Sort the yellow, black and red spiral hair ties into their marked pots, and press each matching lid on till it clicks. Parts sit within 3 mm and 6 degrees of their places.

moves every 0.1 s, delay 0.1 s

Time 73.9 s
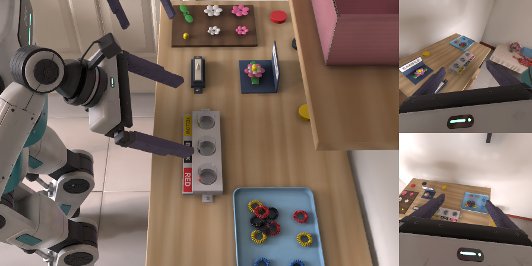C551 R495670397574564521513517402128e410667329 L471710507542548423423474442128e389719588

hold
B501500495
B505500482
B509500465
R501501499 L501500499 B513499450
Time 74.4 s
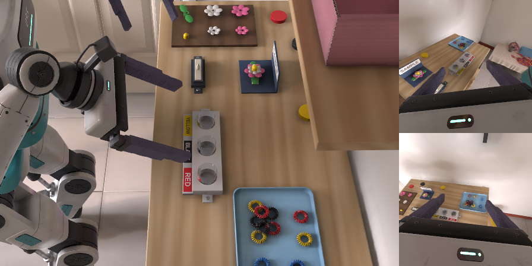C551 R493670393574564519510517402128e408667329 L474709504539548422421474445128e392719588

R500500499 B515499440
R499500499 B516499435
L500501499 B516499435
B515499441
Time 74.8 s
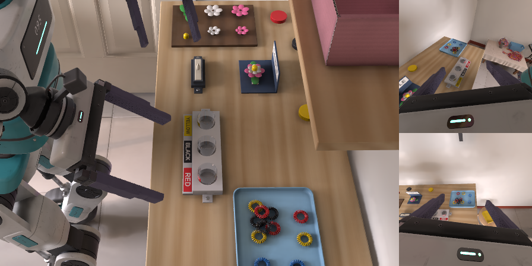C551 R485670372577564505492518402128e391668325 L486709485524548416412474460128e420719584

L500500500 B512500452
R500500500 B508500468
B503500485
R501500501 L500500502
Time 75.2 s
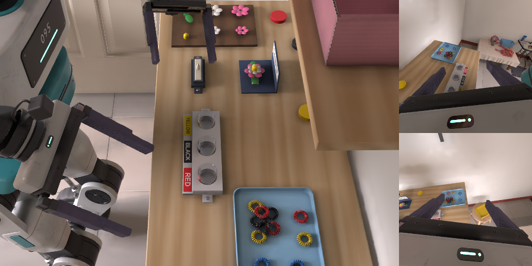C551 R477670359577564495479518404128e376668325 L493710471513548413408474472128e443720576

hold
hold
hold
hold
hold
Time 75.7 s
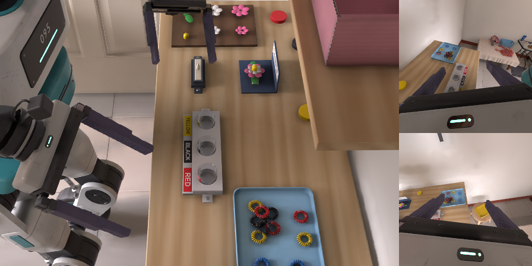C551 R477670360576564495479517404128e375667325 L493710471513548413408474472128e443719576

hold
hold
Re497497501
hold
R501502497e497499501 L503501502500499500500
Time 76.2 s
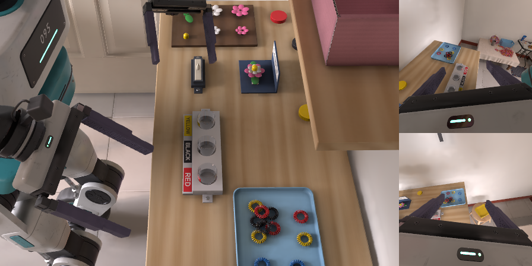C551 R477670360577564495479517404128e375666325 L493710471513548413408474472128e443720576

R505508491500499500500e502509499 L510503506502497500500
R510513484499498500500 L520506511503493500500
R517522477499496501500e524544495 L530510517505489501500
R523531474498496501500e525547498 L537512521507486501500
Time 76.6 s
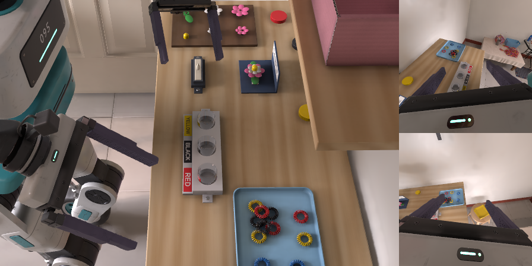C551 R480674355577564496482517403128e376672324 L499712475519551416410475464128e443718577

R527536476498496501500e517538501 L539512522508484501500
R530538481498495501500e509523502 L538511523508483501500
R533539491497494501500e507509501 L537512522507483501500
R534539499497494501500e513509501 L537512521507483501500
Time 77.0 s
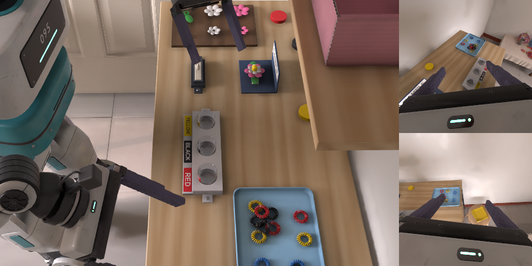C551 R493690346575566501489514402128e384688324 L516717484537561429422478441128e445715578

R534537508497494501500e524520503 L535511521508484501500
R535537516498494501500e533529507 L535510521508484500500
R535534522498494500500 L536511521508483501500
R533532527497494500500 L536512521508483501500
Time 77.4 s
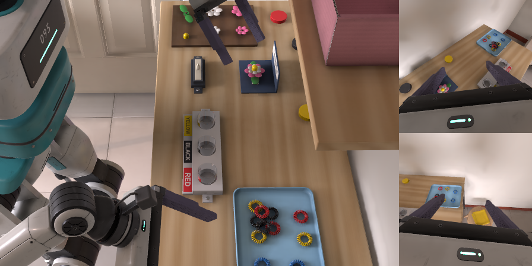C551 R508706350573568506499510401128e394696326 L532722493551568448439485422128e450713576

R531531531497494501500 L537511522508483500500
R530529533498494501500e531517514 L538512523508484500500
R529527535498494501500 L538512523507485501500
R528526537498494500500 L535511521506486501500
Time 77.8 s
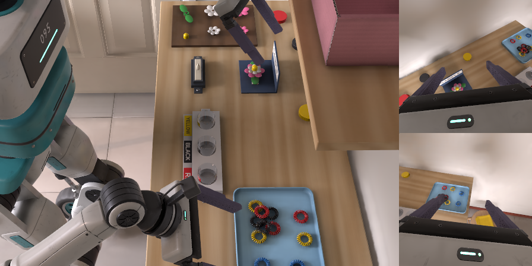C551 R522720364571569510508506400128e409706332 L548727503560574470461495408128e458713570

R527525539498494500500 L526508516505490500500
R526524539498494501500 L516505510503494500500
R525523540498494501500 L507502504
R524522541498494500500
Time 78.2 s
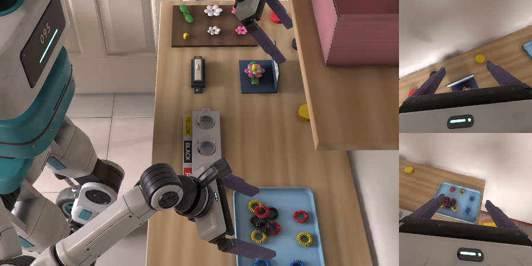C551 R533731381569571514517503402128e423713341 L558730509562576482473500404128e464712564

R523521540498495500500 L500500500
R520517535498496501500
R514512526
R508507516500498500500
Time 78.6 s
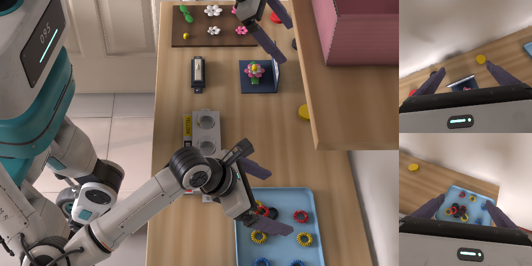C551 R543739397567573517524500403128e435716352 L558730509563576482473500404128e464712564

R503503507
R501501501
hold
hold
R505499502500500500460
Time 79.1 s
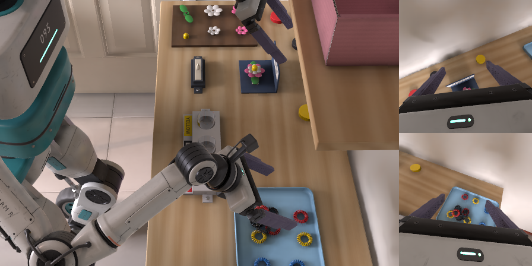C551 R544740400567572518525500403128e437717354 L558730509563576482473500404128e464712564

R512499503500500500460
R520503505500500500460
R525509506
R526519507500501499460
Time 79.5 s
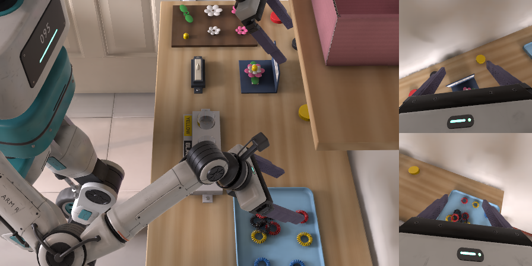C551 R551741401566573518526501403097e440716358 L558730509563576482473500404128e464712564

R524527507500501499461
R518531505
R512531503
R507529501
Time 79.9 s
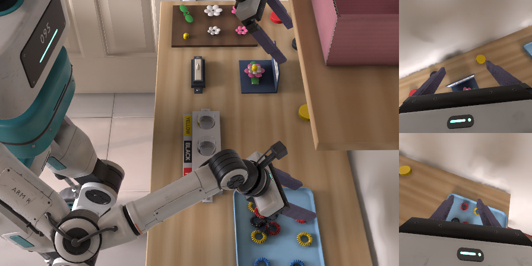C551 R560753404567572518525501403061e445717365 L558730509563576482473500404128e464712564

R504525500
R501521500
R500517500
R500512500
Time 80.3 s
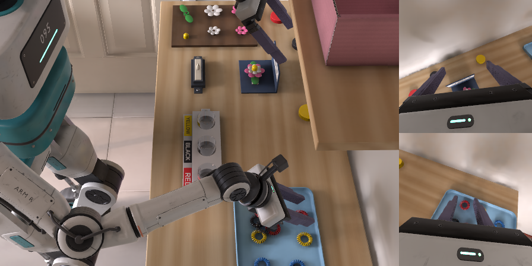C551 R562763404567572517525500403049e445720369 L558730509563576482473500404128e464712564

R500508500
R499504500
hold
hold
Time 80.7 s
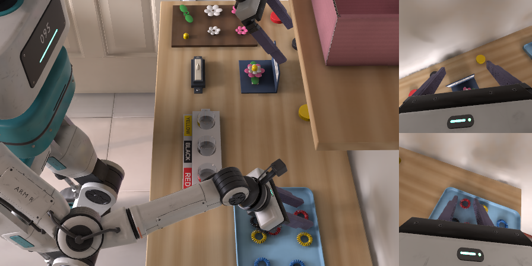C551 R561766404567572517525500403049e445721369 L558730509563576482473500404128e464712564

hold
R500500500500500500478
hold
hold
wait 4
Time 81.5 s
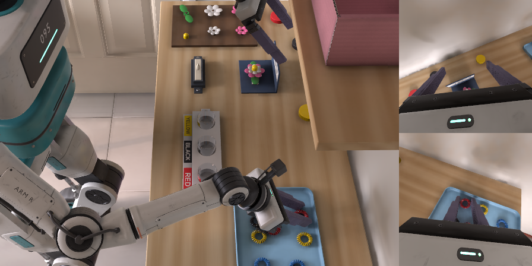C551 R561766404567572517525500403034e445721369 L558730509563576482473500404128e464712564

R500500500500500500491
R500495500
R499485501
R492475504500499500500
R479470510499497500500
R467472516500496500500
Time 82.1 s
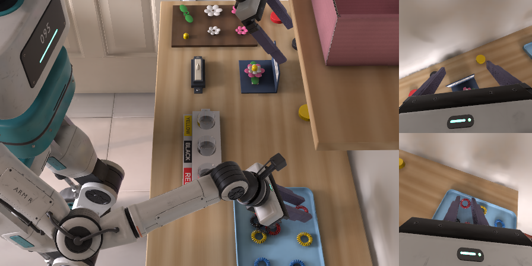C551 R560760405567572518525500403034e444720367 L558730509563576482473500404128e464712564

R458479520500496501500
R453485523500495501500
R451490524500495501500
R450494524500495500500
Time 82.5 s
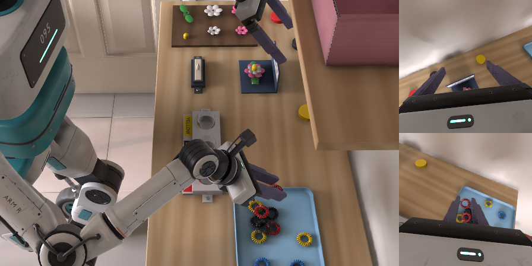C551 R543750413566572521531499405034e437722359 L558730509563576482473500404128e464712564

R450497524500495500500
R452500524500495501500
R457502522500495501500
R464505518501496501500
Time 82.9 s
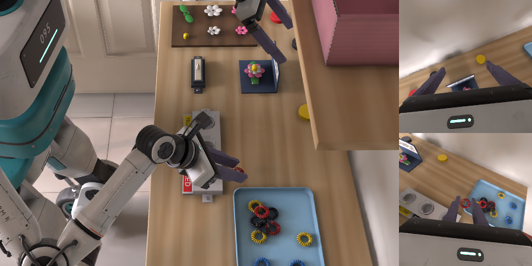C551 R521748423565572526538499407034e429726355 L558730509563576482473500404128e464712564

R471507514
R480508510500499501500
R489509506
R496508503500499500500
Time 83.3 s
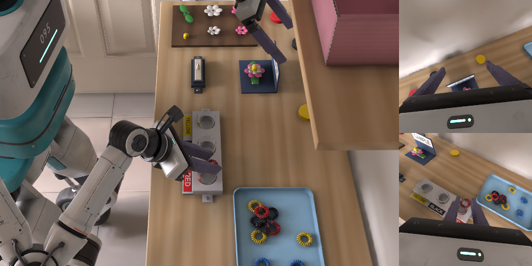C551 R509750430564572528541500409034e424729354 L558730509563576482473500404128e464712564

R499504500
hold
hold
R500500501
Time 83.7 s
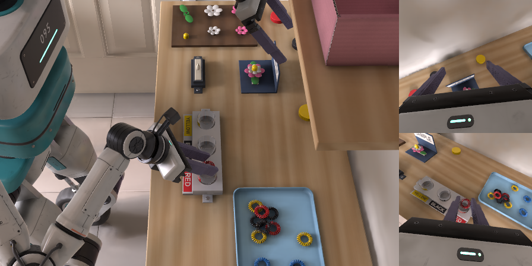C551 R507753430563572529542500409034e422730354 L558730509563576482473500404128e464712564

R500502501
R500506501
R500509501
R500508501
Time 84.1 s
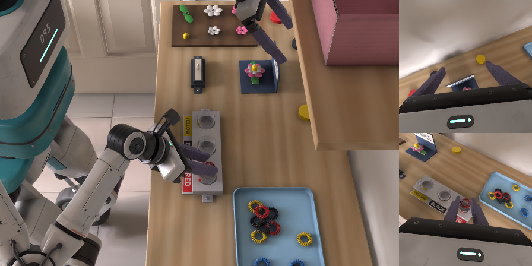C551 R507754431563572529542500409034e422730354 L558730509563576482473500404128e464712564

R500505500
hold
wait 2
R500500500500500500518
hold
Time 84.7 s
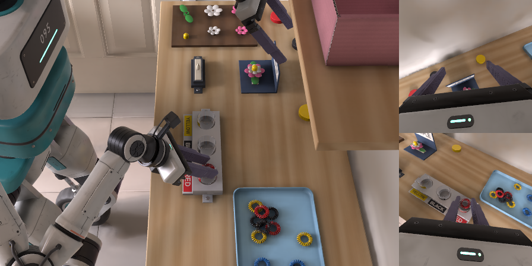C551 R507756431563572529542500409034e421731354 L558730509563576482473500404128e464712564

hold
hold
hold
hold
R502496499
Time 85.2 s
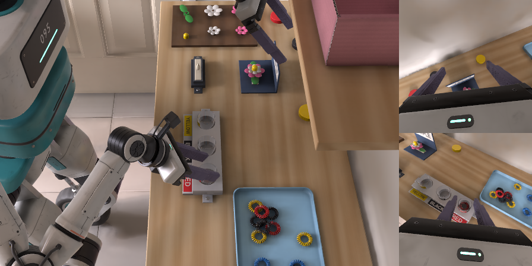C551 R507756431563572529542500409052e421731354 L558730509563576482473500404128e464712564

R506489496
R515486489500502500500
R527490480500504500500
R537493473500505500500
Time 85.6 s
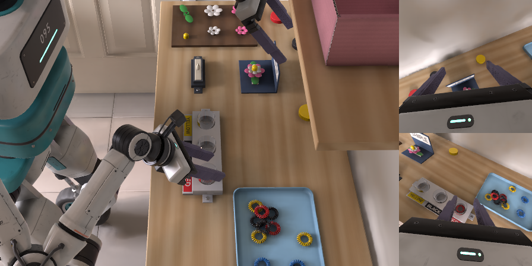C551 R512752427564572527540500408052e423729354 L558730509563576482473500404128e464712564

R541496469500505500500
R542498468500506500500
R542501468500506500500
R542502468500506500500
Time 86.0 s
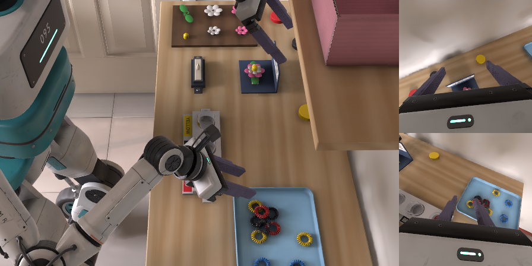C551 R530751414565572522532500405052e429725354 L558730509563576482473500404128e464712564

R542504468500507499500
R542507469500507499500
R541510469500506499500
R538513471499506499500
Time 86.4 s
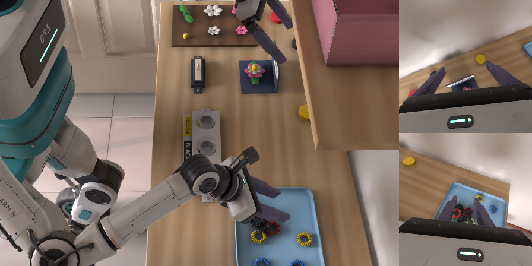C551 R549753400567572516523500403052e436721357 L558730509563576482473500404128e464712564

R532517476499505499500
R523520483500504500500
R514522489
R507520495
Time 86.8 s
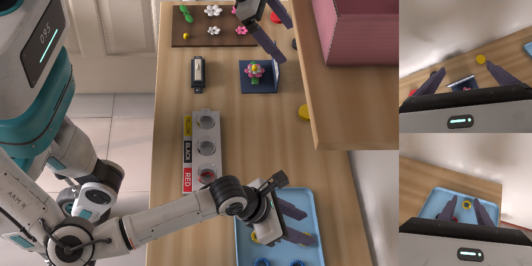C551 R561761390568572512517501401052e442719363 L558730509563576482473500404128e464712564

R502515499
R500509500
R499505500
hold
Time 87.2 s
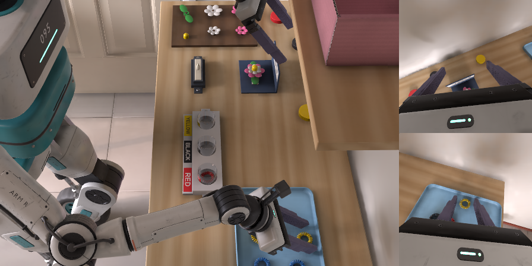C551 R562766389568572512517500401052e443720365 L558730509563576482473500404128e464712564

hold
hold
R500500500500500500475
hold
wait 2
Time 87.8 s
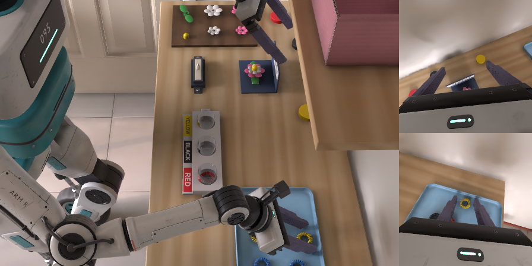C551 R562766390568572512517500401044e443720365 L558730509563576482473500404128e464712564

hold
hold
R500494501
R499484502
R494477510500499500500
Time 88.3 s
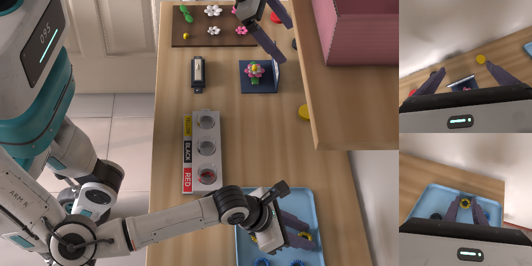C551 R562766390568572512517500401035e443720365 L558730509563576482473500404128e464712564

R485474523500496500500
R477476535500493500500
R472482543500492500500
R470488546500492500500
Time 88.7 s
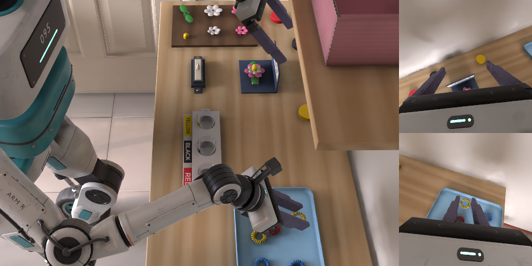C551 R556755399568572515522500402036e441719362 L558730509563576482473500404128e464712564

R469491547500491501500
R469493548500490501500
R469495549500490501500
R469496549500490500500
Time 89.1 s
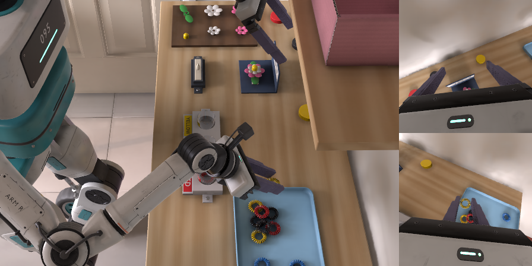C551 R543750419566572523534499406035e439722362 L558730509563576482473500404128e464712564

R469498548501490500500e499510512
R469499548501491501500
R469500548500491501500
R469502548500491500500
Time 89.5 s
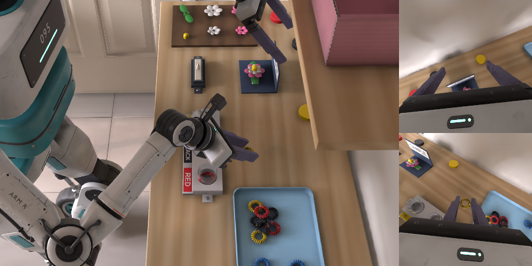C551 R529749440561572533547500412035e439726367 L558730509563576482473500404128e464712564

R469503547500491500500
R471504544500492500500
R473505541500493500500
R477507535501494501500
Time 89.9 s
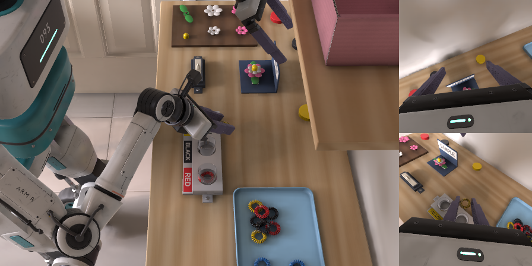C551 R516750460557572540558499419035e440729374 L558730509563576482473500404128e464712564

R481509528501495501500
R488510518500497500500
R494511509
R497509503
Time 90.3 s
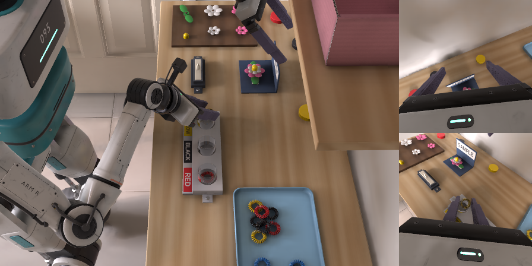C551 R508754473554572544563500423035e440732380 L558730509563576482473500404128e464712564

R499504501
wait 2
R501500500500500500510
R501500500500500500507
R500500500
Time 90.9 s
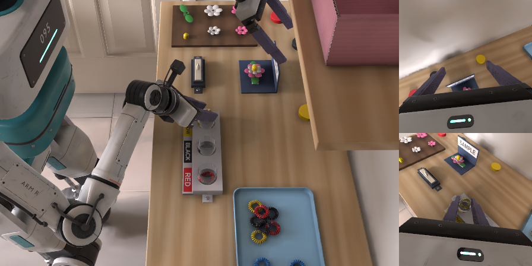C551 R507756474554572544564500423035e439733381 L558730509563576482473500404128e464712564

hold
hold
hold
R501496497
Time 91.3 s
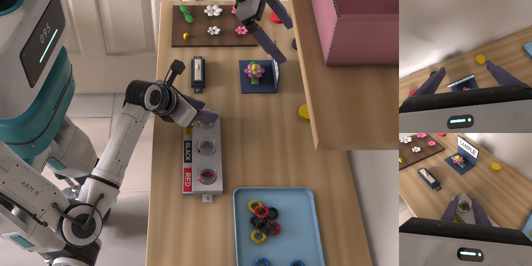C551 R507756474554572544564500423042e439733381 L558730509563576482473500404128e464712564

R503489493
R508486483
R513488468
R518491457500499501500
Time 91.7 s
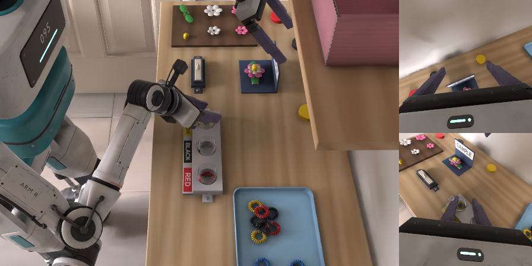C551 R509752468554572544564500423042e440731378 L558730509563576482473500404128e464712564

R520494452499498501500
R521497451499498501500
R521499450499498501500
R521500450
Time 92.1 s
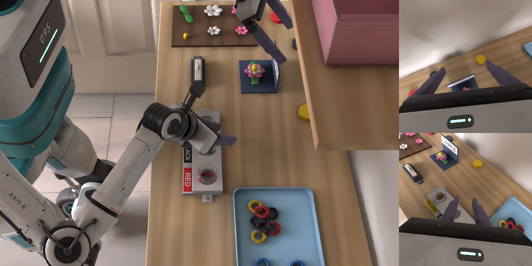C551 R518749447551573545566500424042e438726365 L558730509563576482473500404128e464712564

R521502451500498500500
R521503451499498500500
R521504450499498501500
R520506451
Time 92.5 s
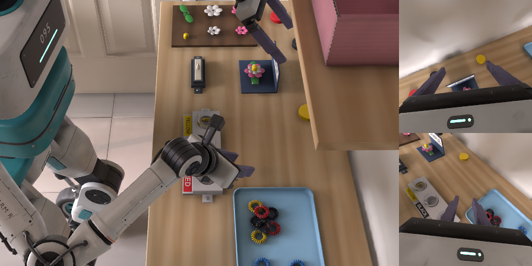C551 R527750426550574545568500426042e434720355 L558730509563576482473500404128e464712564

R520508452499499501500
R519511455499499500500
R517514460499499500500
R512518469
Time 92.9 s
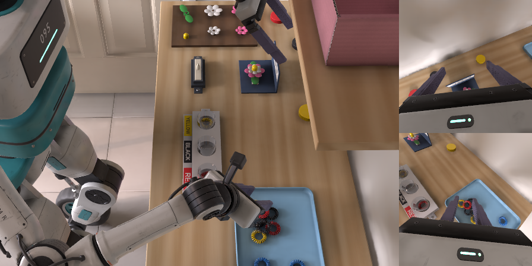C551 R536754405548575546569500428042e433716351 L558730509563576482473500404128e464712564

R508520481
R504520491
R502516497500500500500
R500510499
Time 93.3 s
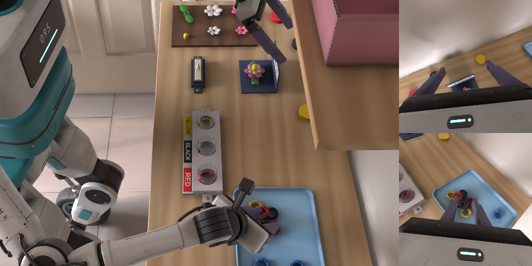C551 R539762398547575546570500428042e433717351 L558730509563576482473500404128e464712564

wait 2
R500500500
hold
R500500500500500500485
hold
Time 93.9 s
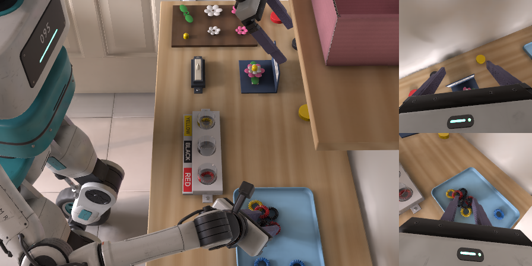C551 R539764398547575546570500428042e433718352 L558730509563576482473500404128e464712564

hold
hold
hold
hold
R500495501
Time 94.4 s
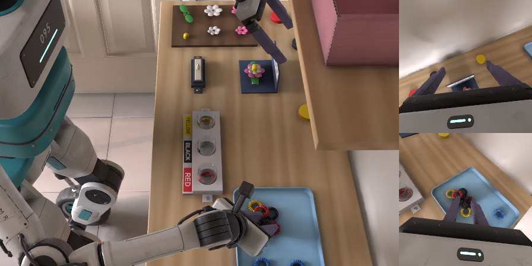C551 R539764398547575546570500428034e433718352 L558730509563576482473500404128e464712564

R499485502500500500490
R494478511
R485477526500501500500
R478481538e495504498
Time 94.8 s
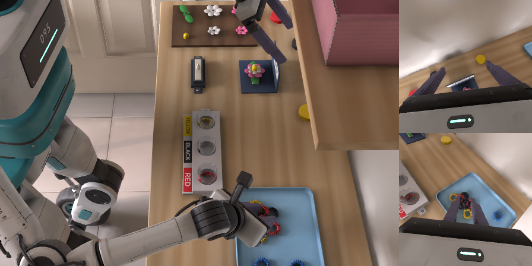C551 R537757401548575546569500428034e433716350 L558730509563576482473500404128e464712564

R474486545500502501500e496507502
R473491548500502501500e499508506
R473494549500502500500
R473498548500502500500
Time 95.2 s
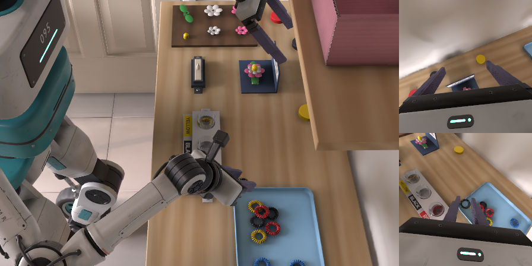C551 R526752421549576543567499426034e431719351 L558730509563576482473500404128e464712564

R473499548501502500500
R474501546501502501500
R476503542
R480504536500501500500
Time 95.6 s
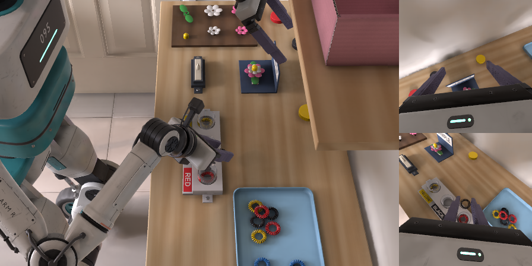C551 R514752441550575542564500424034e433724357 L558730509563576482473500404128e464712564

R483506528500501500500
R488508519
R494510510
R498509504
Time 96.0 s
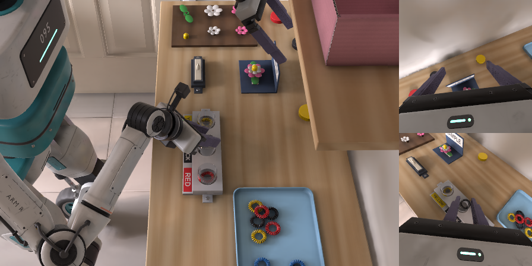C551 R508754452551575542564500423034e435728364 L558730509563576482473500404128e464712564

hold
hold
R500500500
hold
R500500500500500500510
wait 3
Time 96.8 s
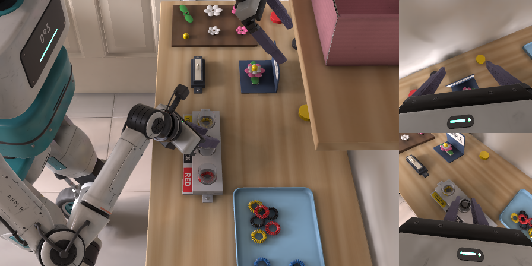C551 R508756453551575542564500423034e434729365 L558730509563576482473500404128e464712564

hold
hold
R501496498
R503490494
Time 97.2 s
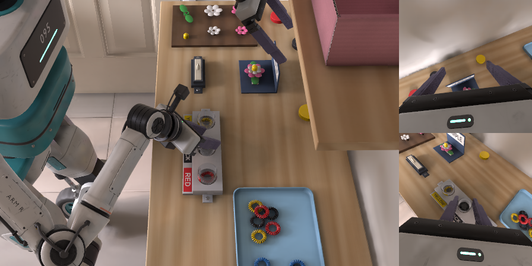C551 R508756453551575542564500423044e434729365 L558730509563576482473500404128e464712564

R508487484
R514489470500498500500
R519493459500497500500
R521497455500496500500
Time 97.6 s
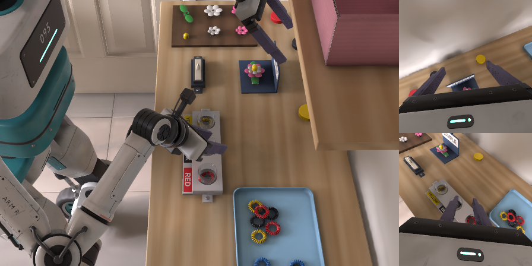C551 R512751443550575543565500424044e434726360 L558730509563576482473500404128e464712564

R522499454500496500500
R523500453500496500500
R522502453500496500500
R522505453500496500500
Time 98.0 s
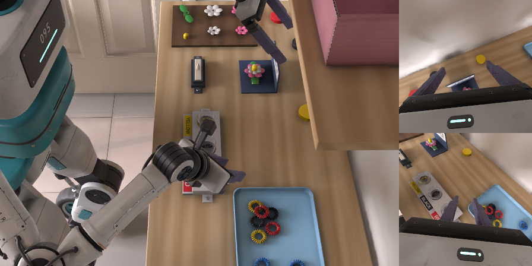C551 R522751423547576546570500428044e431719351 L558730509563576482473500404128e464712564

R522507454500496500500
R521510454499496500500
R519513459499496500500
R516517465
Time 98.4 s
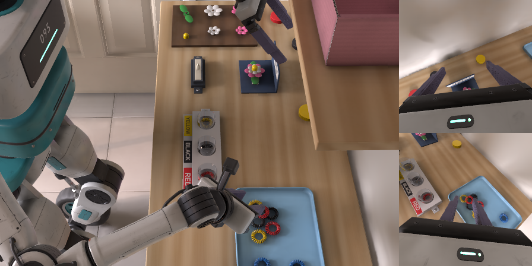C551 R531754402544576549574500433044e430715347 L558730509563576482473500404128e464712564

R512520474500498500500
R507521484
R503519493499500499500
R501515498
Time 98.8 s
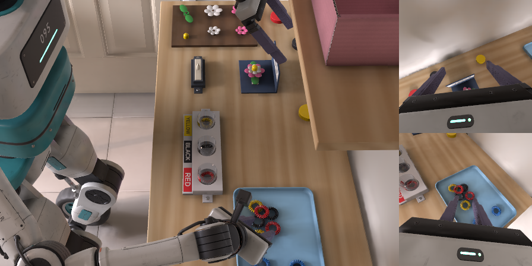C551 R535763393542576550576501435044e432716349 L558730509563576482473500404128e464712564

R500509500
R500504500
hold
hold
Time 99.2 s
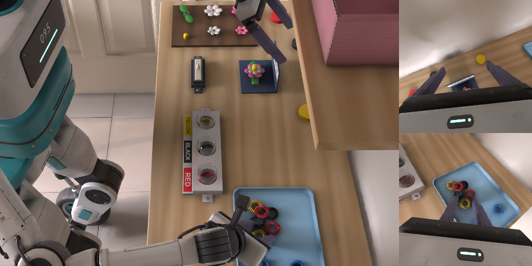C551 R535766393543576549576500435044e432717350 L558730509563576482473500404128e464712564

R500500500500500500483
hold
hold
hold
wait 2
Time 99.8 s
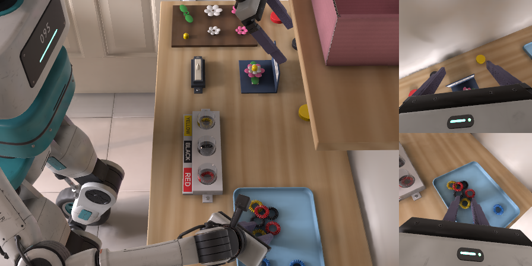C551 R535766393543576549576500435035e432717350 L558730509563576482473500404128e464712564

R500495500
R500485501
R496477511
R491474527
R486476539
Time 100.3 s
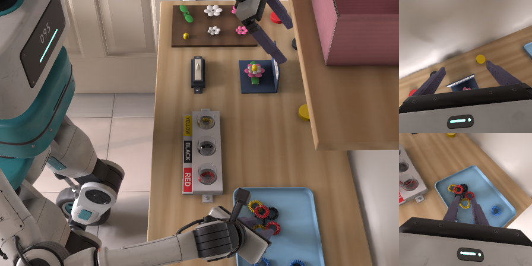C551 R535761394543576549576500435035e432715349 L558730509563576482473500404128e464712564

R483481546e501505504
R482487551e504507508
R482491553
R482493553
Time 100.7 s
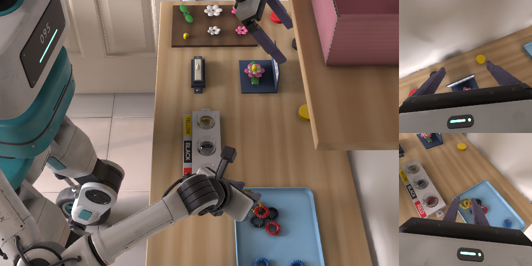C551 R528752414543576549576499435035e432717350 L558730509563576482473500404128e464712564

R481496552
R481498552
R481498553
R481499553
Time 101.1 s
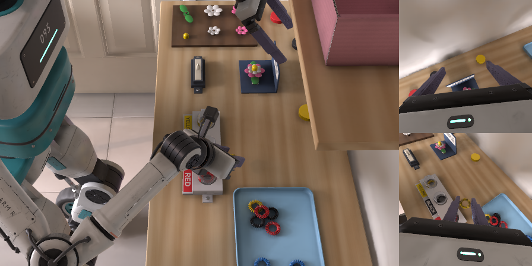C551 R520750437543576549576500435035e436719356 L558730509563576482473500404128e464712564

R481501552
R483504549
R484505545
R486506538
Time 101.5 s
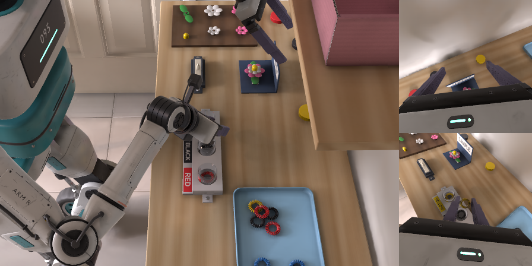C551 R512751459543576549576500435035e442723368 L558730509563576482473500404128e464712564

R489507530
R493510520
R496511510
R499508504
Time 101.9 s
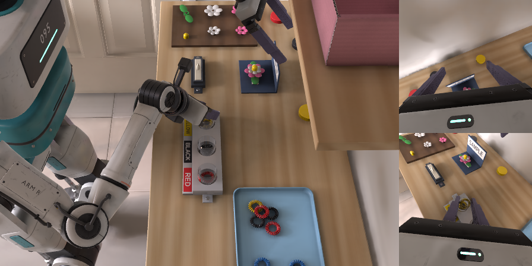C551 R507754473543576549576500435035e444726377 L558730509563576482473500404128e464712564

R500503501
R500501500
hold
hold
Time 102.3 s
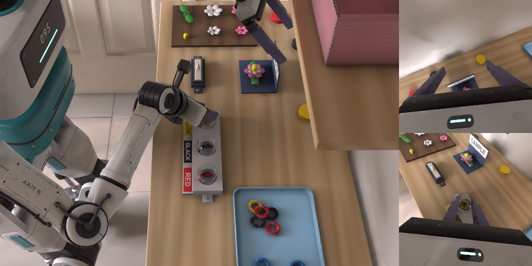C551 R507756474543576550576500435035e443727378 L558730509563576482473500404128e464712564

R500500500500500500510
R500500500500500500507
hold
hold
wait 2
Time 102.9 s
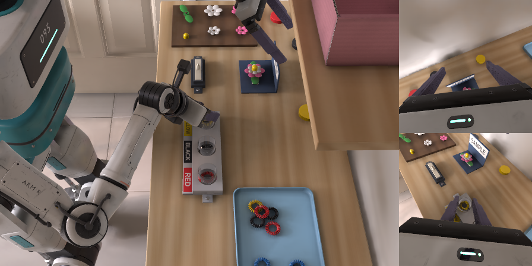C551 R507756474543576550576500435042e443727377 L558730509563576482473500404128e464712564

R501496497
R504489493500501500500
R509486482500503500500
R516488467500506500500
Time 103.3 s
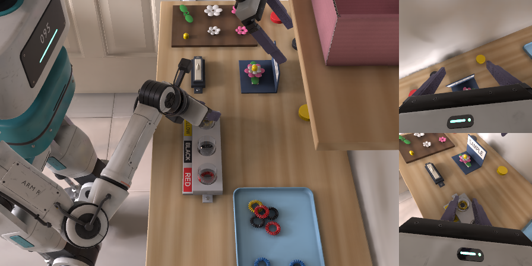C551 R508753472543575549575500434042e444727377 L558730509563576482473500404128e464712564

R521492455500509500500
R523496451500511500500
R524498450500512500500
R524500449500512500500
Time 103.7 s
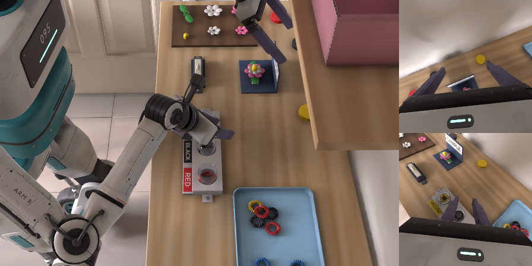C551 R517750452550575543565500424042e441724368 L558730509563576482473500404128e464712564

R524502449500512500500
R524504449500513500500
R524506450500513500500
R524508450499512500500
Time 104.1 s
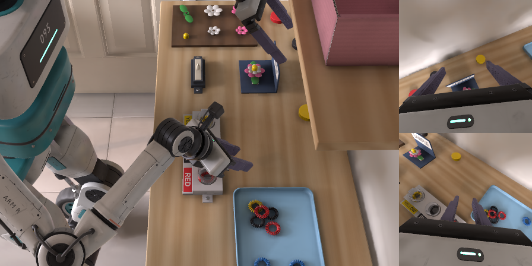C551 R528751430557576533550500413042e437722359 L558730509563576482473500404128e464712564

R522510453499511500500
R519513458500509500500
R515517468500507499500
R510520479500505499500
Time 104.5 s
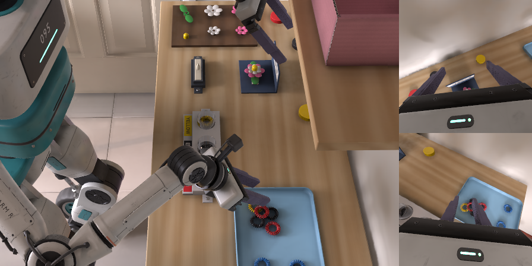C551 R537756410561576524536500407042e434721355 L558730509563576482473500404128e464712564

R505520489
R501516496
R500510499
hold
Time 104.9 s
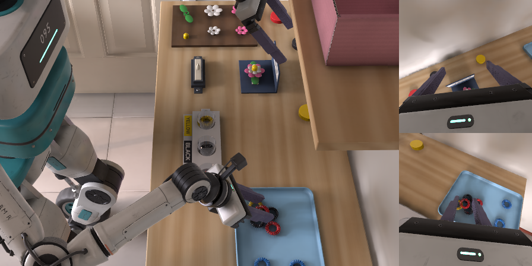C551 R539764406562575522533500406042e432723355 L558730509563576482473500404128e464712564

hold
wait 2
R500500501500500500485
hold
hold
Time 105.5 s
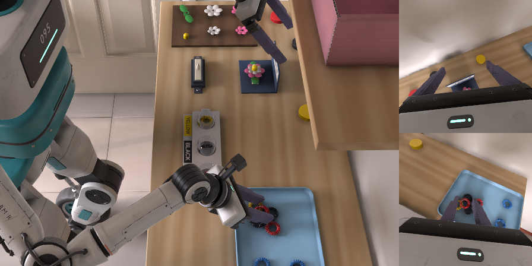C551 R539764406562575522533500406042e432723355 L558730509563576482473500404128e464712564

hold
hold
hold
R500498500
R499490500
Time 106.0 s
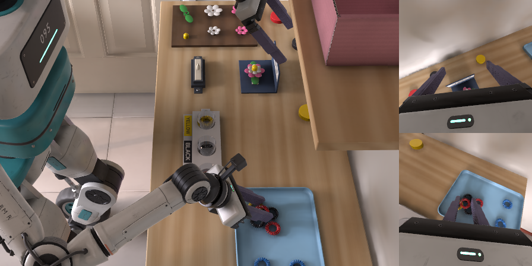C551 R539764406562575522533500406035e432723355 L558730509563576482473500404128e464712564

R496481503
R483477513500499501500
R470479524500497501500
R462485530500496500500
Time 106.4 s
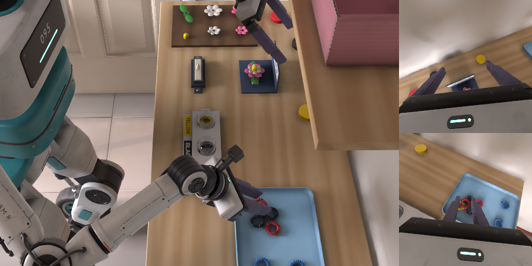C551 R535757409562575522534500406035e432722354 L558730509563576482473500404128e464712564

R459492533500496500500
R460497531500497501500
R464500528500497501500
R470503524
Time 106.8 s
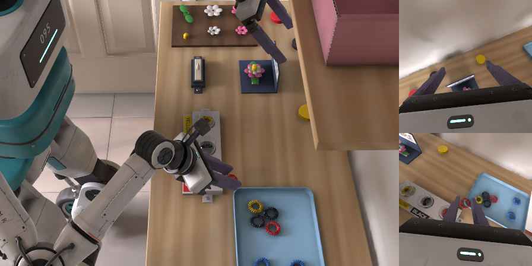C551 R518753422561575525539500408035e428724353 L558730509563576482473500404128e464712564

R477505519500498500500
R486507512
R494509505
R498506502
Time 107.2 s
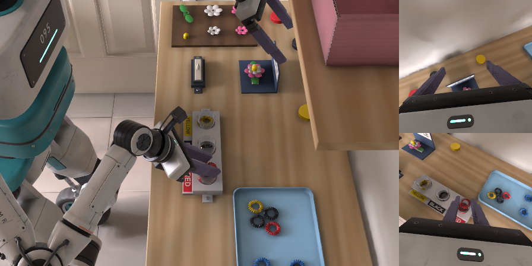C551 R508754430560575527541500409035e426727354 L558730509563576482473500404128e464712564

hold
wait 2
R500500500500500500510
hold
hold
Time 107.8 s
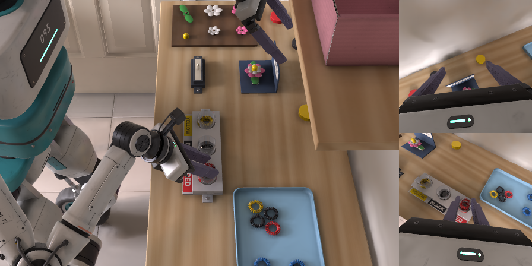C551 R508756431560575527541500409035e425728355 L558730509563576482473500404128e464712564

hold
R502496498500501500500
R506490494500503500500
R512488489500507500500
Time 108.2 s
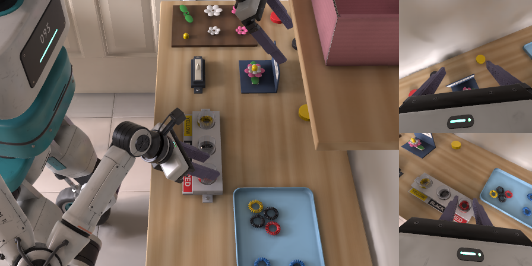C551 R508755430560575527541500409045e426728355 L558730509563576482473500404128e464712564

R518492483500513500500
R522496480500518500500
R522498479500519500500
R520500480499519500500
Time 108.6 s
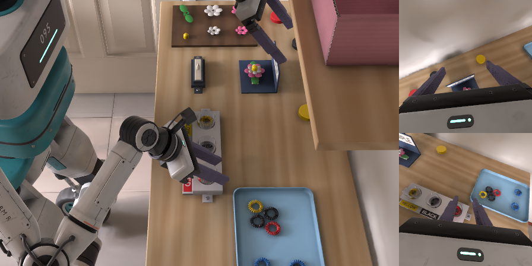C551 R515752424564575516524500403045e429727357 L558730509563576482473500404128e464712564

R518500481499519500500
R518501482500519500500e515493509
R518501482500519499500e518485503
R518502482499518499500e520481503
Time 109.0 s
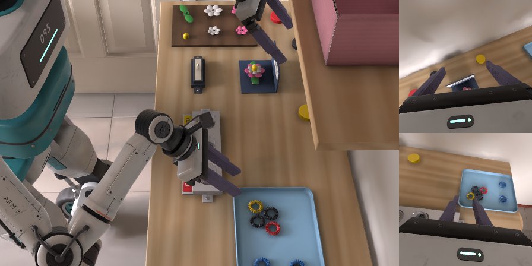C551 R524752415565576497495500400045e435727363 L558730509563576482473500404128e464712564

R517503483499518500500e520481505
R517503483500518500500e520480507
R517504483500519500500e520480508
R517505482500519500500e520480510
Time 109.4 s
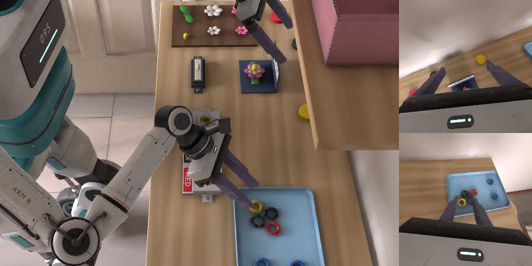C551 R531753408562575478468499405045e444718365 L558730509563576482473500404128e464712564

R517506482500518500500e519480512
R517508482500518499500e517480513
R517512482500518499500e517482518
R515517485500516500500e514486519
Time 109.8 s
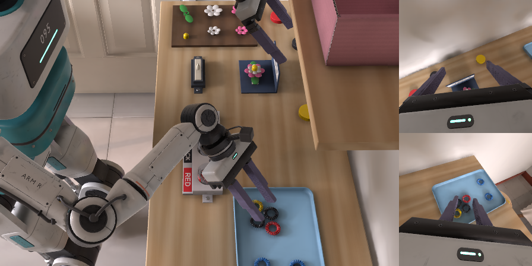C551 R539756400554575462442500418045e452710370 L558730509563576482473500404128e464712564

R511520490500511500500e510492516
R505520495500506500500e505497510
R502515498e502499505
R500509500e500499501
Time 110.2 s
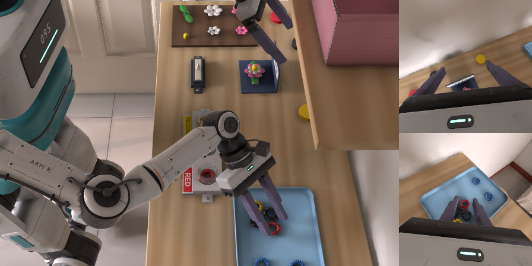C551 R544764395546575452428499430045e457706377 L558730509563576482473500404128e464712564

R500505501
hold
R500500500
hold
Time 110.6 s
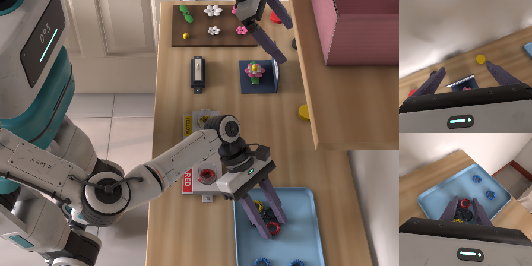C551 R544767395546575452428500430045e457705378 L558730509563576482473500404128e464712564

R500500500500500500482
R500500500
hold
hold
hold
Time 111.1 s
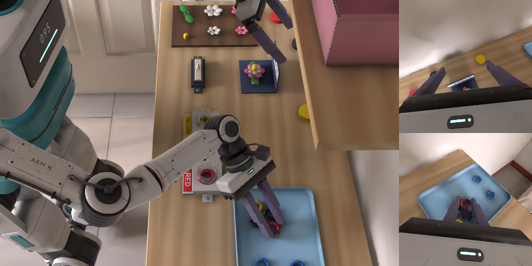C551 R544766395546575452428500430034e457705378 L558730509563576482473500404128e464712564

hold
R500494500500499500500
R499485501500499500490e503486493
R495478506500495500500e501481485
R488477512500487500500e495485475
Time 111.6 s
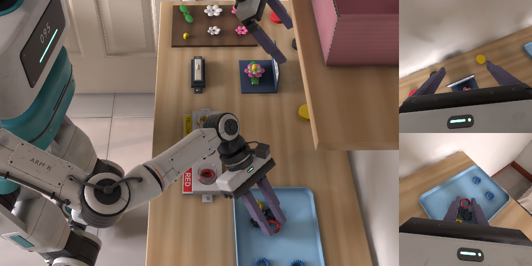C551 R544764395547575453429500429034e458703376 L558730509563576482473500404128e464712564

R482481517500482500500
R480487519500481501500
R480491520500481501500
R481493520500481500500
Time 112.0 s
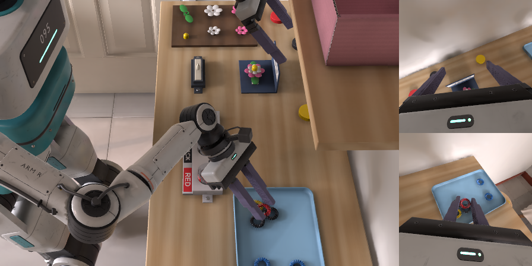C551 R537755402557574465448500415034e454698365 L558730509563576482473500404128e464712564

R481495519500481500500
R481497519500481501500
R481497519501481501500
R481498519501481500500
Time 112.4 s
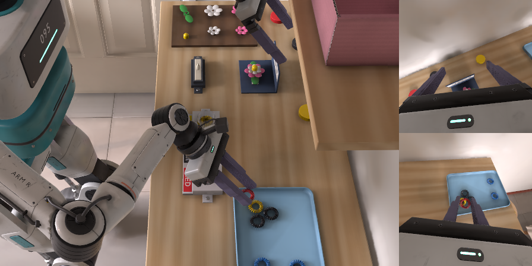C551 R528753410564574482474499403034e449697356 L558730509563576482473500404128e464712564

R480499520500481500500
R479500520500481500500
R479500521500481501500
R478501522500480501500e491494489
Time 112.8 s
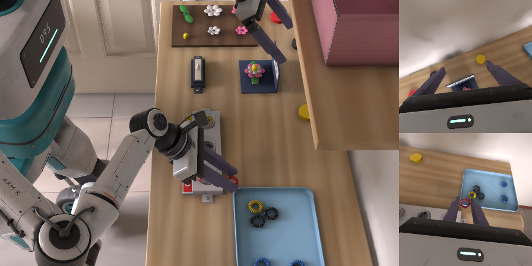C551 R520752419567574502503500400034e444696349 L558730509563576482473500404128e464712564

R478503522500482500500e492495490
R478504520501485500500
R483506515501490500500
R491509508500495500500
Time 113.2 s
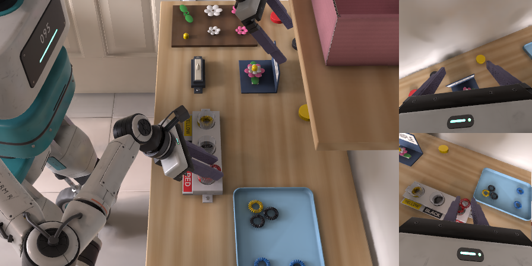C551 R510753428564575519529500404034e440695345 L558730509563576482473500404128e464712564

R497508503
R499504501
hold
hold
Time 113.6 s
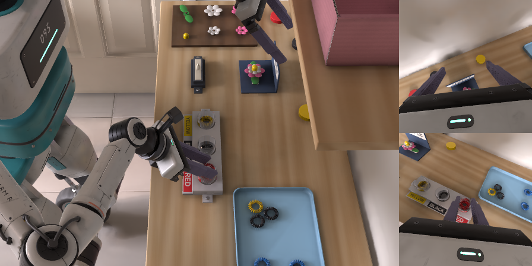C551 R507756430563575522533500406034e439696345 L558730509563576482473500404128e464712564

R501500500500500500515
hold
R500500500
hold
hold
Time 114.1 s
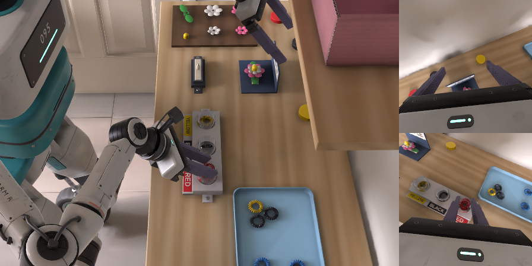C551 R508756430563575522533500406037e439697345 L558730509563576482473500404128e464712564

hold
R501499499
R504494497
R510489494500501500500
R522490486500503500500
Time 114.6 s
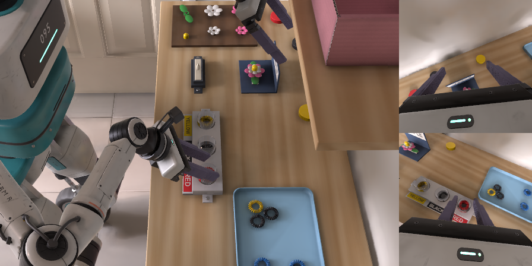C551 R508755430563574522533500406049e439696345 L558730509563576482473500404128e464712564

R534494478500504500500e502490499
R541499474500505500500e503491500
R543503472500506500500e505496504
R543506472500506500500e506500506
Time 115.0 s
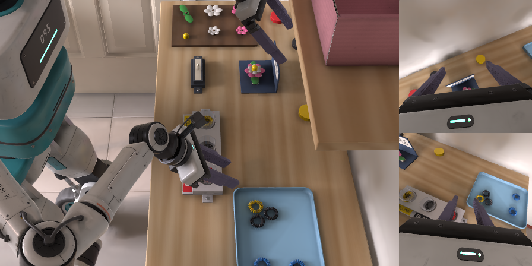C551 R521752421564575518528500404049e440692345 L558730509563576482473500404128e464712564

R541509473500506500500e508501508
R536514477500506500500
R529518482500505499500
R518521488
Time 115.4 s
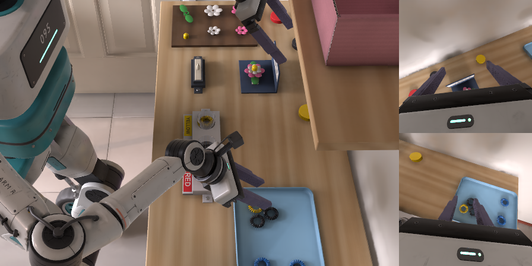C551 R539756410565575513519500402049e444693348 L558730509563576482473500404128e464712564

R509521493
R503518498500501500500
R500513500
hold
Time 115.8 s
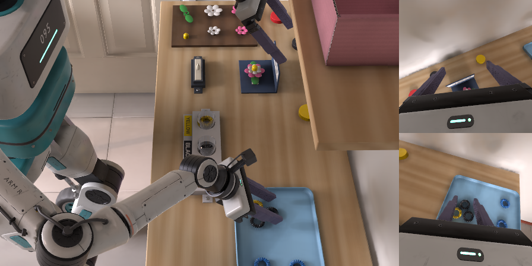C551 R545765406565575511516500401049e445697351 L558730509563576482473500404128e464712564

R500502500
hold
R500500500
R500500500500500500478
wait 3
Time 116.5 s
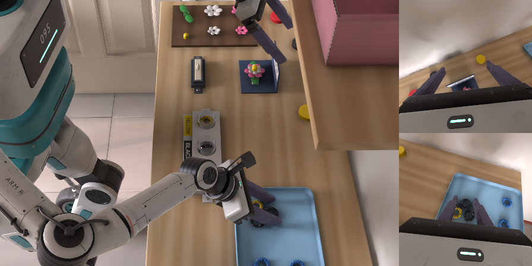C551 R545767406566575511516500401049e445698352 L558730509563576482473500404128e464712564

hold
hold
R500498500
R499490500
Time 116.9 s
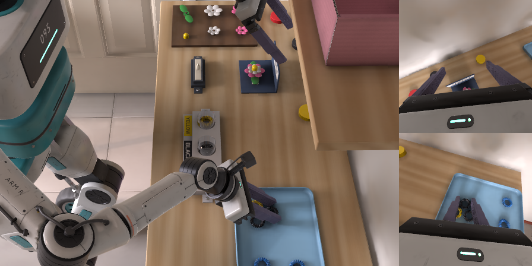C551 R545767406566575511516500401035e445698352 L558730509563576482473500404128e464712564

R498481503500499500500
R489476513500496500500
R479475525500492500500e499485494
R472479534500490500500
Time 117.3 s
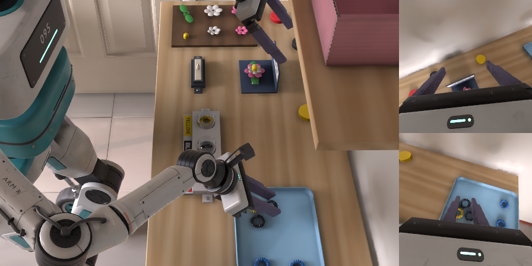C551 R542760409565575513519500402035e444695350 L558730509563576482473500404128e464712564

R468486539500489501500
R467492542500488501500
R467494543500487500500
R466497542500487500500e504499504
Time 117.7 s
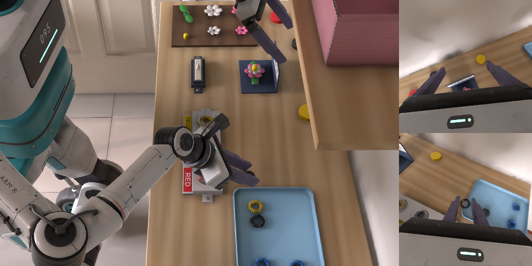C551 R529752425562575523534500406035e444692349 L558730509563576482473500404128e464712564

R467499540500488500500e506500507
R470501537500489500500e506503508
R473504533500491501500e507505510
R478505527500494501500e506506509
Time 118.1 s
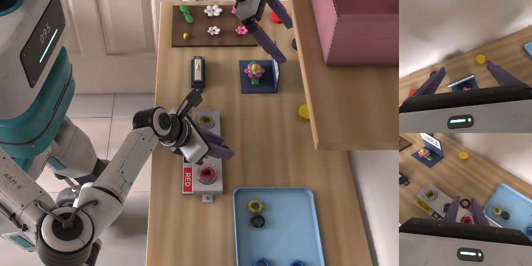C551 R515752443558574533551499414035e447693352 L558730509563576482473500404128e464712564

R483507521501496500500e504507507
R490508512501497500500
R496509505
R499506501
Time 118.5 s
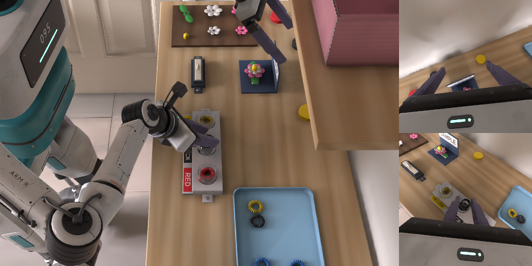C551 R508755452555574538557500418035e449695355 L558730509563576482473500404128e464712564

hold
hold
R500500500500501500511
hold
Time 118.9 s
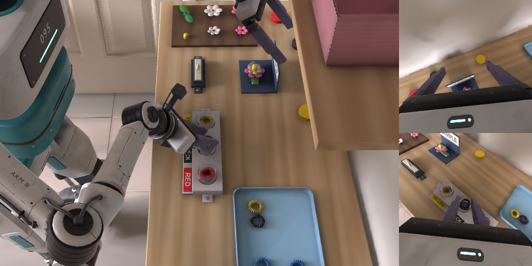C551 R507756452555575538557500418035e448696355 L558730509563576482473500404128e464712564

hold
hold
hold
hold
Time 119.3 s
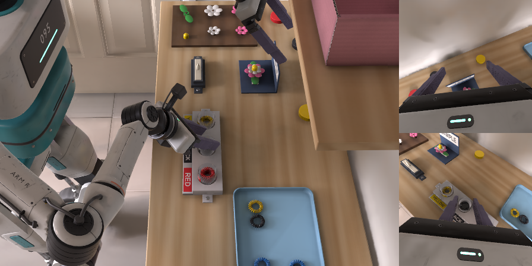C551 R507756452555575538556500417046e449696355 L558730509563576482473500404128e464712564

R500499499
R502494497
R506489492499499500500
R513489481499497500500
R520493471500495500500
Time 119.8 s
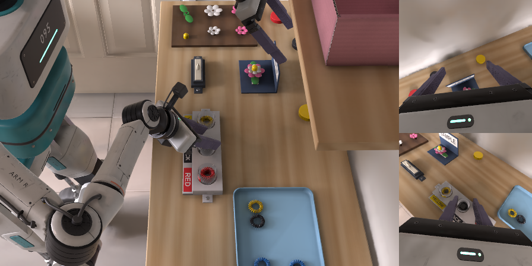C551 R508754450555575538557500418046e448694354 L558730509563576482473500404128e464712564

R525497464500493501500
R527500461500492501500
R528502461500492500500
R528505461500492500500
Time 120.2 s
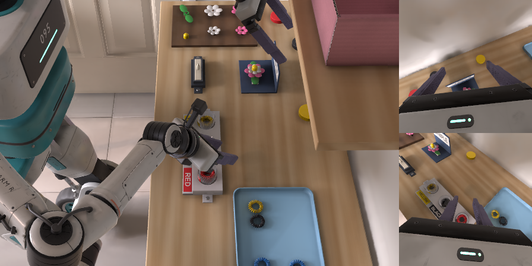C551 R518752436550575542564500424046e443688346 L558730509563576482473500404128e464712564

R527508462499493500500
R525511465499493500500
R521515470500494500500
R516518476500495500500
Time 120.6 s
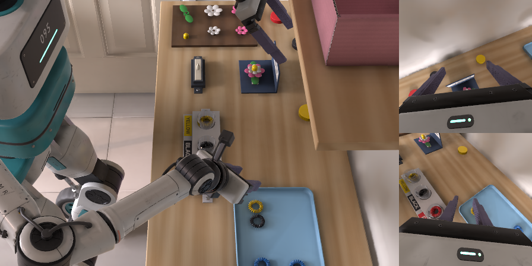C551 R530755419545576547572500431046e441688344 L558730509563576482473500404128e464712564

R510520486
R505520494499498499500
R501516498
R500511499500500500500
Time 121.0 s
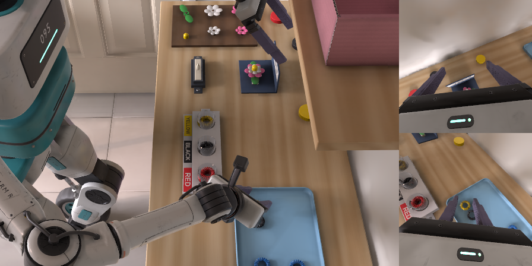C551 R535763412542576550576500435046e441694346 L558730509563576482473500404128e464712564

hold
hold
R500500500
hold
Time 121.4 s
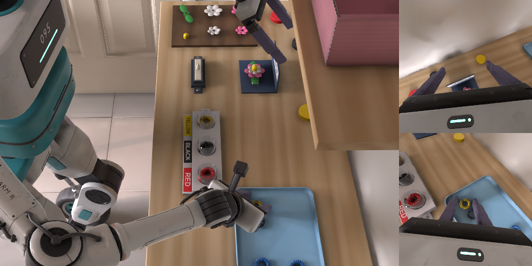C551 R535766412542576550576500435046e441696347 L558730509563576482473500404128e464712564

R500500500500500500481
hold
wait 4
R500499500
R500491501500500500490
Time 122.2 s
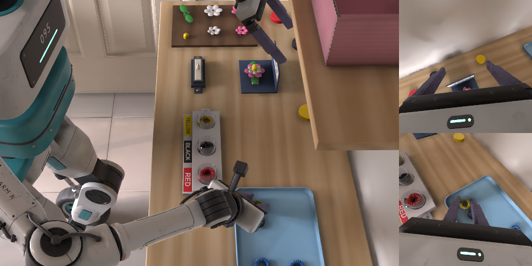C551 R535766412542576550576500435034e441696347 L558730509563576482473500404128e464712564

R498482503
R493476515e502483497
R487475528e503479498
R482479538
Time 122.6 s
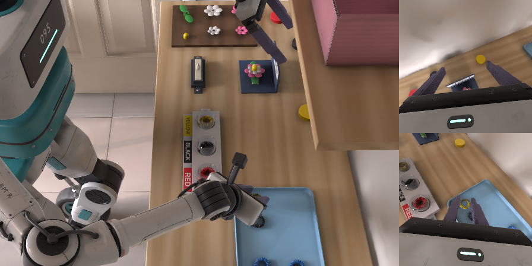C551 R534760415543576550576500435034e441692346 L558730509563576482473500404128e464712564

R480485544
R478490547
R478493548
R478495548
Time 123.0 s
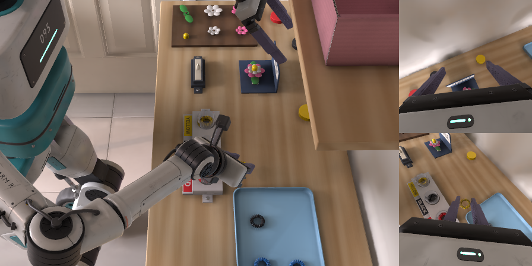C551 R525753433543576549576500435034e445685348 L558730509563576482473500404128e464712564

R478498547
R478499547
R479501546
R481503542
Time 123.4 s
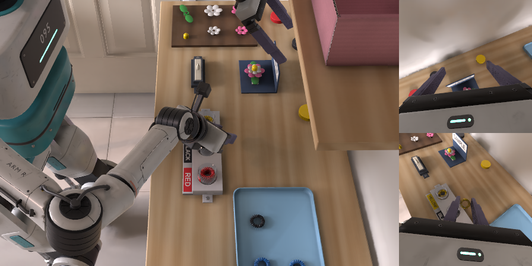C551 R516751454542576550576500435034e451685356 L558730509563576482473500404128e464712564

R483504537e513506524
R486505529
R489507522
R494509513
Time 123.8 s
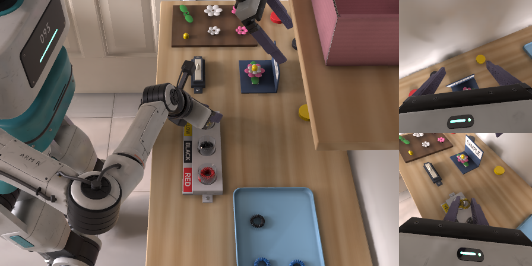C551 R509753470542576549576500435034e457689366 L558730509563576482473500404128e464712564

R498509505
R499506501
hold
hold
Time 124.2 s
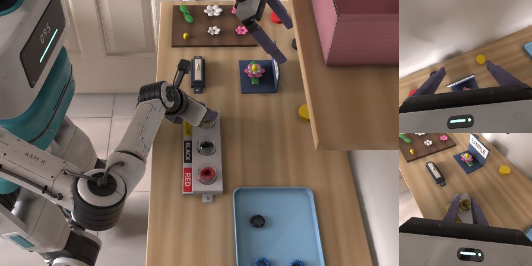C551 R507756474542576550576500435034e458692369 L558730509563576482473500404128e464712564

R500500500500500500518
hold
hold
hold
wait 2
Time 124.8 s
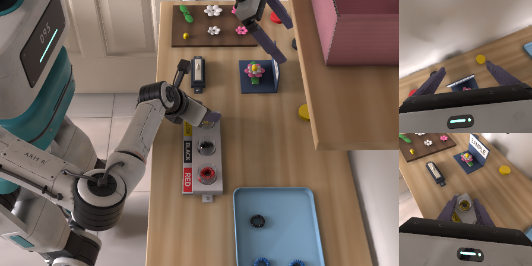C551 R507756474542576550576500435052e458692369 L558730509563576482473500404128e464712564

R500499499
R502493496500501500500
R505487490500502500500
R510487477499504500500
R514490464499506500500e490488477
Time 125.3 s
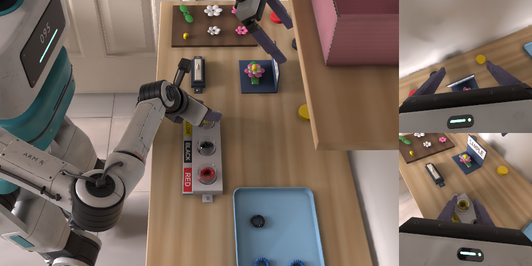C551 R508753472543576549575500434052e457690368 L558730509563576482473500404128e464712564

R518493456500508500500e486490473
R520496452500509500500e484493473
R520498451500510500500e483497475
R520500451500511500500e483498477
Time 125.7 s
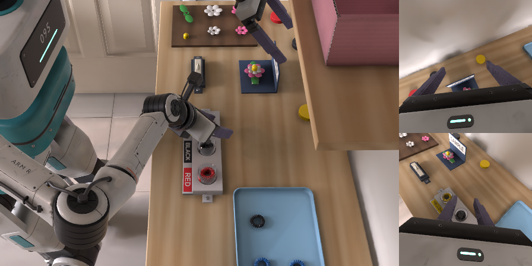C551 R515750454548576544567500426052e452686357 L558730509563576482473500404128e464712564

R519502452500512500500e484498480
R520504452500512500500e486499484
R520505451500511500500
R519507451499510500500
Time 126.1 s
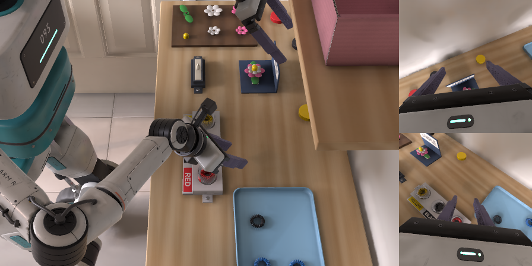C551 R524751432555576535553500415052e445685348 L558730509563576482473500404128e464712564

R519509453499510500500
R518512455500510500500
R516515460500509500500e493503494
R513518467500507500500
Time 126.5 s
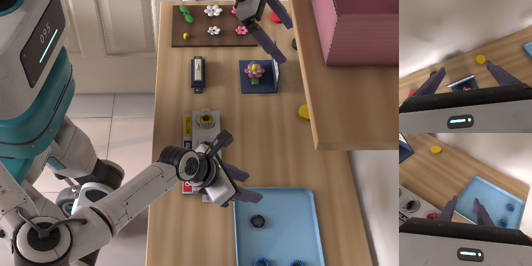C551 R532755412560576526540500408052e439687343 L558730509563576482473500404128e464712564

R509520479500504500500
R504521489500502500500
R501517496
R500512499
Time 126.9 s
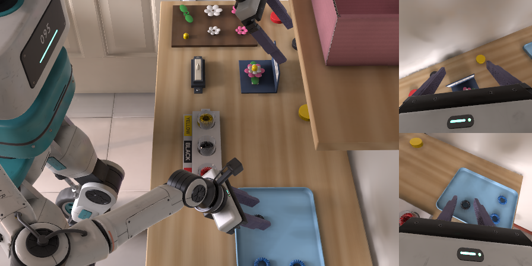C551 R536763402561576522534500406052e438690342 L558730509563576482473500404128e464712564

R500506500
hold
hold
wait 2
R500500500500501500475
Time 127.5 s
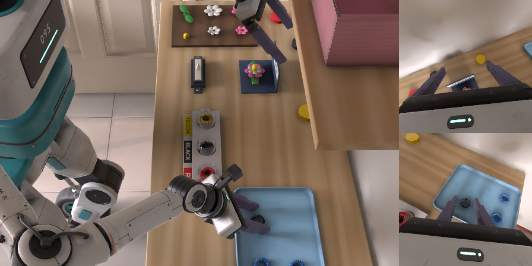C551 R536766401561576522534500406052e438692343 L558730509563576482473500404128e464712564

hold
hold
hold
hold
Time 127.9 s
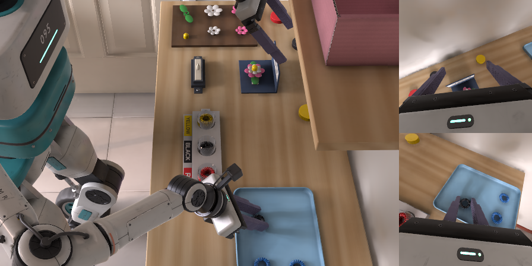C551 R536766401561576521533500405034e438692343 L558730509563576482473500404128e464712564

hold
R500495501500499500492
R499486501
R495478508500499500500
R488475521499497500500
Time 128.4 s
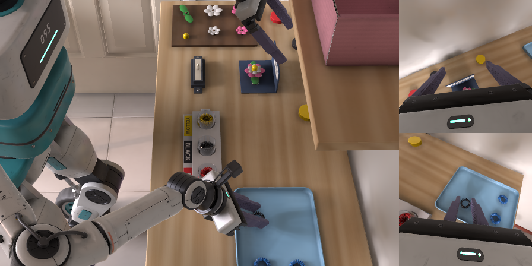C551 R535762402561576522534500406033e438691342 L558730509563576482473500404128e464712564

R482477534499495500500e504490502
R478482542500494500500e507493505
R475489545500493500500e508495506
R474493546500492500500
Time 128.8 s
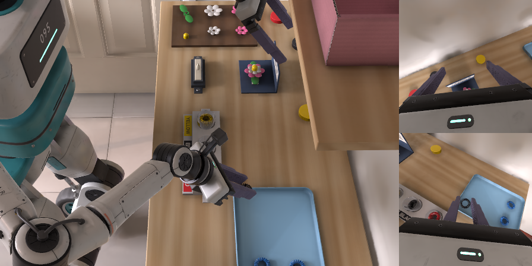C551 R527753417560576526541499409033e439687343 L558730509563576482473500404128e464712564

R474495547501492500500
R473498547501492501500
R475501543500493501500
R478503538500494500500e514504517
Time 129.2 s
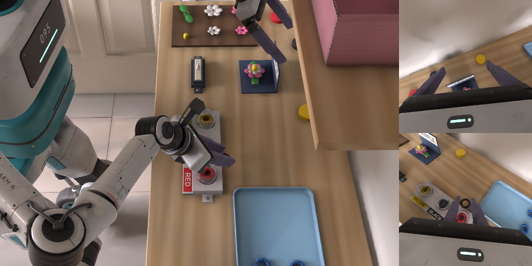C551 R516752437556576533551500414033e444688348 L558730509563576482473500404128e464712564

R482504533500496500500
R485505526500497500500
R490507518
R495509509501499500500
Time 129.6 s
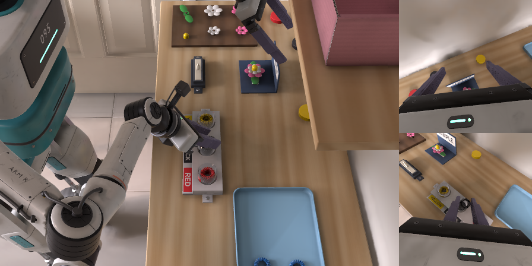C551 R508754451554576536556499417033e450690355 L558730509563576482473500404128e464712564

R498508503
hold
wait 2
R500500500500500500513 L500500500500500500460
L500500500500500500460
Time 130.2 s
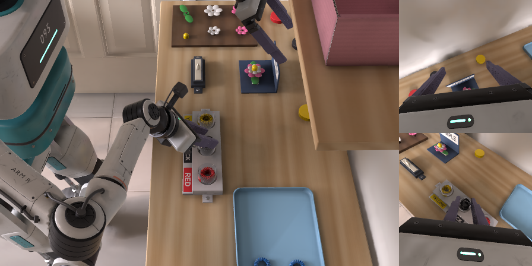C551 R507756452554576537556500417033e450693356 L558730509563576482473500404128e464712564

L500500500500500500460
L500500500500500500461
hold
hold
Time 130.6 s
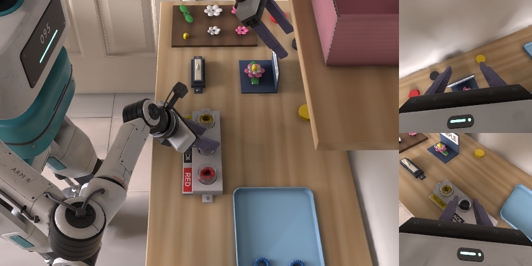C551 R507756452554576537556500417046e450693356 L558730509563576482473500404088e464712564

hold
hold
hold
hold
R500495498 L502503497500499500500
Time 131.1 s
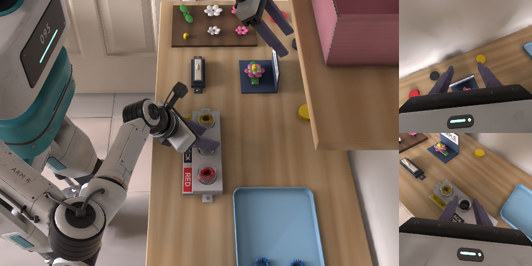C551 R507756452554576537556500417046e450693356 L558730509563576482473500404075e464712564

R498487495 L506507492500497499500
R494481485499500500500 L511514484500494499500
R487478470499500502500e483480476 L516521478500490499500
R483477458499501502500e473476467 L519528474500487498500
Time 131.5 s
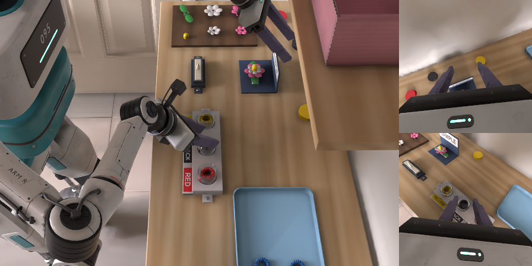C551 R506751449554576536556500417046e448690353 L561734506564575485478500403075e466714560

R481478453498501503500 L520532472500485498500
R480481452498500503500 L519535472500485498500e514505463
R479482451498500503500 L519536474500485498500e516494468
R479485450498500503500 L517534477500486498500e516490471
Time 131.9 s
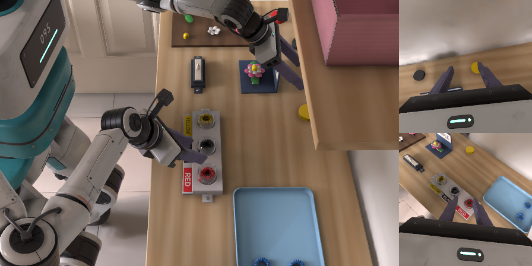C551 R498742430552578534556500417046e434681338 L569747494567574499498500400075e472718544

R480488451498500503500 L514530480500489498500e514490472
R483491459498500503500 L511526485500492498500e510492478
R487495470 L507523491e506494486
R492498482 L504519496e503496494
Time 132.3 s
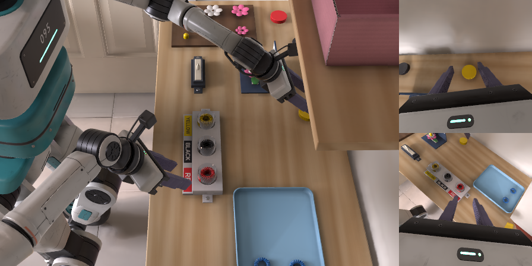C551 R489736409549581532555500417046e413676327 L576760485568573511516500401075e478714532

L502513499e502497499
L500509500e502499500
R501500500500501501500
hold
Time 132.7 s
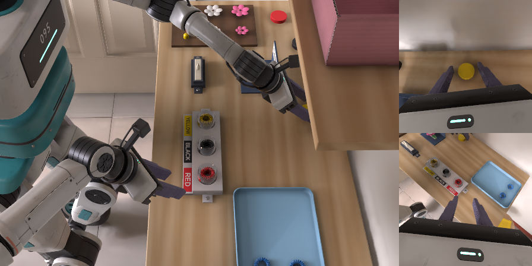C551 R487735405548582532556500417046e407676325 L577767484568572512516500401075e479713530

hold
hold
L500500500500500500464
hold
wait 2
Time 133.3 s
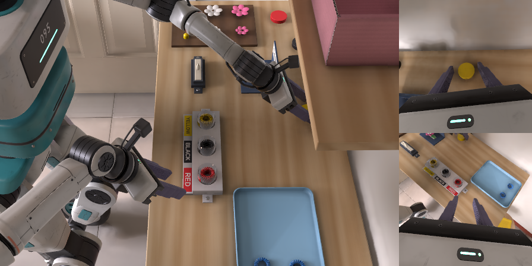C551 R488735405548582532555500416046e408676326 L577767484568572511516500401075e479713530

hold
hold
L500495500
L499486499e505488505
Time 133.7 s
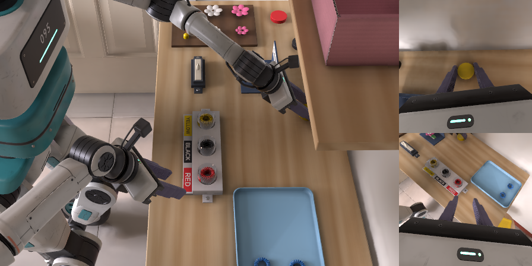C551 R488735405548582532555500416046e408676326 L577767484568572511516500401051e479713530

L492477498500504500500e506479518
L478472496500510500500e502478533
L466475494500515501500
L459481492500517501500
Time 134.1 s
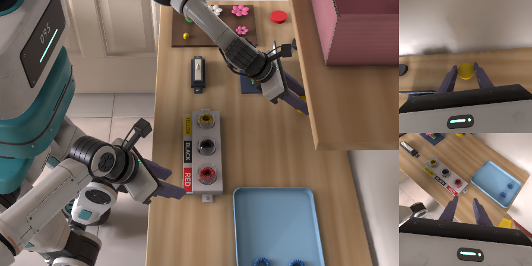C551 R488735405548582532555500416046e408676326 L570757483570572504506500400051e480706538

L457486491500518501500
L457490491500518501500
L457493491500518501500
L457495491500519501500
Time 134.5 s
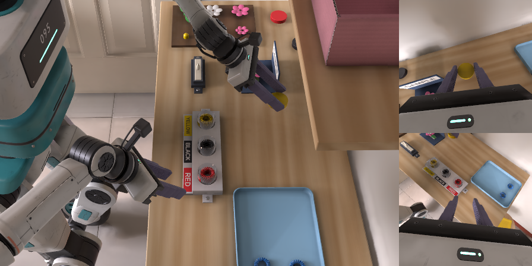C551 R488735405548582532555500416046e408676326 L552751479568572486480500402051e474704555

L457497491500519501500
L457498491500519500500
L456499491500519500500
L455500491500518501500
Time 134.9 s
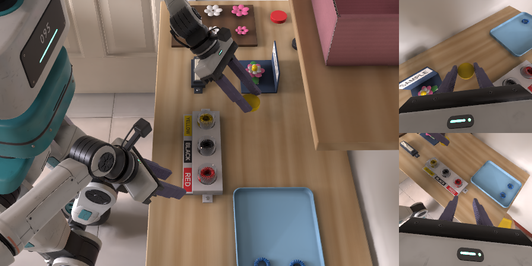C551 R488735405548582532555500416046e408676326 L533749475561572468454500411051e467702566

L456502491500517501500
L458504491500516500500
L463506492500513500500
L471507494500509501500
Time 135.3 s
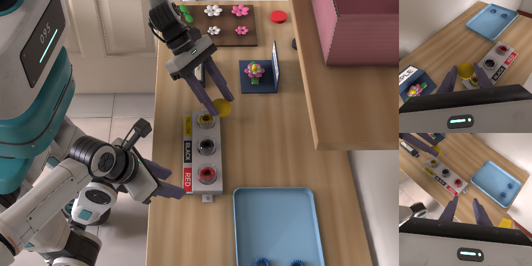C551 R488735405548582532555500416046e408676326 L514750472552572454433501425051e460700574

L481508496500505501500
L491510498
L497508500
L499504500
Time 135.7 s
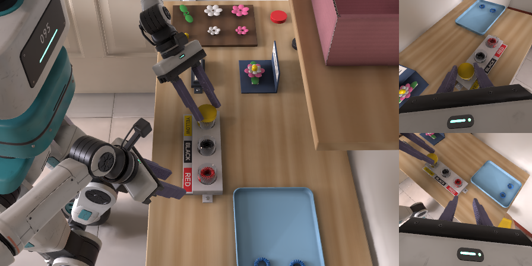C551 R488735405548582532555500416046e408676326 L507754470548573451429500430051e458701576

L500501500
hold
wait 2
L501501501
L501504501
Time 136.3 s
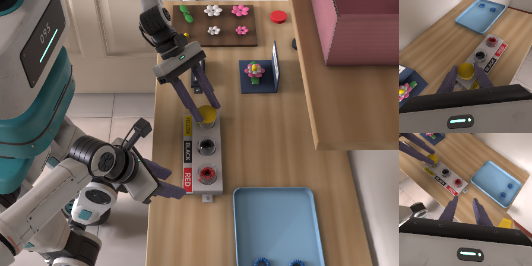C551 R488735405548582532555500416046e408676326 L507755470548573451429500430051e457702576

L500506500
L500507500
L500510501
L500513501
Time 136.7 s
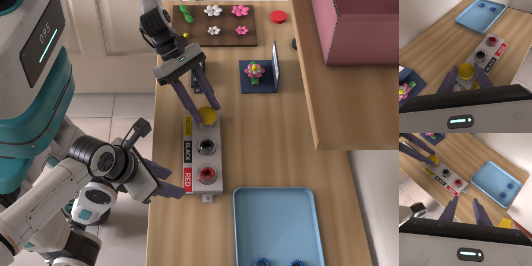C551 R487735405548582532555500416046e408676326 L507757471548573451429500430051e457702576

L500511500
L499513501
L500515501
L500512501
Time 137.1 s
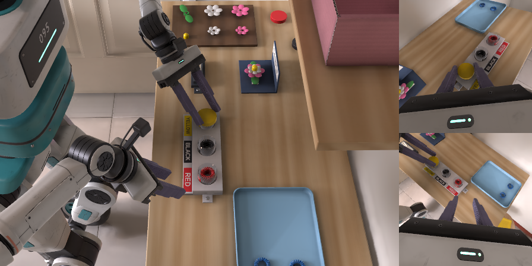C551 R487735405548582532555500416046e408676326 L507758470550571450429501430052e456704577

L500506501e504498498
L500502501
L500499501
L499498501
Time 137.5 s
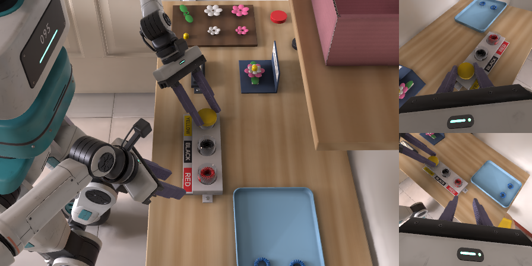C551 R487735405548582532555500416046e408676326 L507758470549572451429500430051e457703576

hold
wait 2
L500499500500500500525
hold
hold
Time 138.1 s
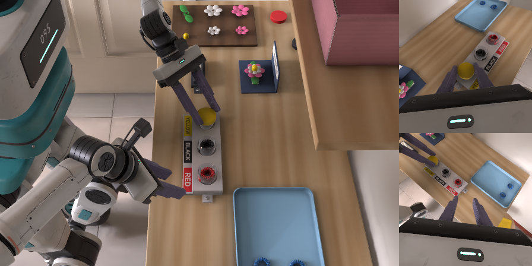C551 R488735405548582532555500416046e408676326 L507758471548573451429500430051e457703576

hold
hold
hold
L500495500
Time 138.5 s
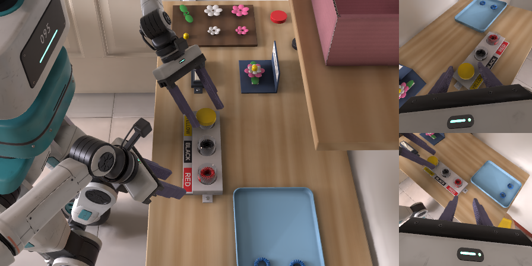C551 R488735405548582532555500416046e408676326 L507758471548573451429500430076e457703576

L500486500
L505476505500499500500
L514469515500497500500
L523470525500494500500
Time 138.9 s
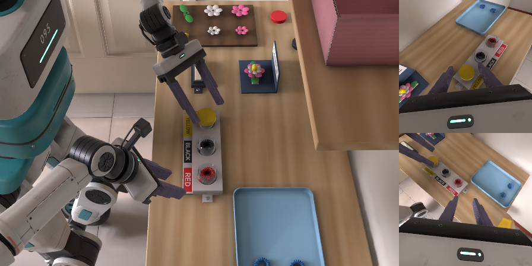C551 R488735405548582532555500416046e408676326 L508752471549573452429500429076e457700577

L531477534500493500500
L535485538500493500500
L537490540500492500500e488484512
L537493541500491500500
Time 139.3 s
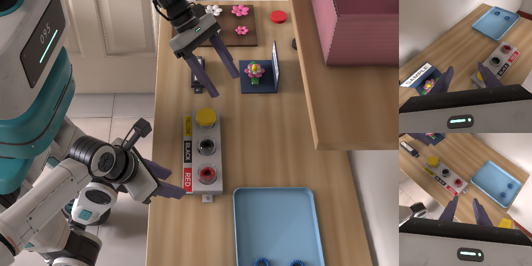C551 R488735405548582532555500416046e408676326 L520742485553573456436500423076e453692583

L538495541500491499500
L538498541500491499500
L538500542500491500500
L537501542500491500500
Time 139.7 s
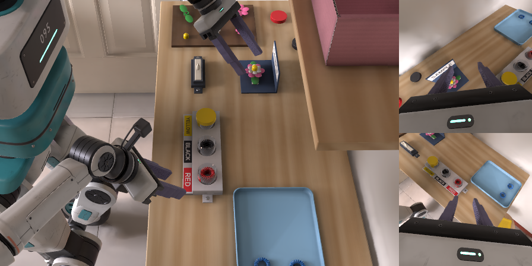C551 R488735405548582532555500416046e408676326 L537739503558572463447500415076e450689585

L537502541501490499500
L537505541501490499500
L537507541500491500500
L536509541500491500500
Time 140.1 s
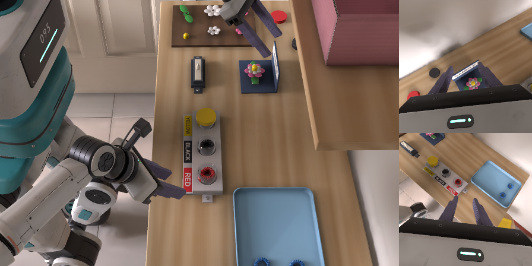C551 R487735405548582532555500416046e408676326 L553741521563573472459500409076e451689585

L536511540500491499500
L535516539500491499500e514503490
L534521538501492500500e515506487
L529525532501493499500
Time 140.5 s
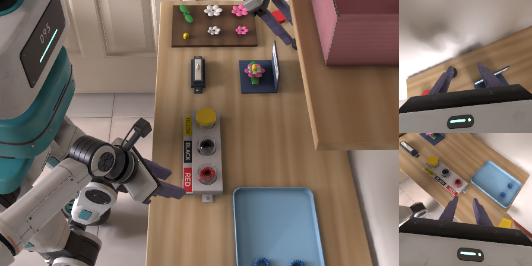C551 R488735405548582532555500416046e408676326 L569746539566573480472499404076e455691581

L521532523500494499500
L512534514501495500500
L505532506501497500500
L501525501
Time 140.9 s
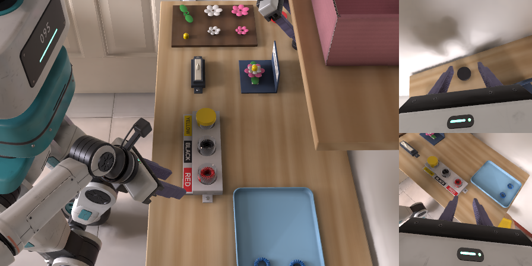C551 R488735405548582531555500416046e408676326 L579758549567573486480500402076e461696575

L499518500500499499500
L500510499
hold
L500501500
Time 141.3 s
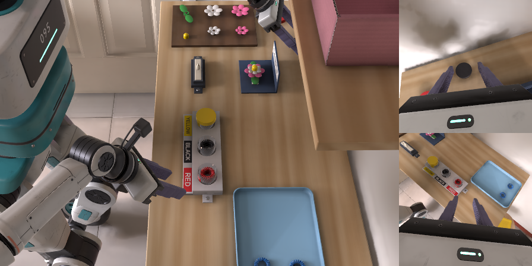C551 R488735405548582532555500416046e408676326 L579767550568572487482500402076e462700573

hold
hold
L501499503
L502499506
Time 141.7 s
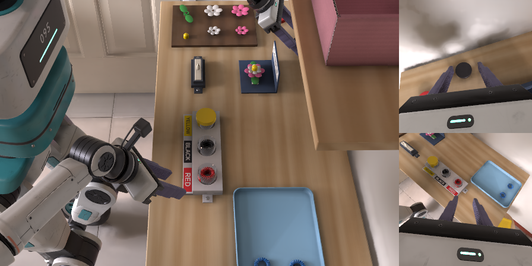C551 R488735405548582532555500416046e408676326 L579767550568572487482500402076e462700573

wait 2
L500500500
hold
L500501500500500500463
hold
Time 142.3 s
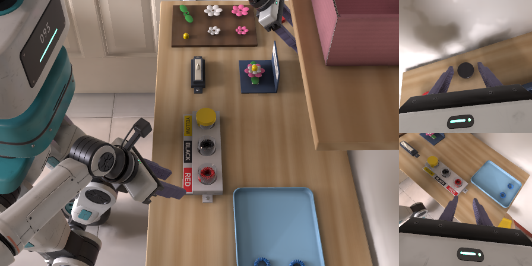C551 R488735405548582532555500416046e408676326 L579767551568572487482500402076e462700573

L500500500
hold
hold
hold
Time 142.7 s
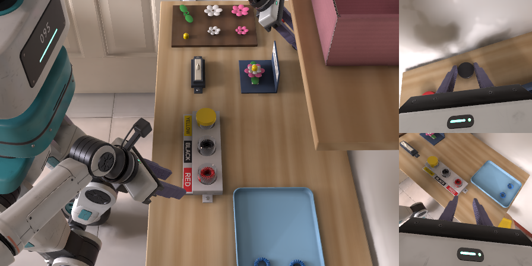C551 R488735405548582532555500416046e408676326 L579767551568572487482500402051e462700573

L500498501
L500491500
L499481499
L495470493500502501500
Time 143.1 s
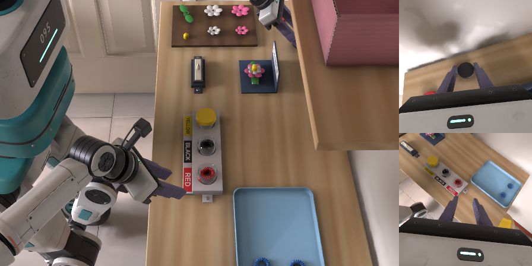C551 R488735405548582532555500416046e408676326 L579764551568572487482500402051e461699574

L490463485500505501500
L483464475500506500500
L477470467500506500500
L473477462500506500500
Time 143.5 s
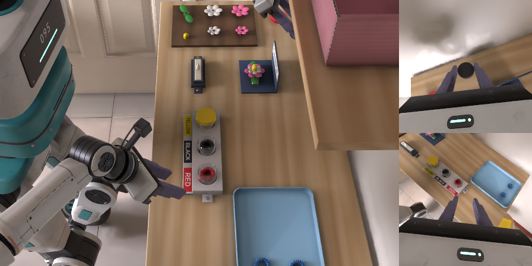C551 R488735405548582532555500416046e408676326 L574749543567572483475500403051e458694578

L472481459500507500500
L471485458499508501500
L470488458499507501500e498493503
L470491457500507501500
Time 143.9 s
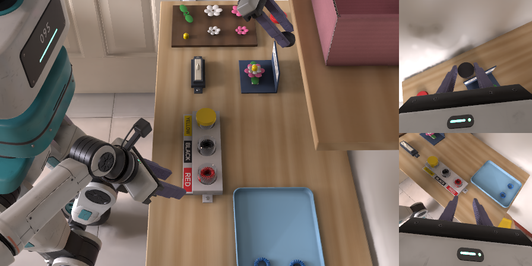C551 R488735405548582532555500416046e408676326 L561741526565572476466500406051e454691582

L470492457500508500500
L470494456499508500500
L469496456499508501500
L469497456500508501500
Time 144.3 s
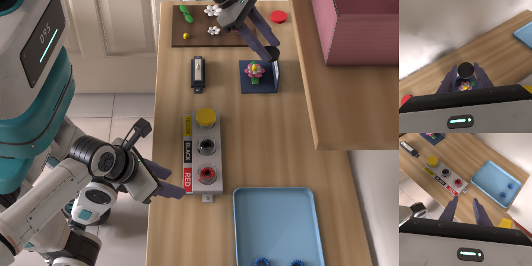C551 R488735405548582532555500416046e408676326 L548738507562572469456500410051e454690582

L470498457500508500500
L470499457500508500500
L470500457500507500500e513504489
L469502456500507501500e516503486
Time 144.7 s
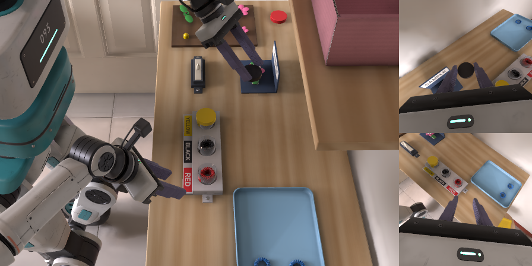C551 R488735405548582532555500416046e408676326 L534737488558572463446500416051e458692579

L469503457500507501500e516508484
L469505457500508500500e516512481
L470506457499507500500e517513478
L470509458499506501500e517513475
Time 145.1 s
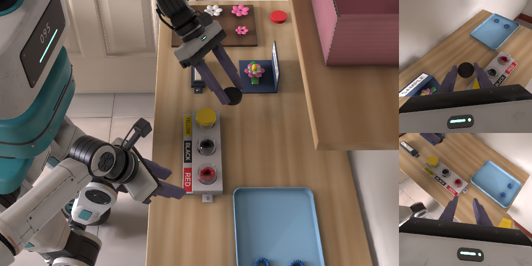C551 R488735405548582531555500416046e408676326 L521739469554572457437500422051e465695572

L471512460500506501500e516515473
L475516465500506500500e512516475
L480520472500505500500e508516479
L488522483500504500500
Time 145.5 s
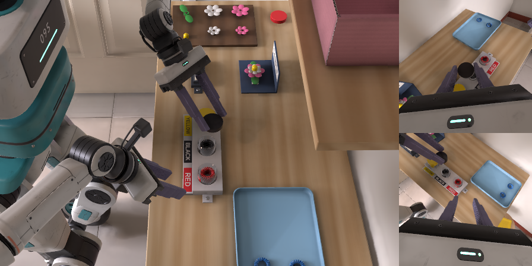C551 R488735405548582532555500416046e408676326 L509745453549573452431500428051e471702561

L495523493
L499518498499501500500
L499513500
hold
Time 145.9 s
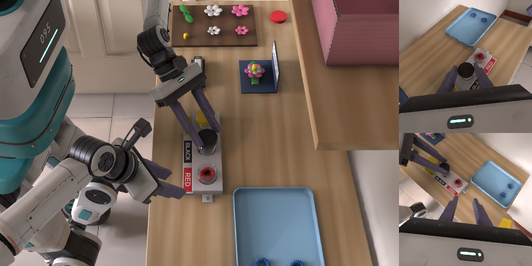C551 R488735405548582532555500416046e408676326 L507753449548573450428499430051e471707558

L500502501
hold
hold
L500503500
L500506499
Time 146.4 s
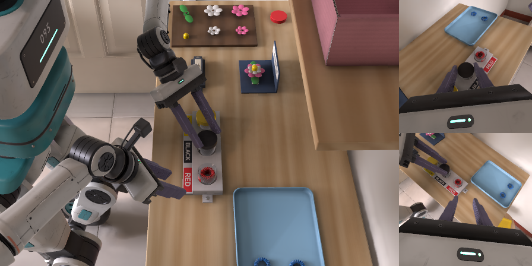C551 R488735405548582532555500416046e408676326 L507754450548572450428500430051e470708558

L500508499
L500508500
L500509500
L500509500
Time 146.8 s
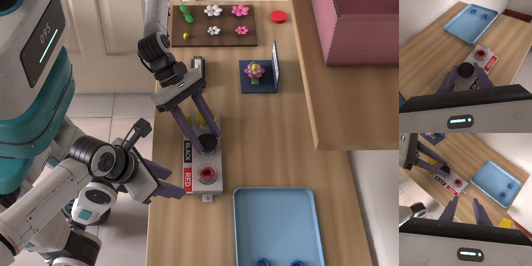C551 R488735405548582532555500416046e408676326 L507757449548572450428500430051e470710558

L499513501
L499514501
L499511501
L499507501
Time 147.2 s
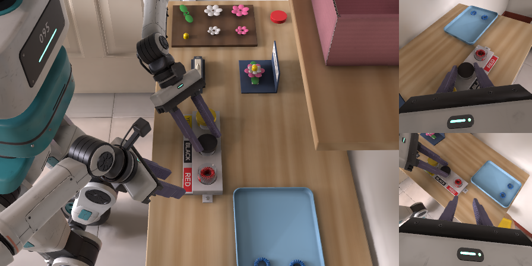C551 R487735405548582532555500416046e408676326 L507758449549571449428500430052e469711558

L499503501
L499500501
L499499500
L500499500
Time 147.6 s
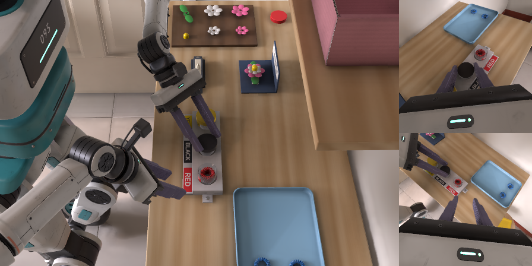C551 R488735405548582532555500416046e408676326 L507758450548572450428500430051e469710558

hold
hold
hold
L500500500500500500525
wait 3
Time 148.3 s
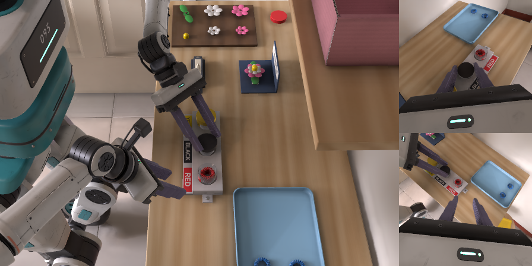C551 R488735405548582532555500416046e408676326 L507758450548573451428500430051e470710558

hold
hold
R500500498 L500498500
R501500489499504500500 L500490501e504491501
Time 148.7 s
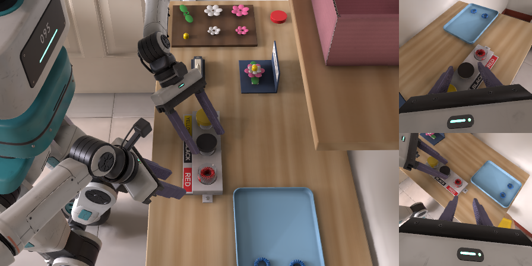C551 R488735405548582532555500416046e408676326 L507758450548573451428500430076e470710558

R503500479500509500500 L502482506
R504500471500514499500 L510482522501497500500
R505500466500517499500 L517486538500494500500
R505500465500519500500 L521490547500493500500
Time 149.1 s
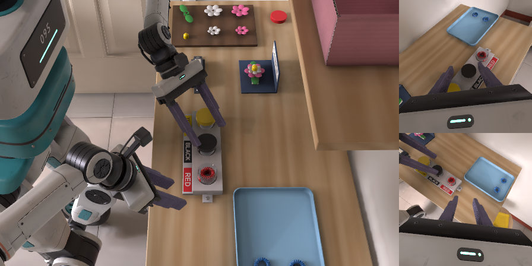C551 R489735397552582525544500410046e403676324 L509752454549573452430500429076e470705561

R505500465500519500500 L522494550500493500500
R505500466500519499500 L523496551500492500500
R505500466499519499500 L523497552500491500500e476480527
R505500465499519500500 L523498552501491500500
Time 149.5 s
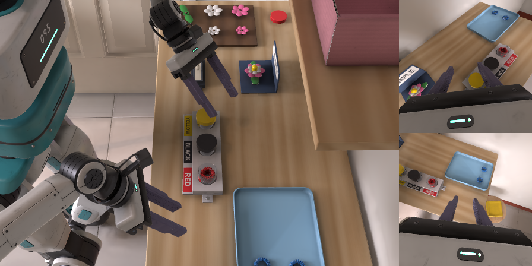C551 R491735382558581510517500401046e397677324 L518748475554572457438500421076e460698576

R505500464500518500500 L523499552501491500500
R504500470500514499500 L522500552500491500500
R503500477500510500500 L522500552500490500500
R501500488499506500500 L522501552500490500500
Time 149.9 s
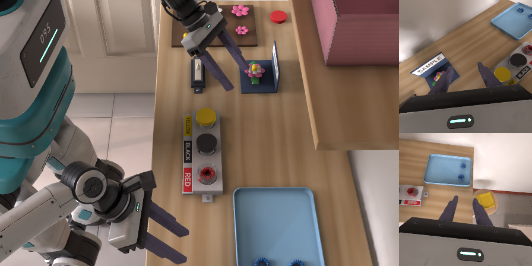C551 R493735367559581495492500400046e395678323 L528748498559573465449500414076e449691585

R501500496 L523502552500490500500
R500500500500500500500 L523501552501490500500
R500500500 L523502552501490500500
L522503552500490500500
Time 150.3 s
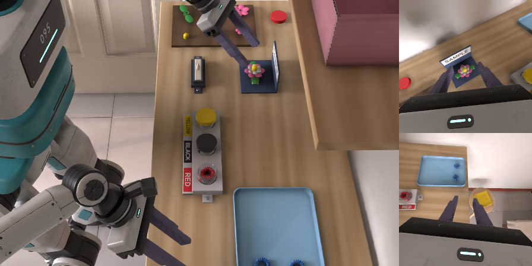C551 R493735364558581492486500401046e395678323 L538748521563573474463500407076e442687590

L522503552500490500500
L522504552501490499500
L522505551501491499500
L522506551500491500500
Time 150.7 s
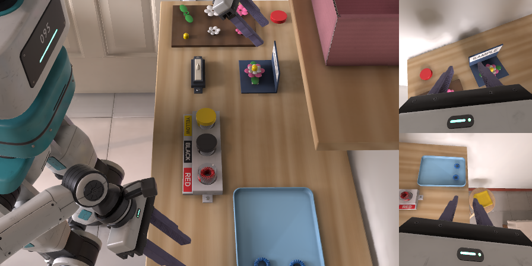C551 R493735364558581492486500401046e394678323 L548750543567573484477500403076e439685591

L523507551500491500500e505500498
L522509551501491500500
L522510550501492500500
L519515545500493500500
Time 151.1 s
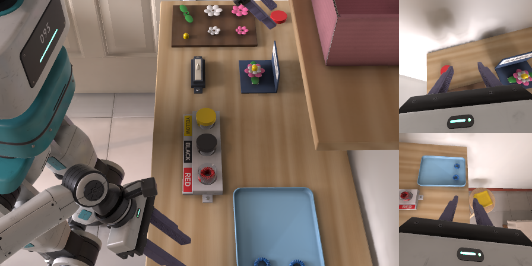C551 R493735364558581492486500401046e394678323 L558753566568573493490500401076e441686590

L516517538500494499500
L510521526501496500500
L506523514501498500500
L503519506
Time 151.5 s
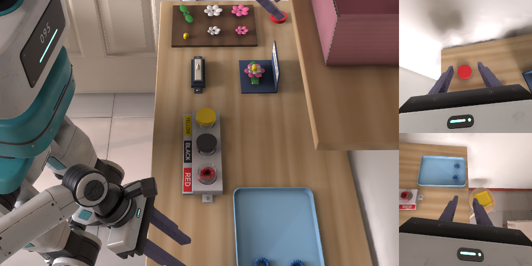C551 R493735364558581492487500401046e394678323 L565760582568573498498500400076e446690587

L500514502
L500507500
L500503499500499500500
hold
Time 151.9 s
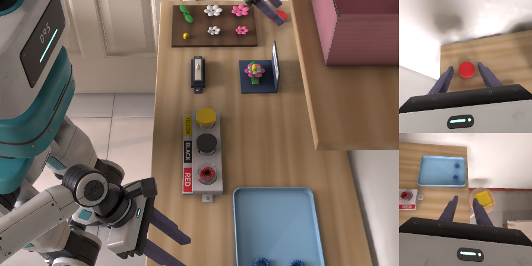C551 R493735364558581492486500401046e394678323 L565766584569573499498500400076e448693586

hold
L501500499
L502501498
hold
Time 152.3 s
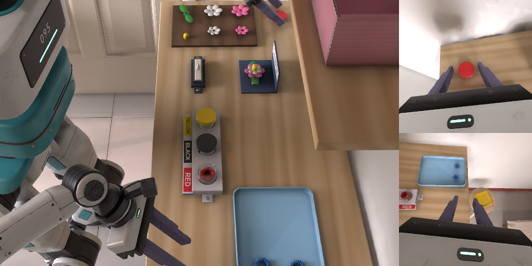C551 R493735364558581492486500401046e394678323 L565767583569573500499500400076e448693585

hold
hold
L500500500500500500463
hold
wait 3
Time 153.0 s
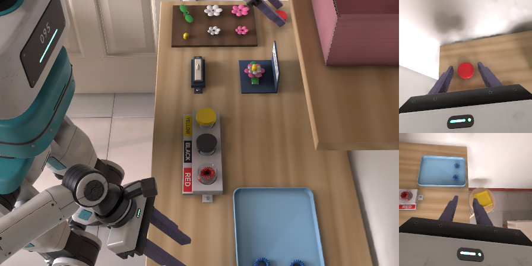C551 R493735364558581492486500401046e394678323 L566767583569573500499500400069e449693585

hold
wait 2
L500495500
L500485500500501500500
L497474493500502500500
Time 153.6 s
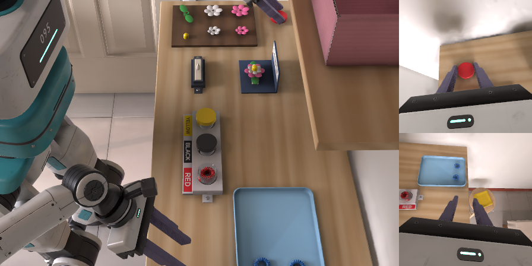C551 R493735364558581492486500401046e394678323 L566766583569573500499500400051e448693585

L493467480500504500500
L488467467500506500500
L484474457500507500500
L482481452500508500500
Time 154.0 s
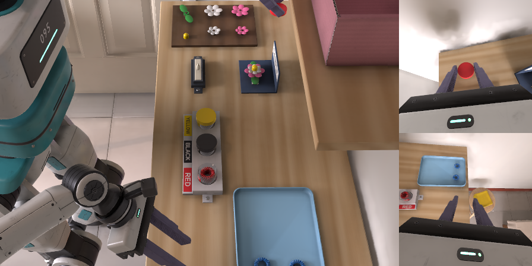C551 R493735364558581492486500401046e394678323 L563753575569573496494501400051e444688589

L482485449499508501500
L481487449499508501500
L481490448500508500500
L480492448500509500500
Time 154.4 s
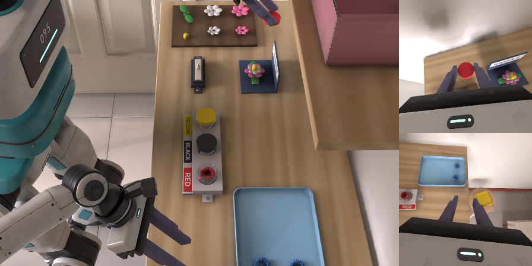C551 R493735364558581492486500401046e395678323 L555746553567573488483500402051e441685590

L480493447499509500500e505498498
L481494447499509501500
L481495447500509501500
L480496447500509500500
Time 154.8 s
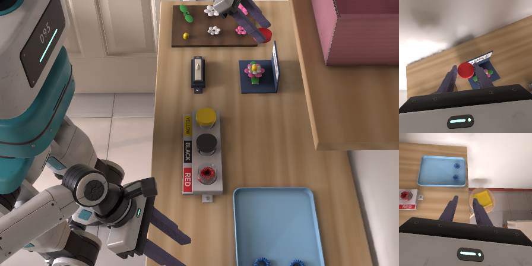C551 R493735364558581492486500401046e395678323 L546743531566573480470500405051e443685590

L480497448500509500500
L480498448500510500500
L480498448499510500500
L480499447499509501500e522507485
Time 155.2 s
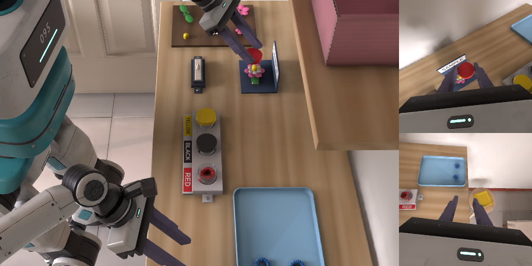C551 R493735364558581492486500401046e395678323 L537741508562573471457501410051e449688586

L480499447500509500500e524508482
L480499447500509500500e525509479
L480501448500509500500
L480502448500509500500
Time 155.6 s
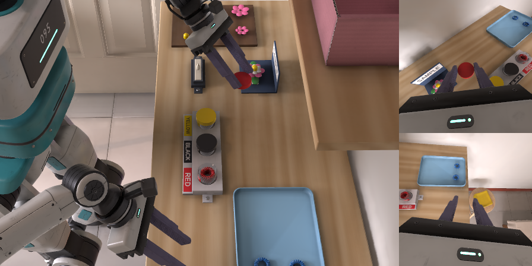C551 R493735364558581492486500401046e395678323 L528741484557573463445500416051e459692578

L480503448499509500500
L480503448499508500500
L480503448500508500500e524509464
L480505448500508500500e523507461
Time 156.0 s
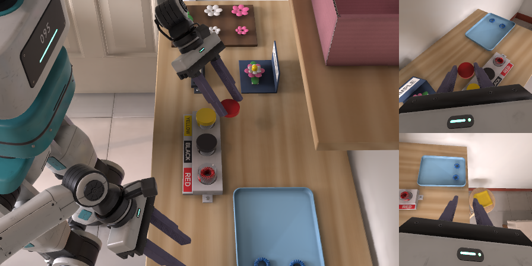C551 R493735364558581492486500401046e395678323 L520742462552573455435500424051e470698565

L480507449500508500500
L481509452500507500500
L483511457499506500500
L486514466499505500500
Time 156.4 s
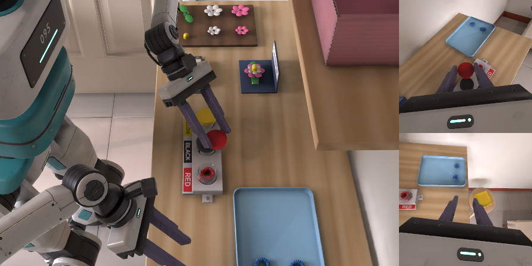C551 R493735364558581492486500401046e395678323 L511745439547573450427501432051e478703548

L491518477499504500500
L495518488
L498516496500501500500
L500510499
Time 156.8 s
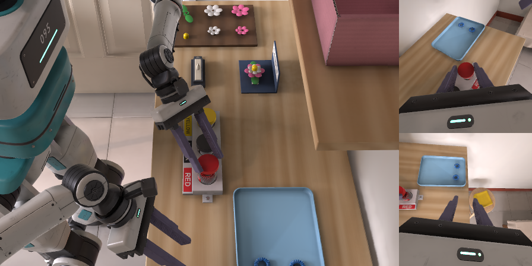C551 R493735364558581492486500401046e395678323 L507752428544573447423500436051e479708539

hold
hold
hold
hold
L500503501
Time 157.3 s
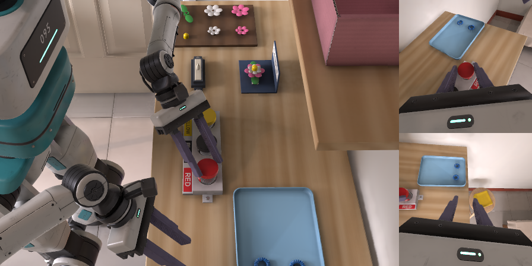C551 R493735364558581492486500401046e394678323 L507755428544573447423500437051e478710539

L500506501
L500508500e500500500
L500508500
L500509500
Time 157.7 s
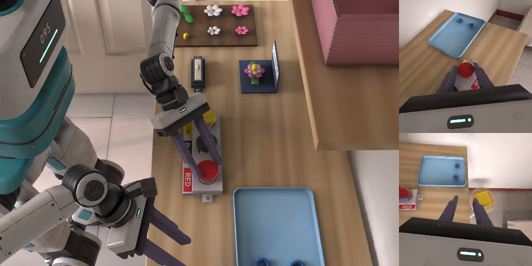C551 R493735364558581492486500401046e394678323 L507757428544573447423500436051e478710539

L500510501
L500514501
L500515501
L500512501
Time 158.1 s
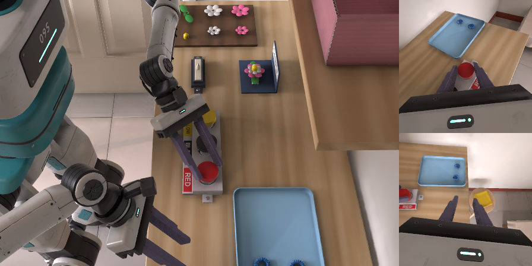C551 R493735364559581492487500401046e394678323 L507758428545571446423500437052e478711540

L500507501
L500503501
L500499501
hold
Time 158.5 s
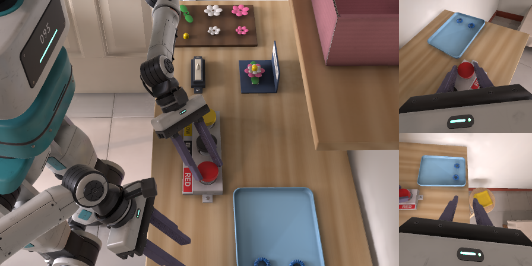C551 R493735364558581492486500401046e394678323 L507758428544572446423500437051e478711540

L500499500
hold
hold
L500499500500500500515
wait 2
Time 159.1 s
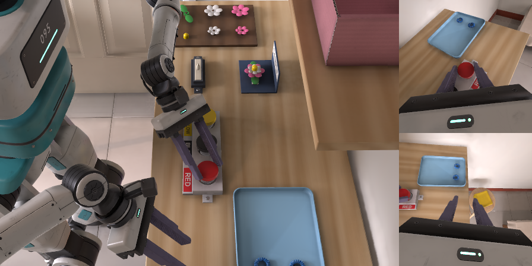C551 R493735364558581492486500401046e394678323 L507758428544573447423500437051e478711539

hold
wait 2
L500496500
L500488500
L497478503
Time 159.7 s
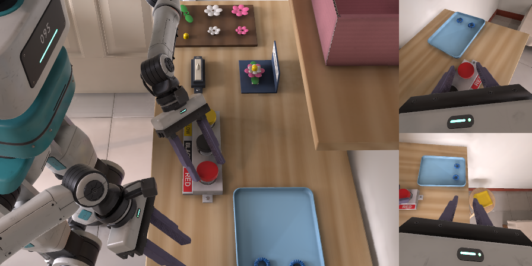C551 R493735364558581492486500401046e394678323 L507757428544573447423500437066e478710539

L493469508
L489466514
L486466517e503480513
L487472516
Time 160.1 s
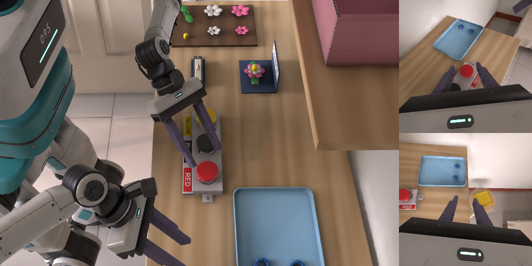C551 R493735364558581492487500401046e394678323 L504745432544573447423500437066e479705542

L491480512
L495489506
L498496502
hold
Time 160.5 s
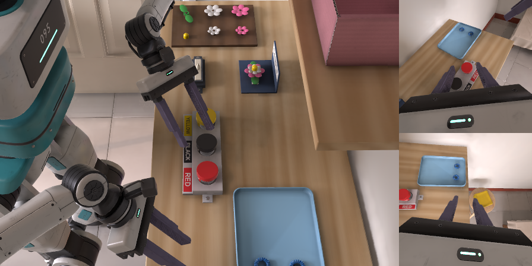C551 R493735364558581492487500401046e394678323 L500735437544573447423500437066e480700546

L500500500
hold
hold
hold
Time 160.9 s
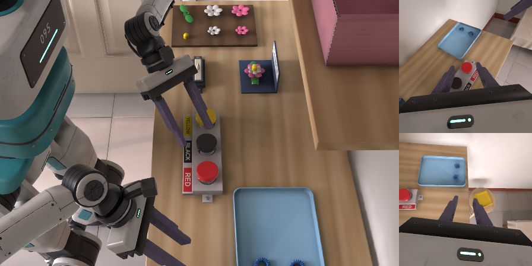C551 R493735364558581492486500401046e394678323 L500735437544573447423500437066e480699546

hold
hold
hold
hold
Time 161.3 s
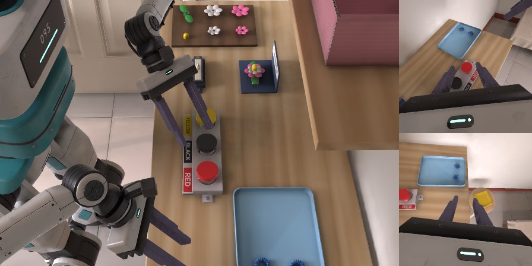C551 R493735364558581492486500401046e394678323 L500735437544573447423500437066e480699546

done
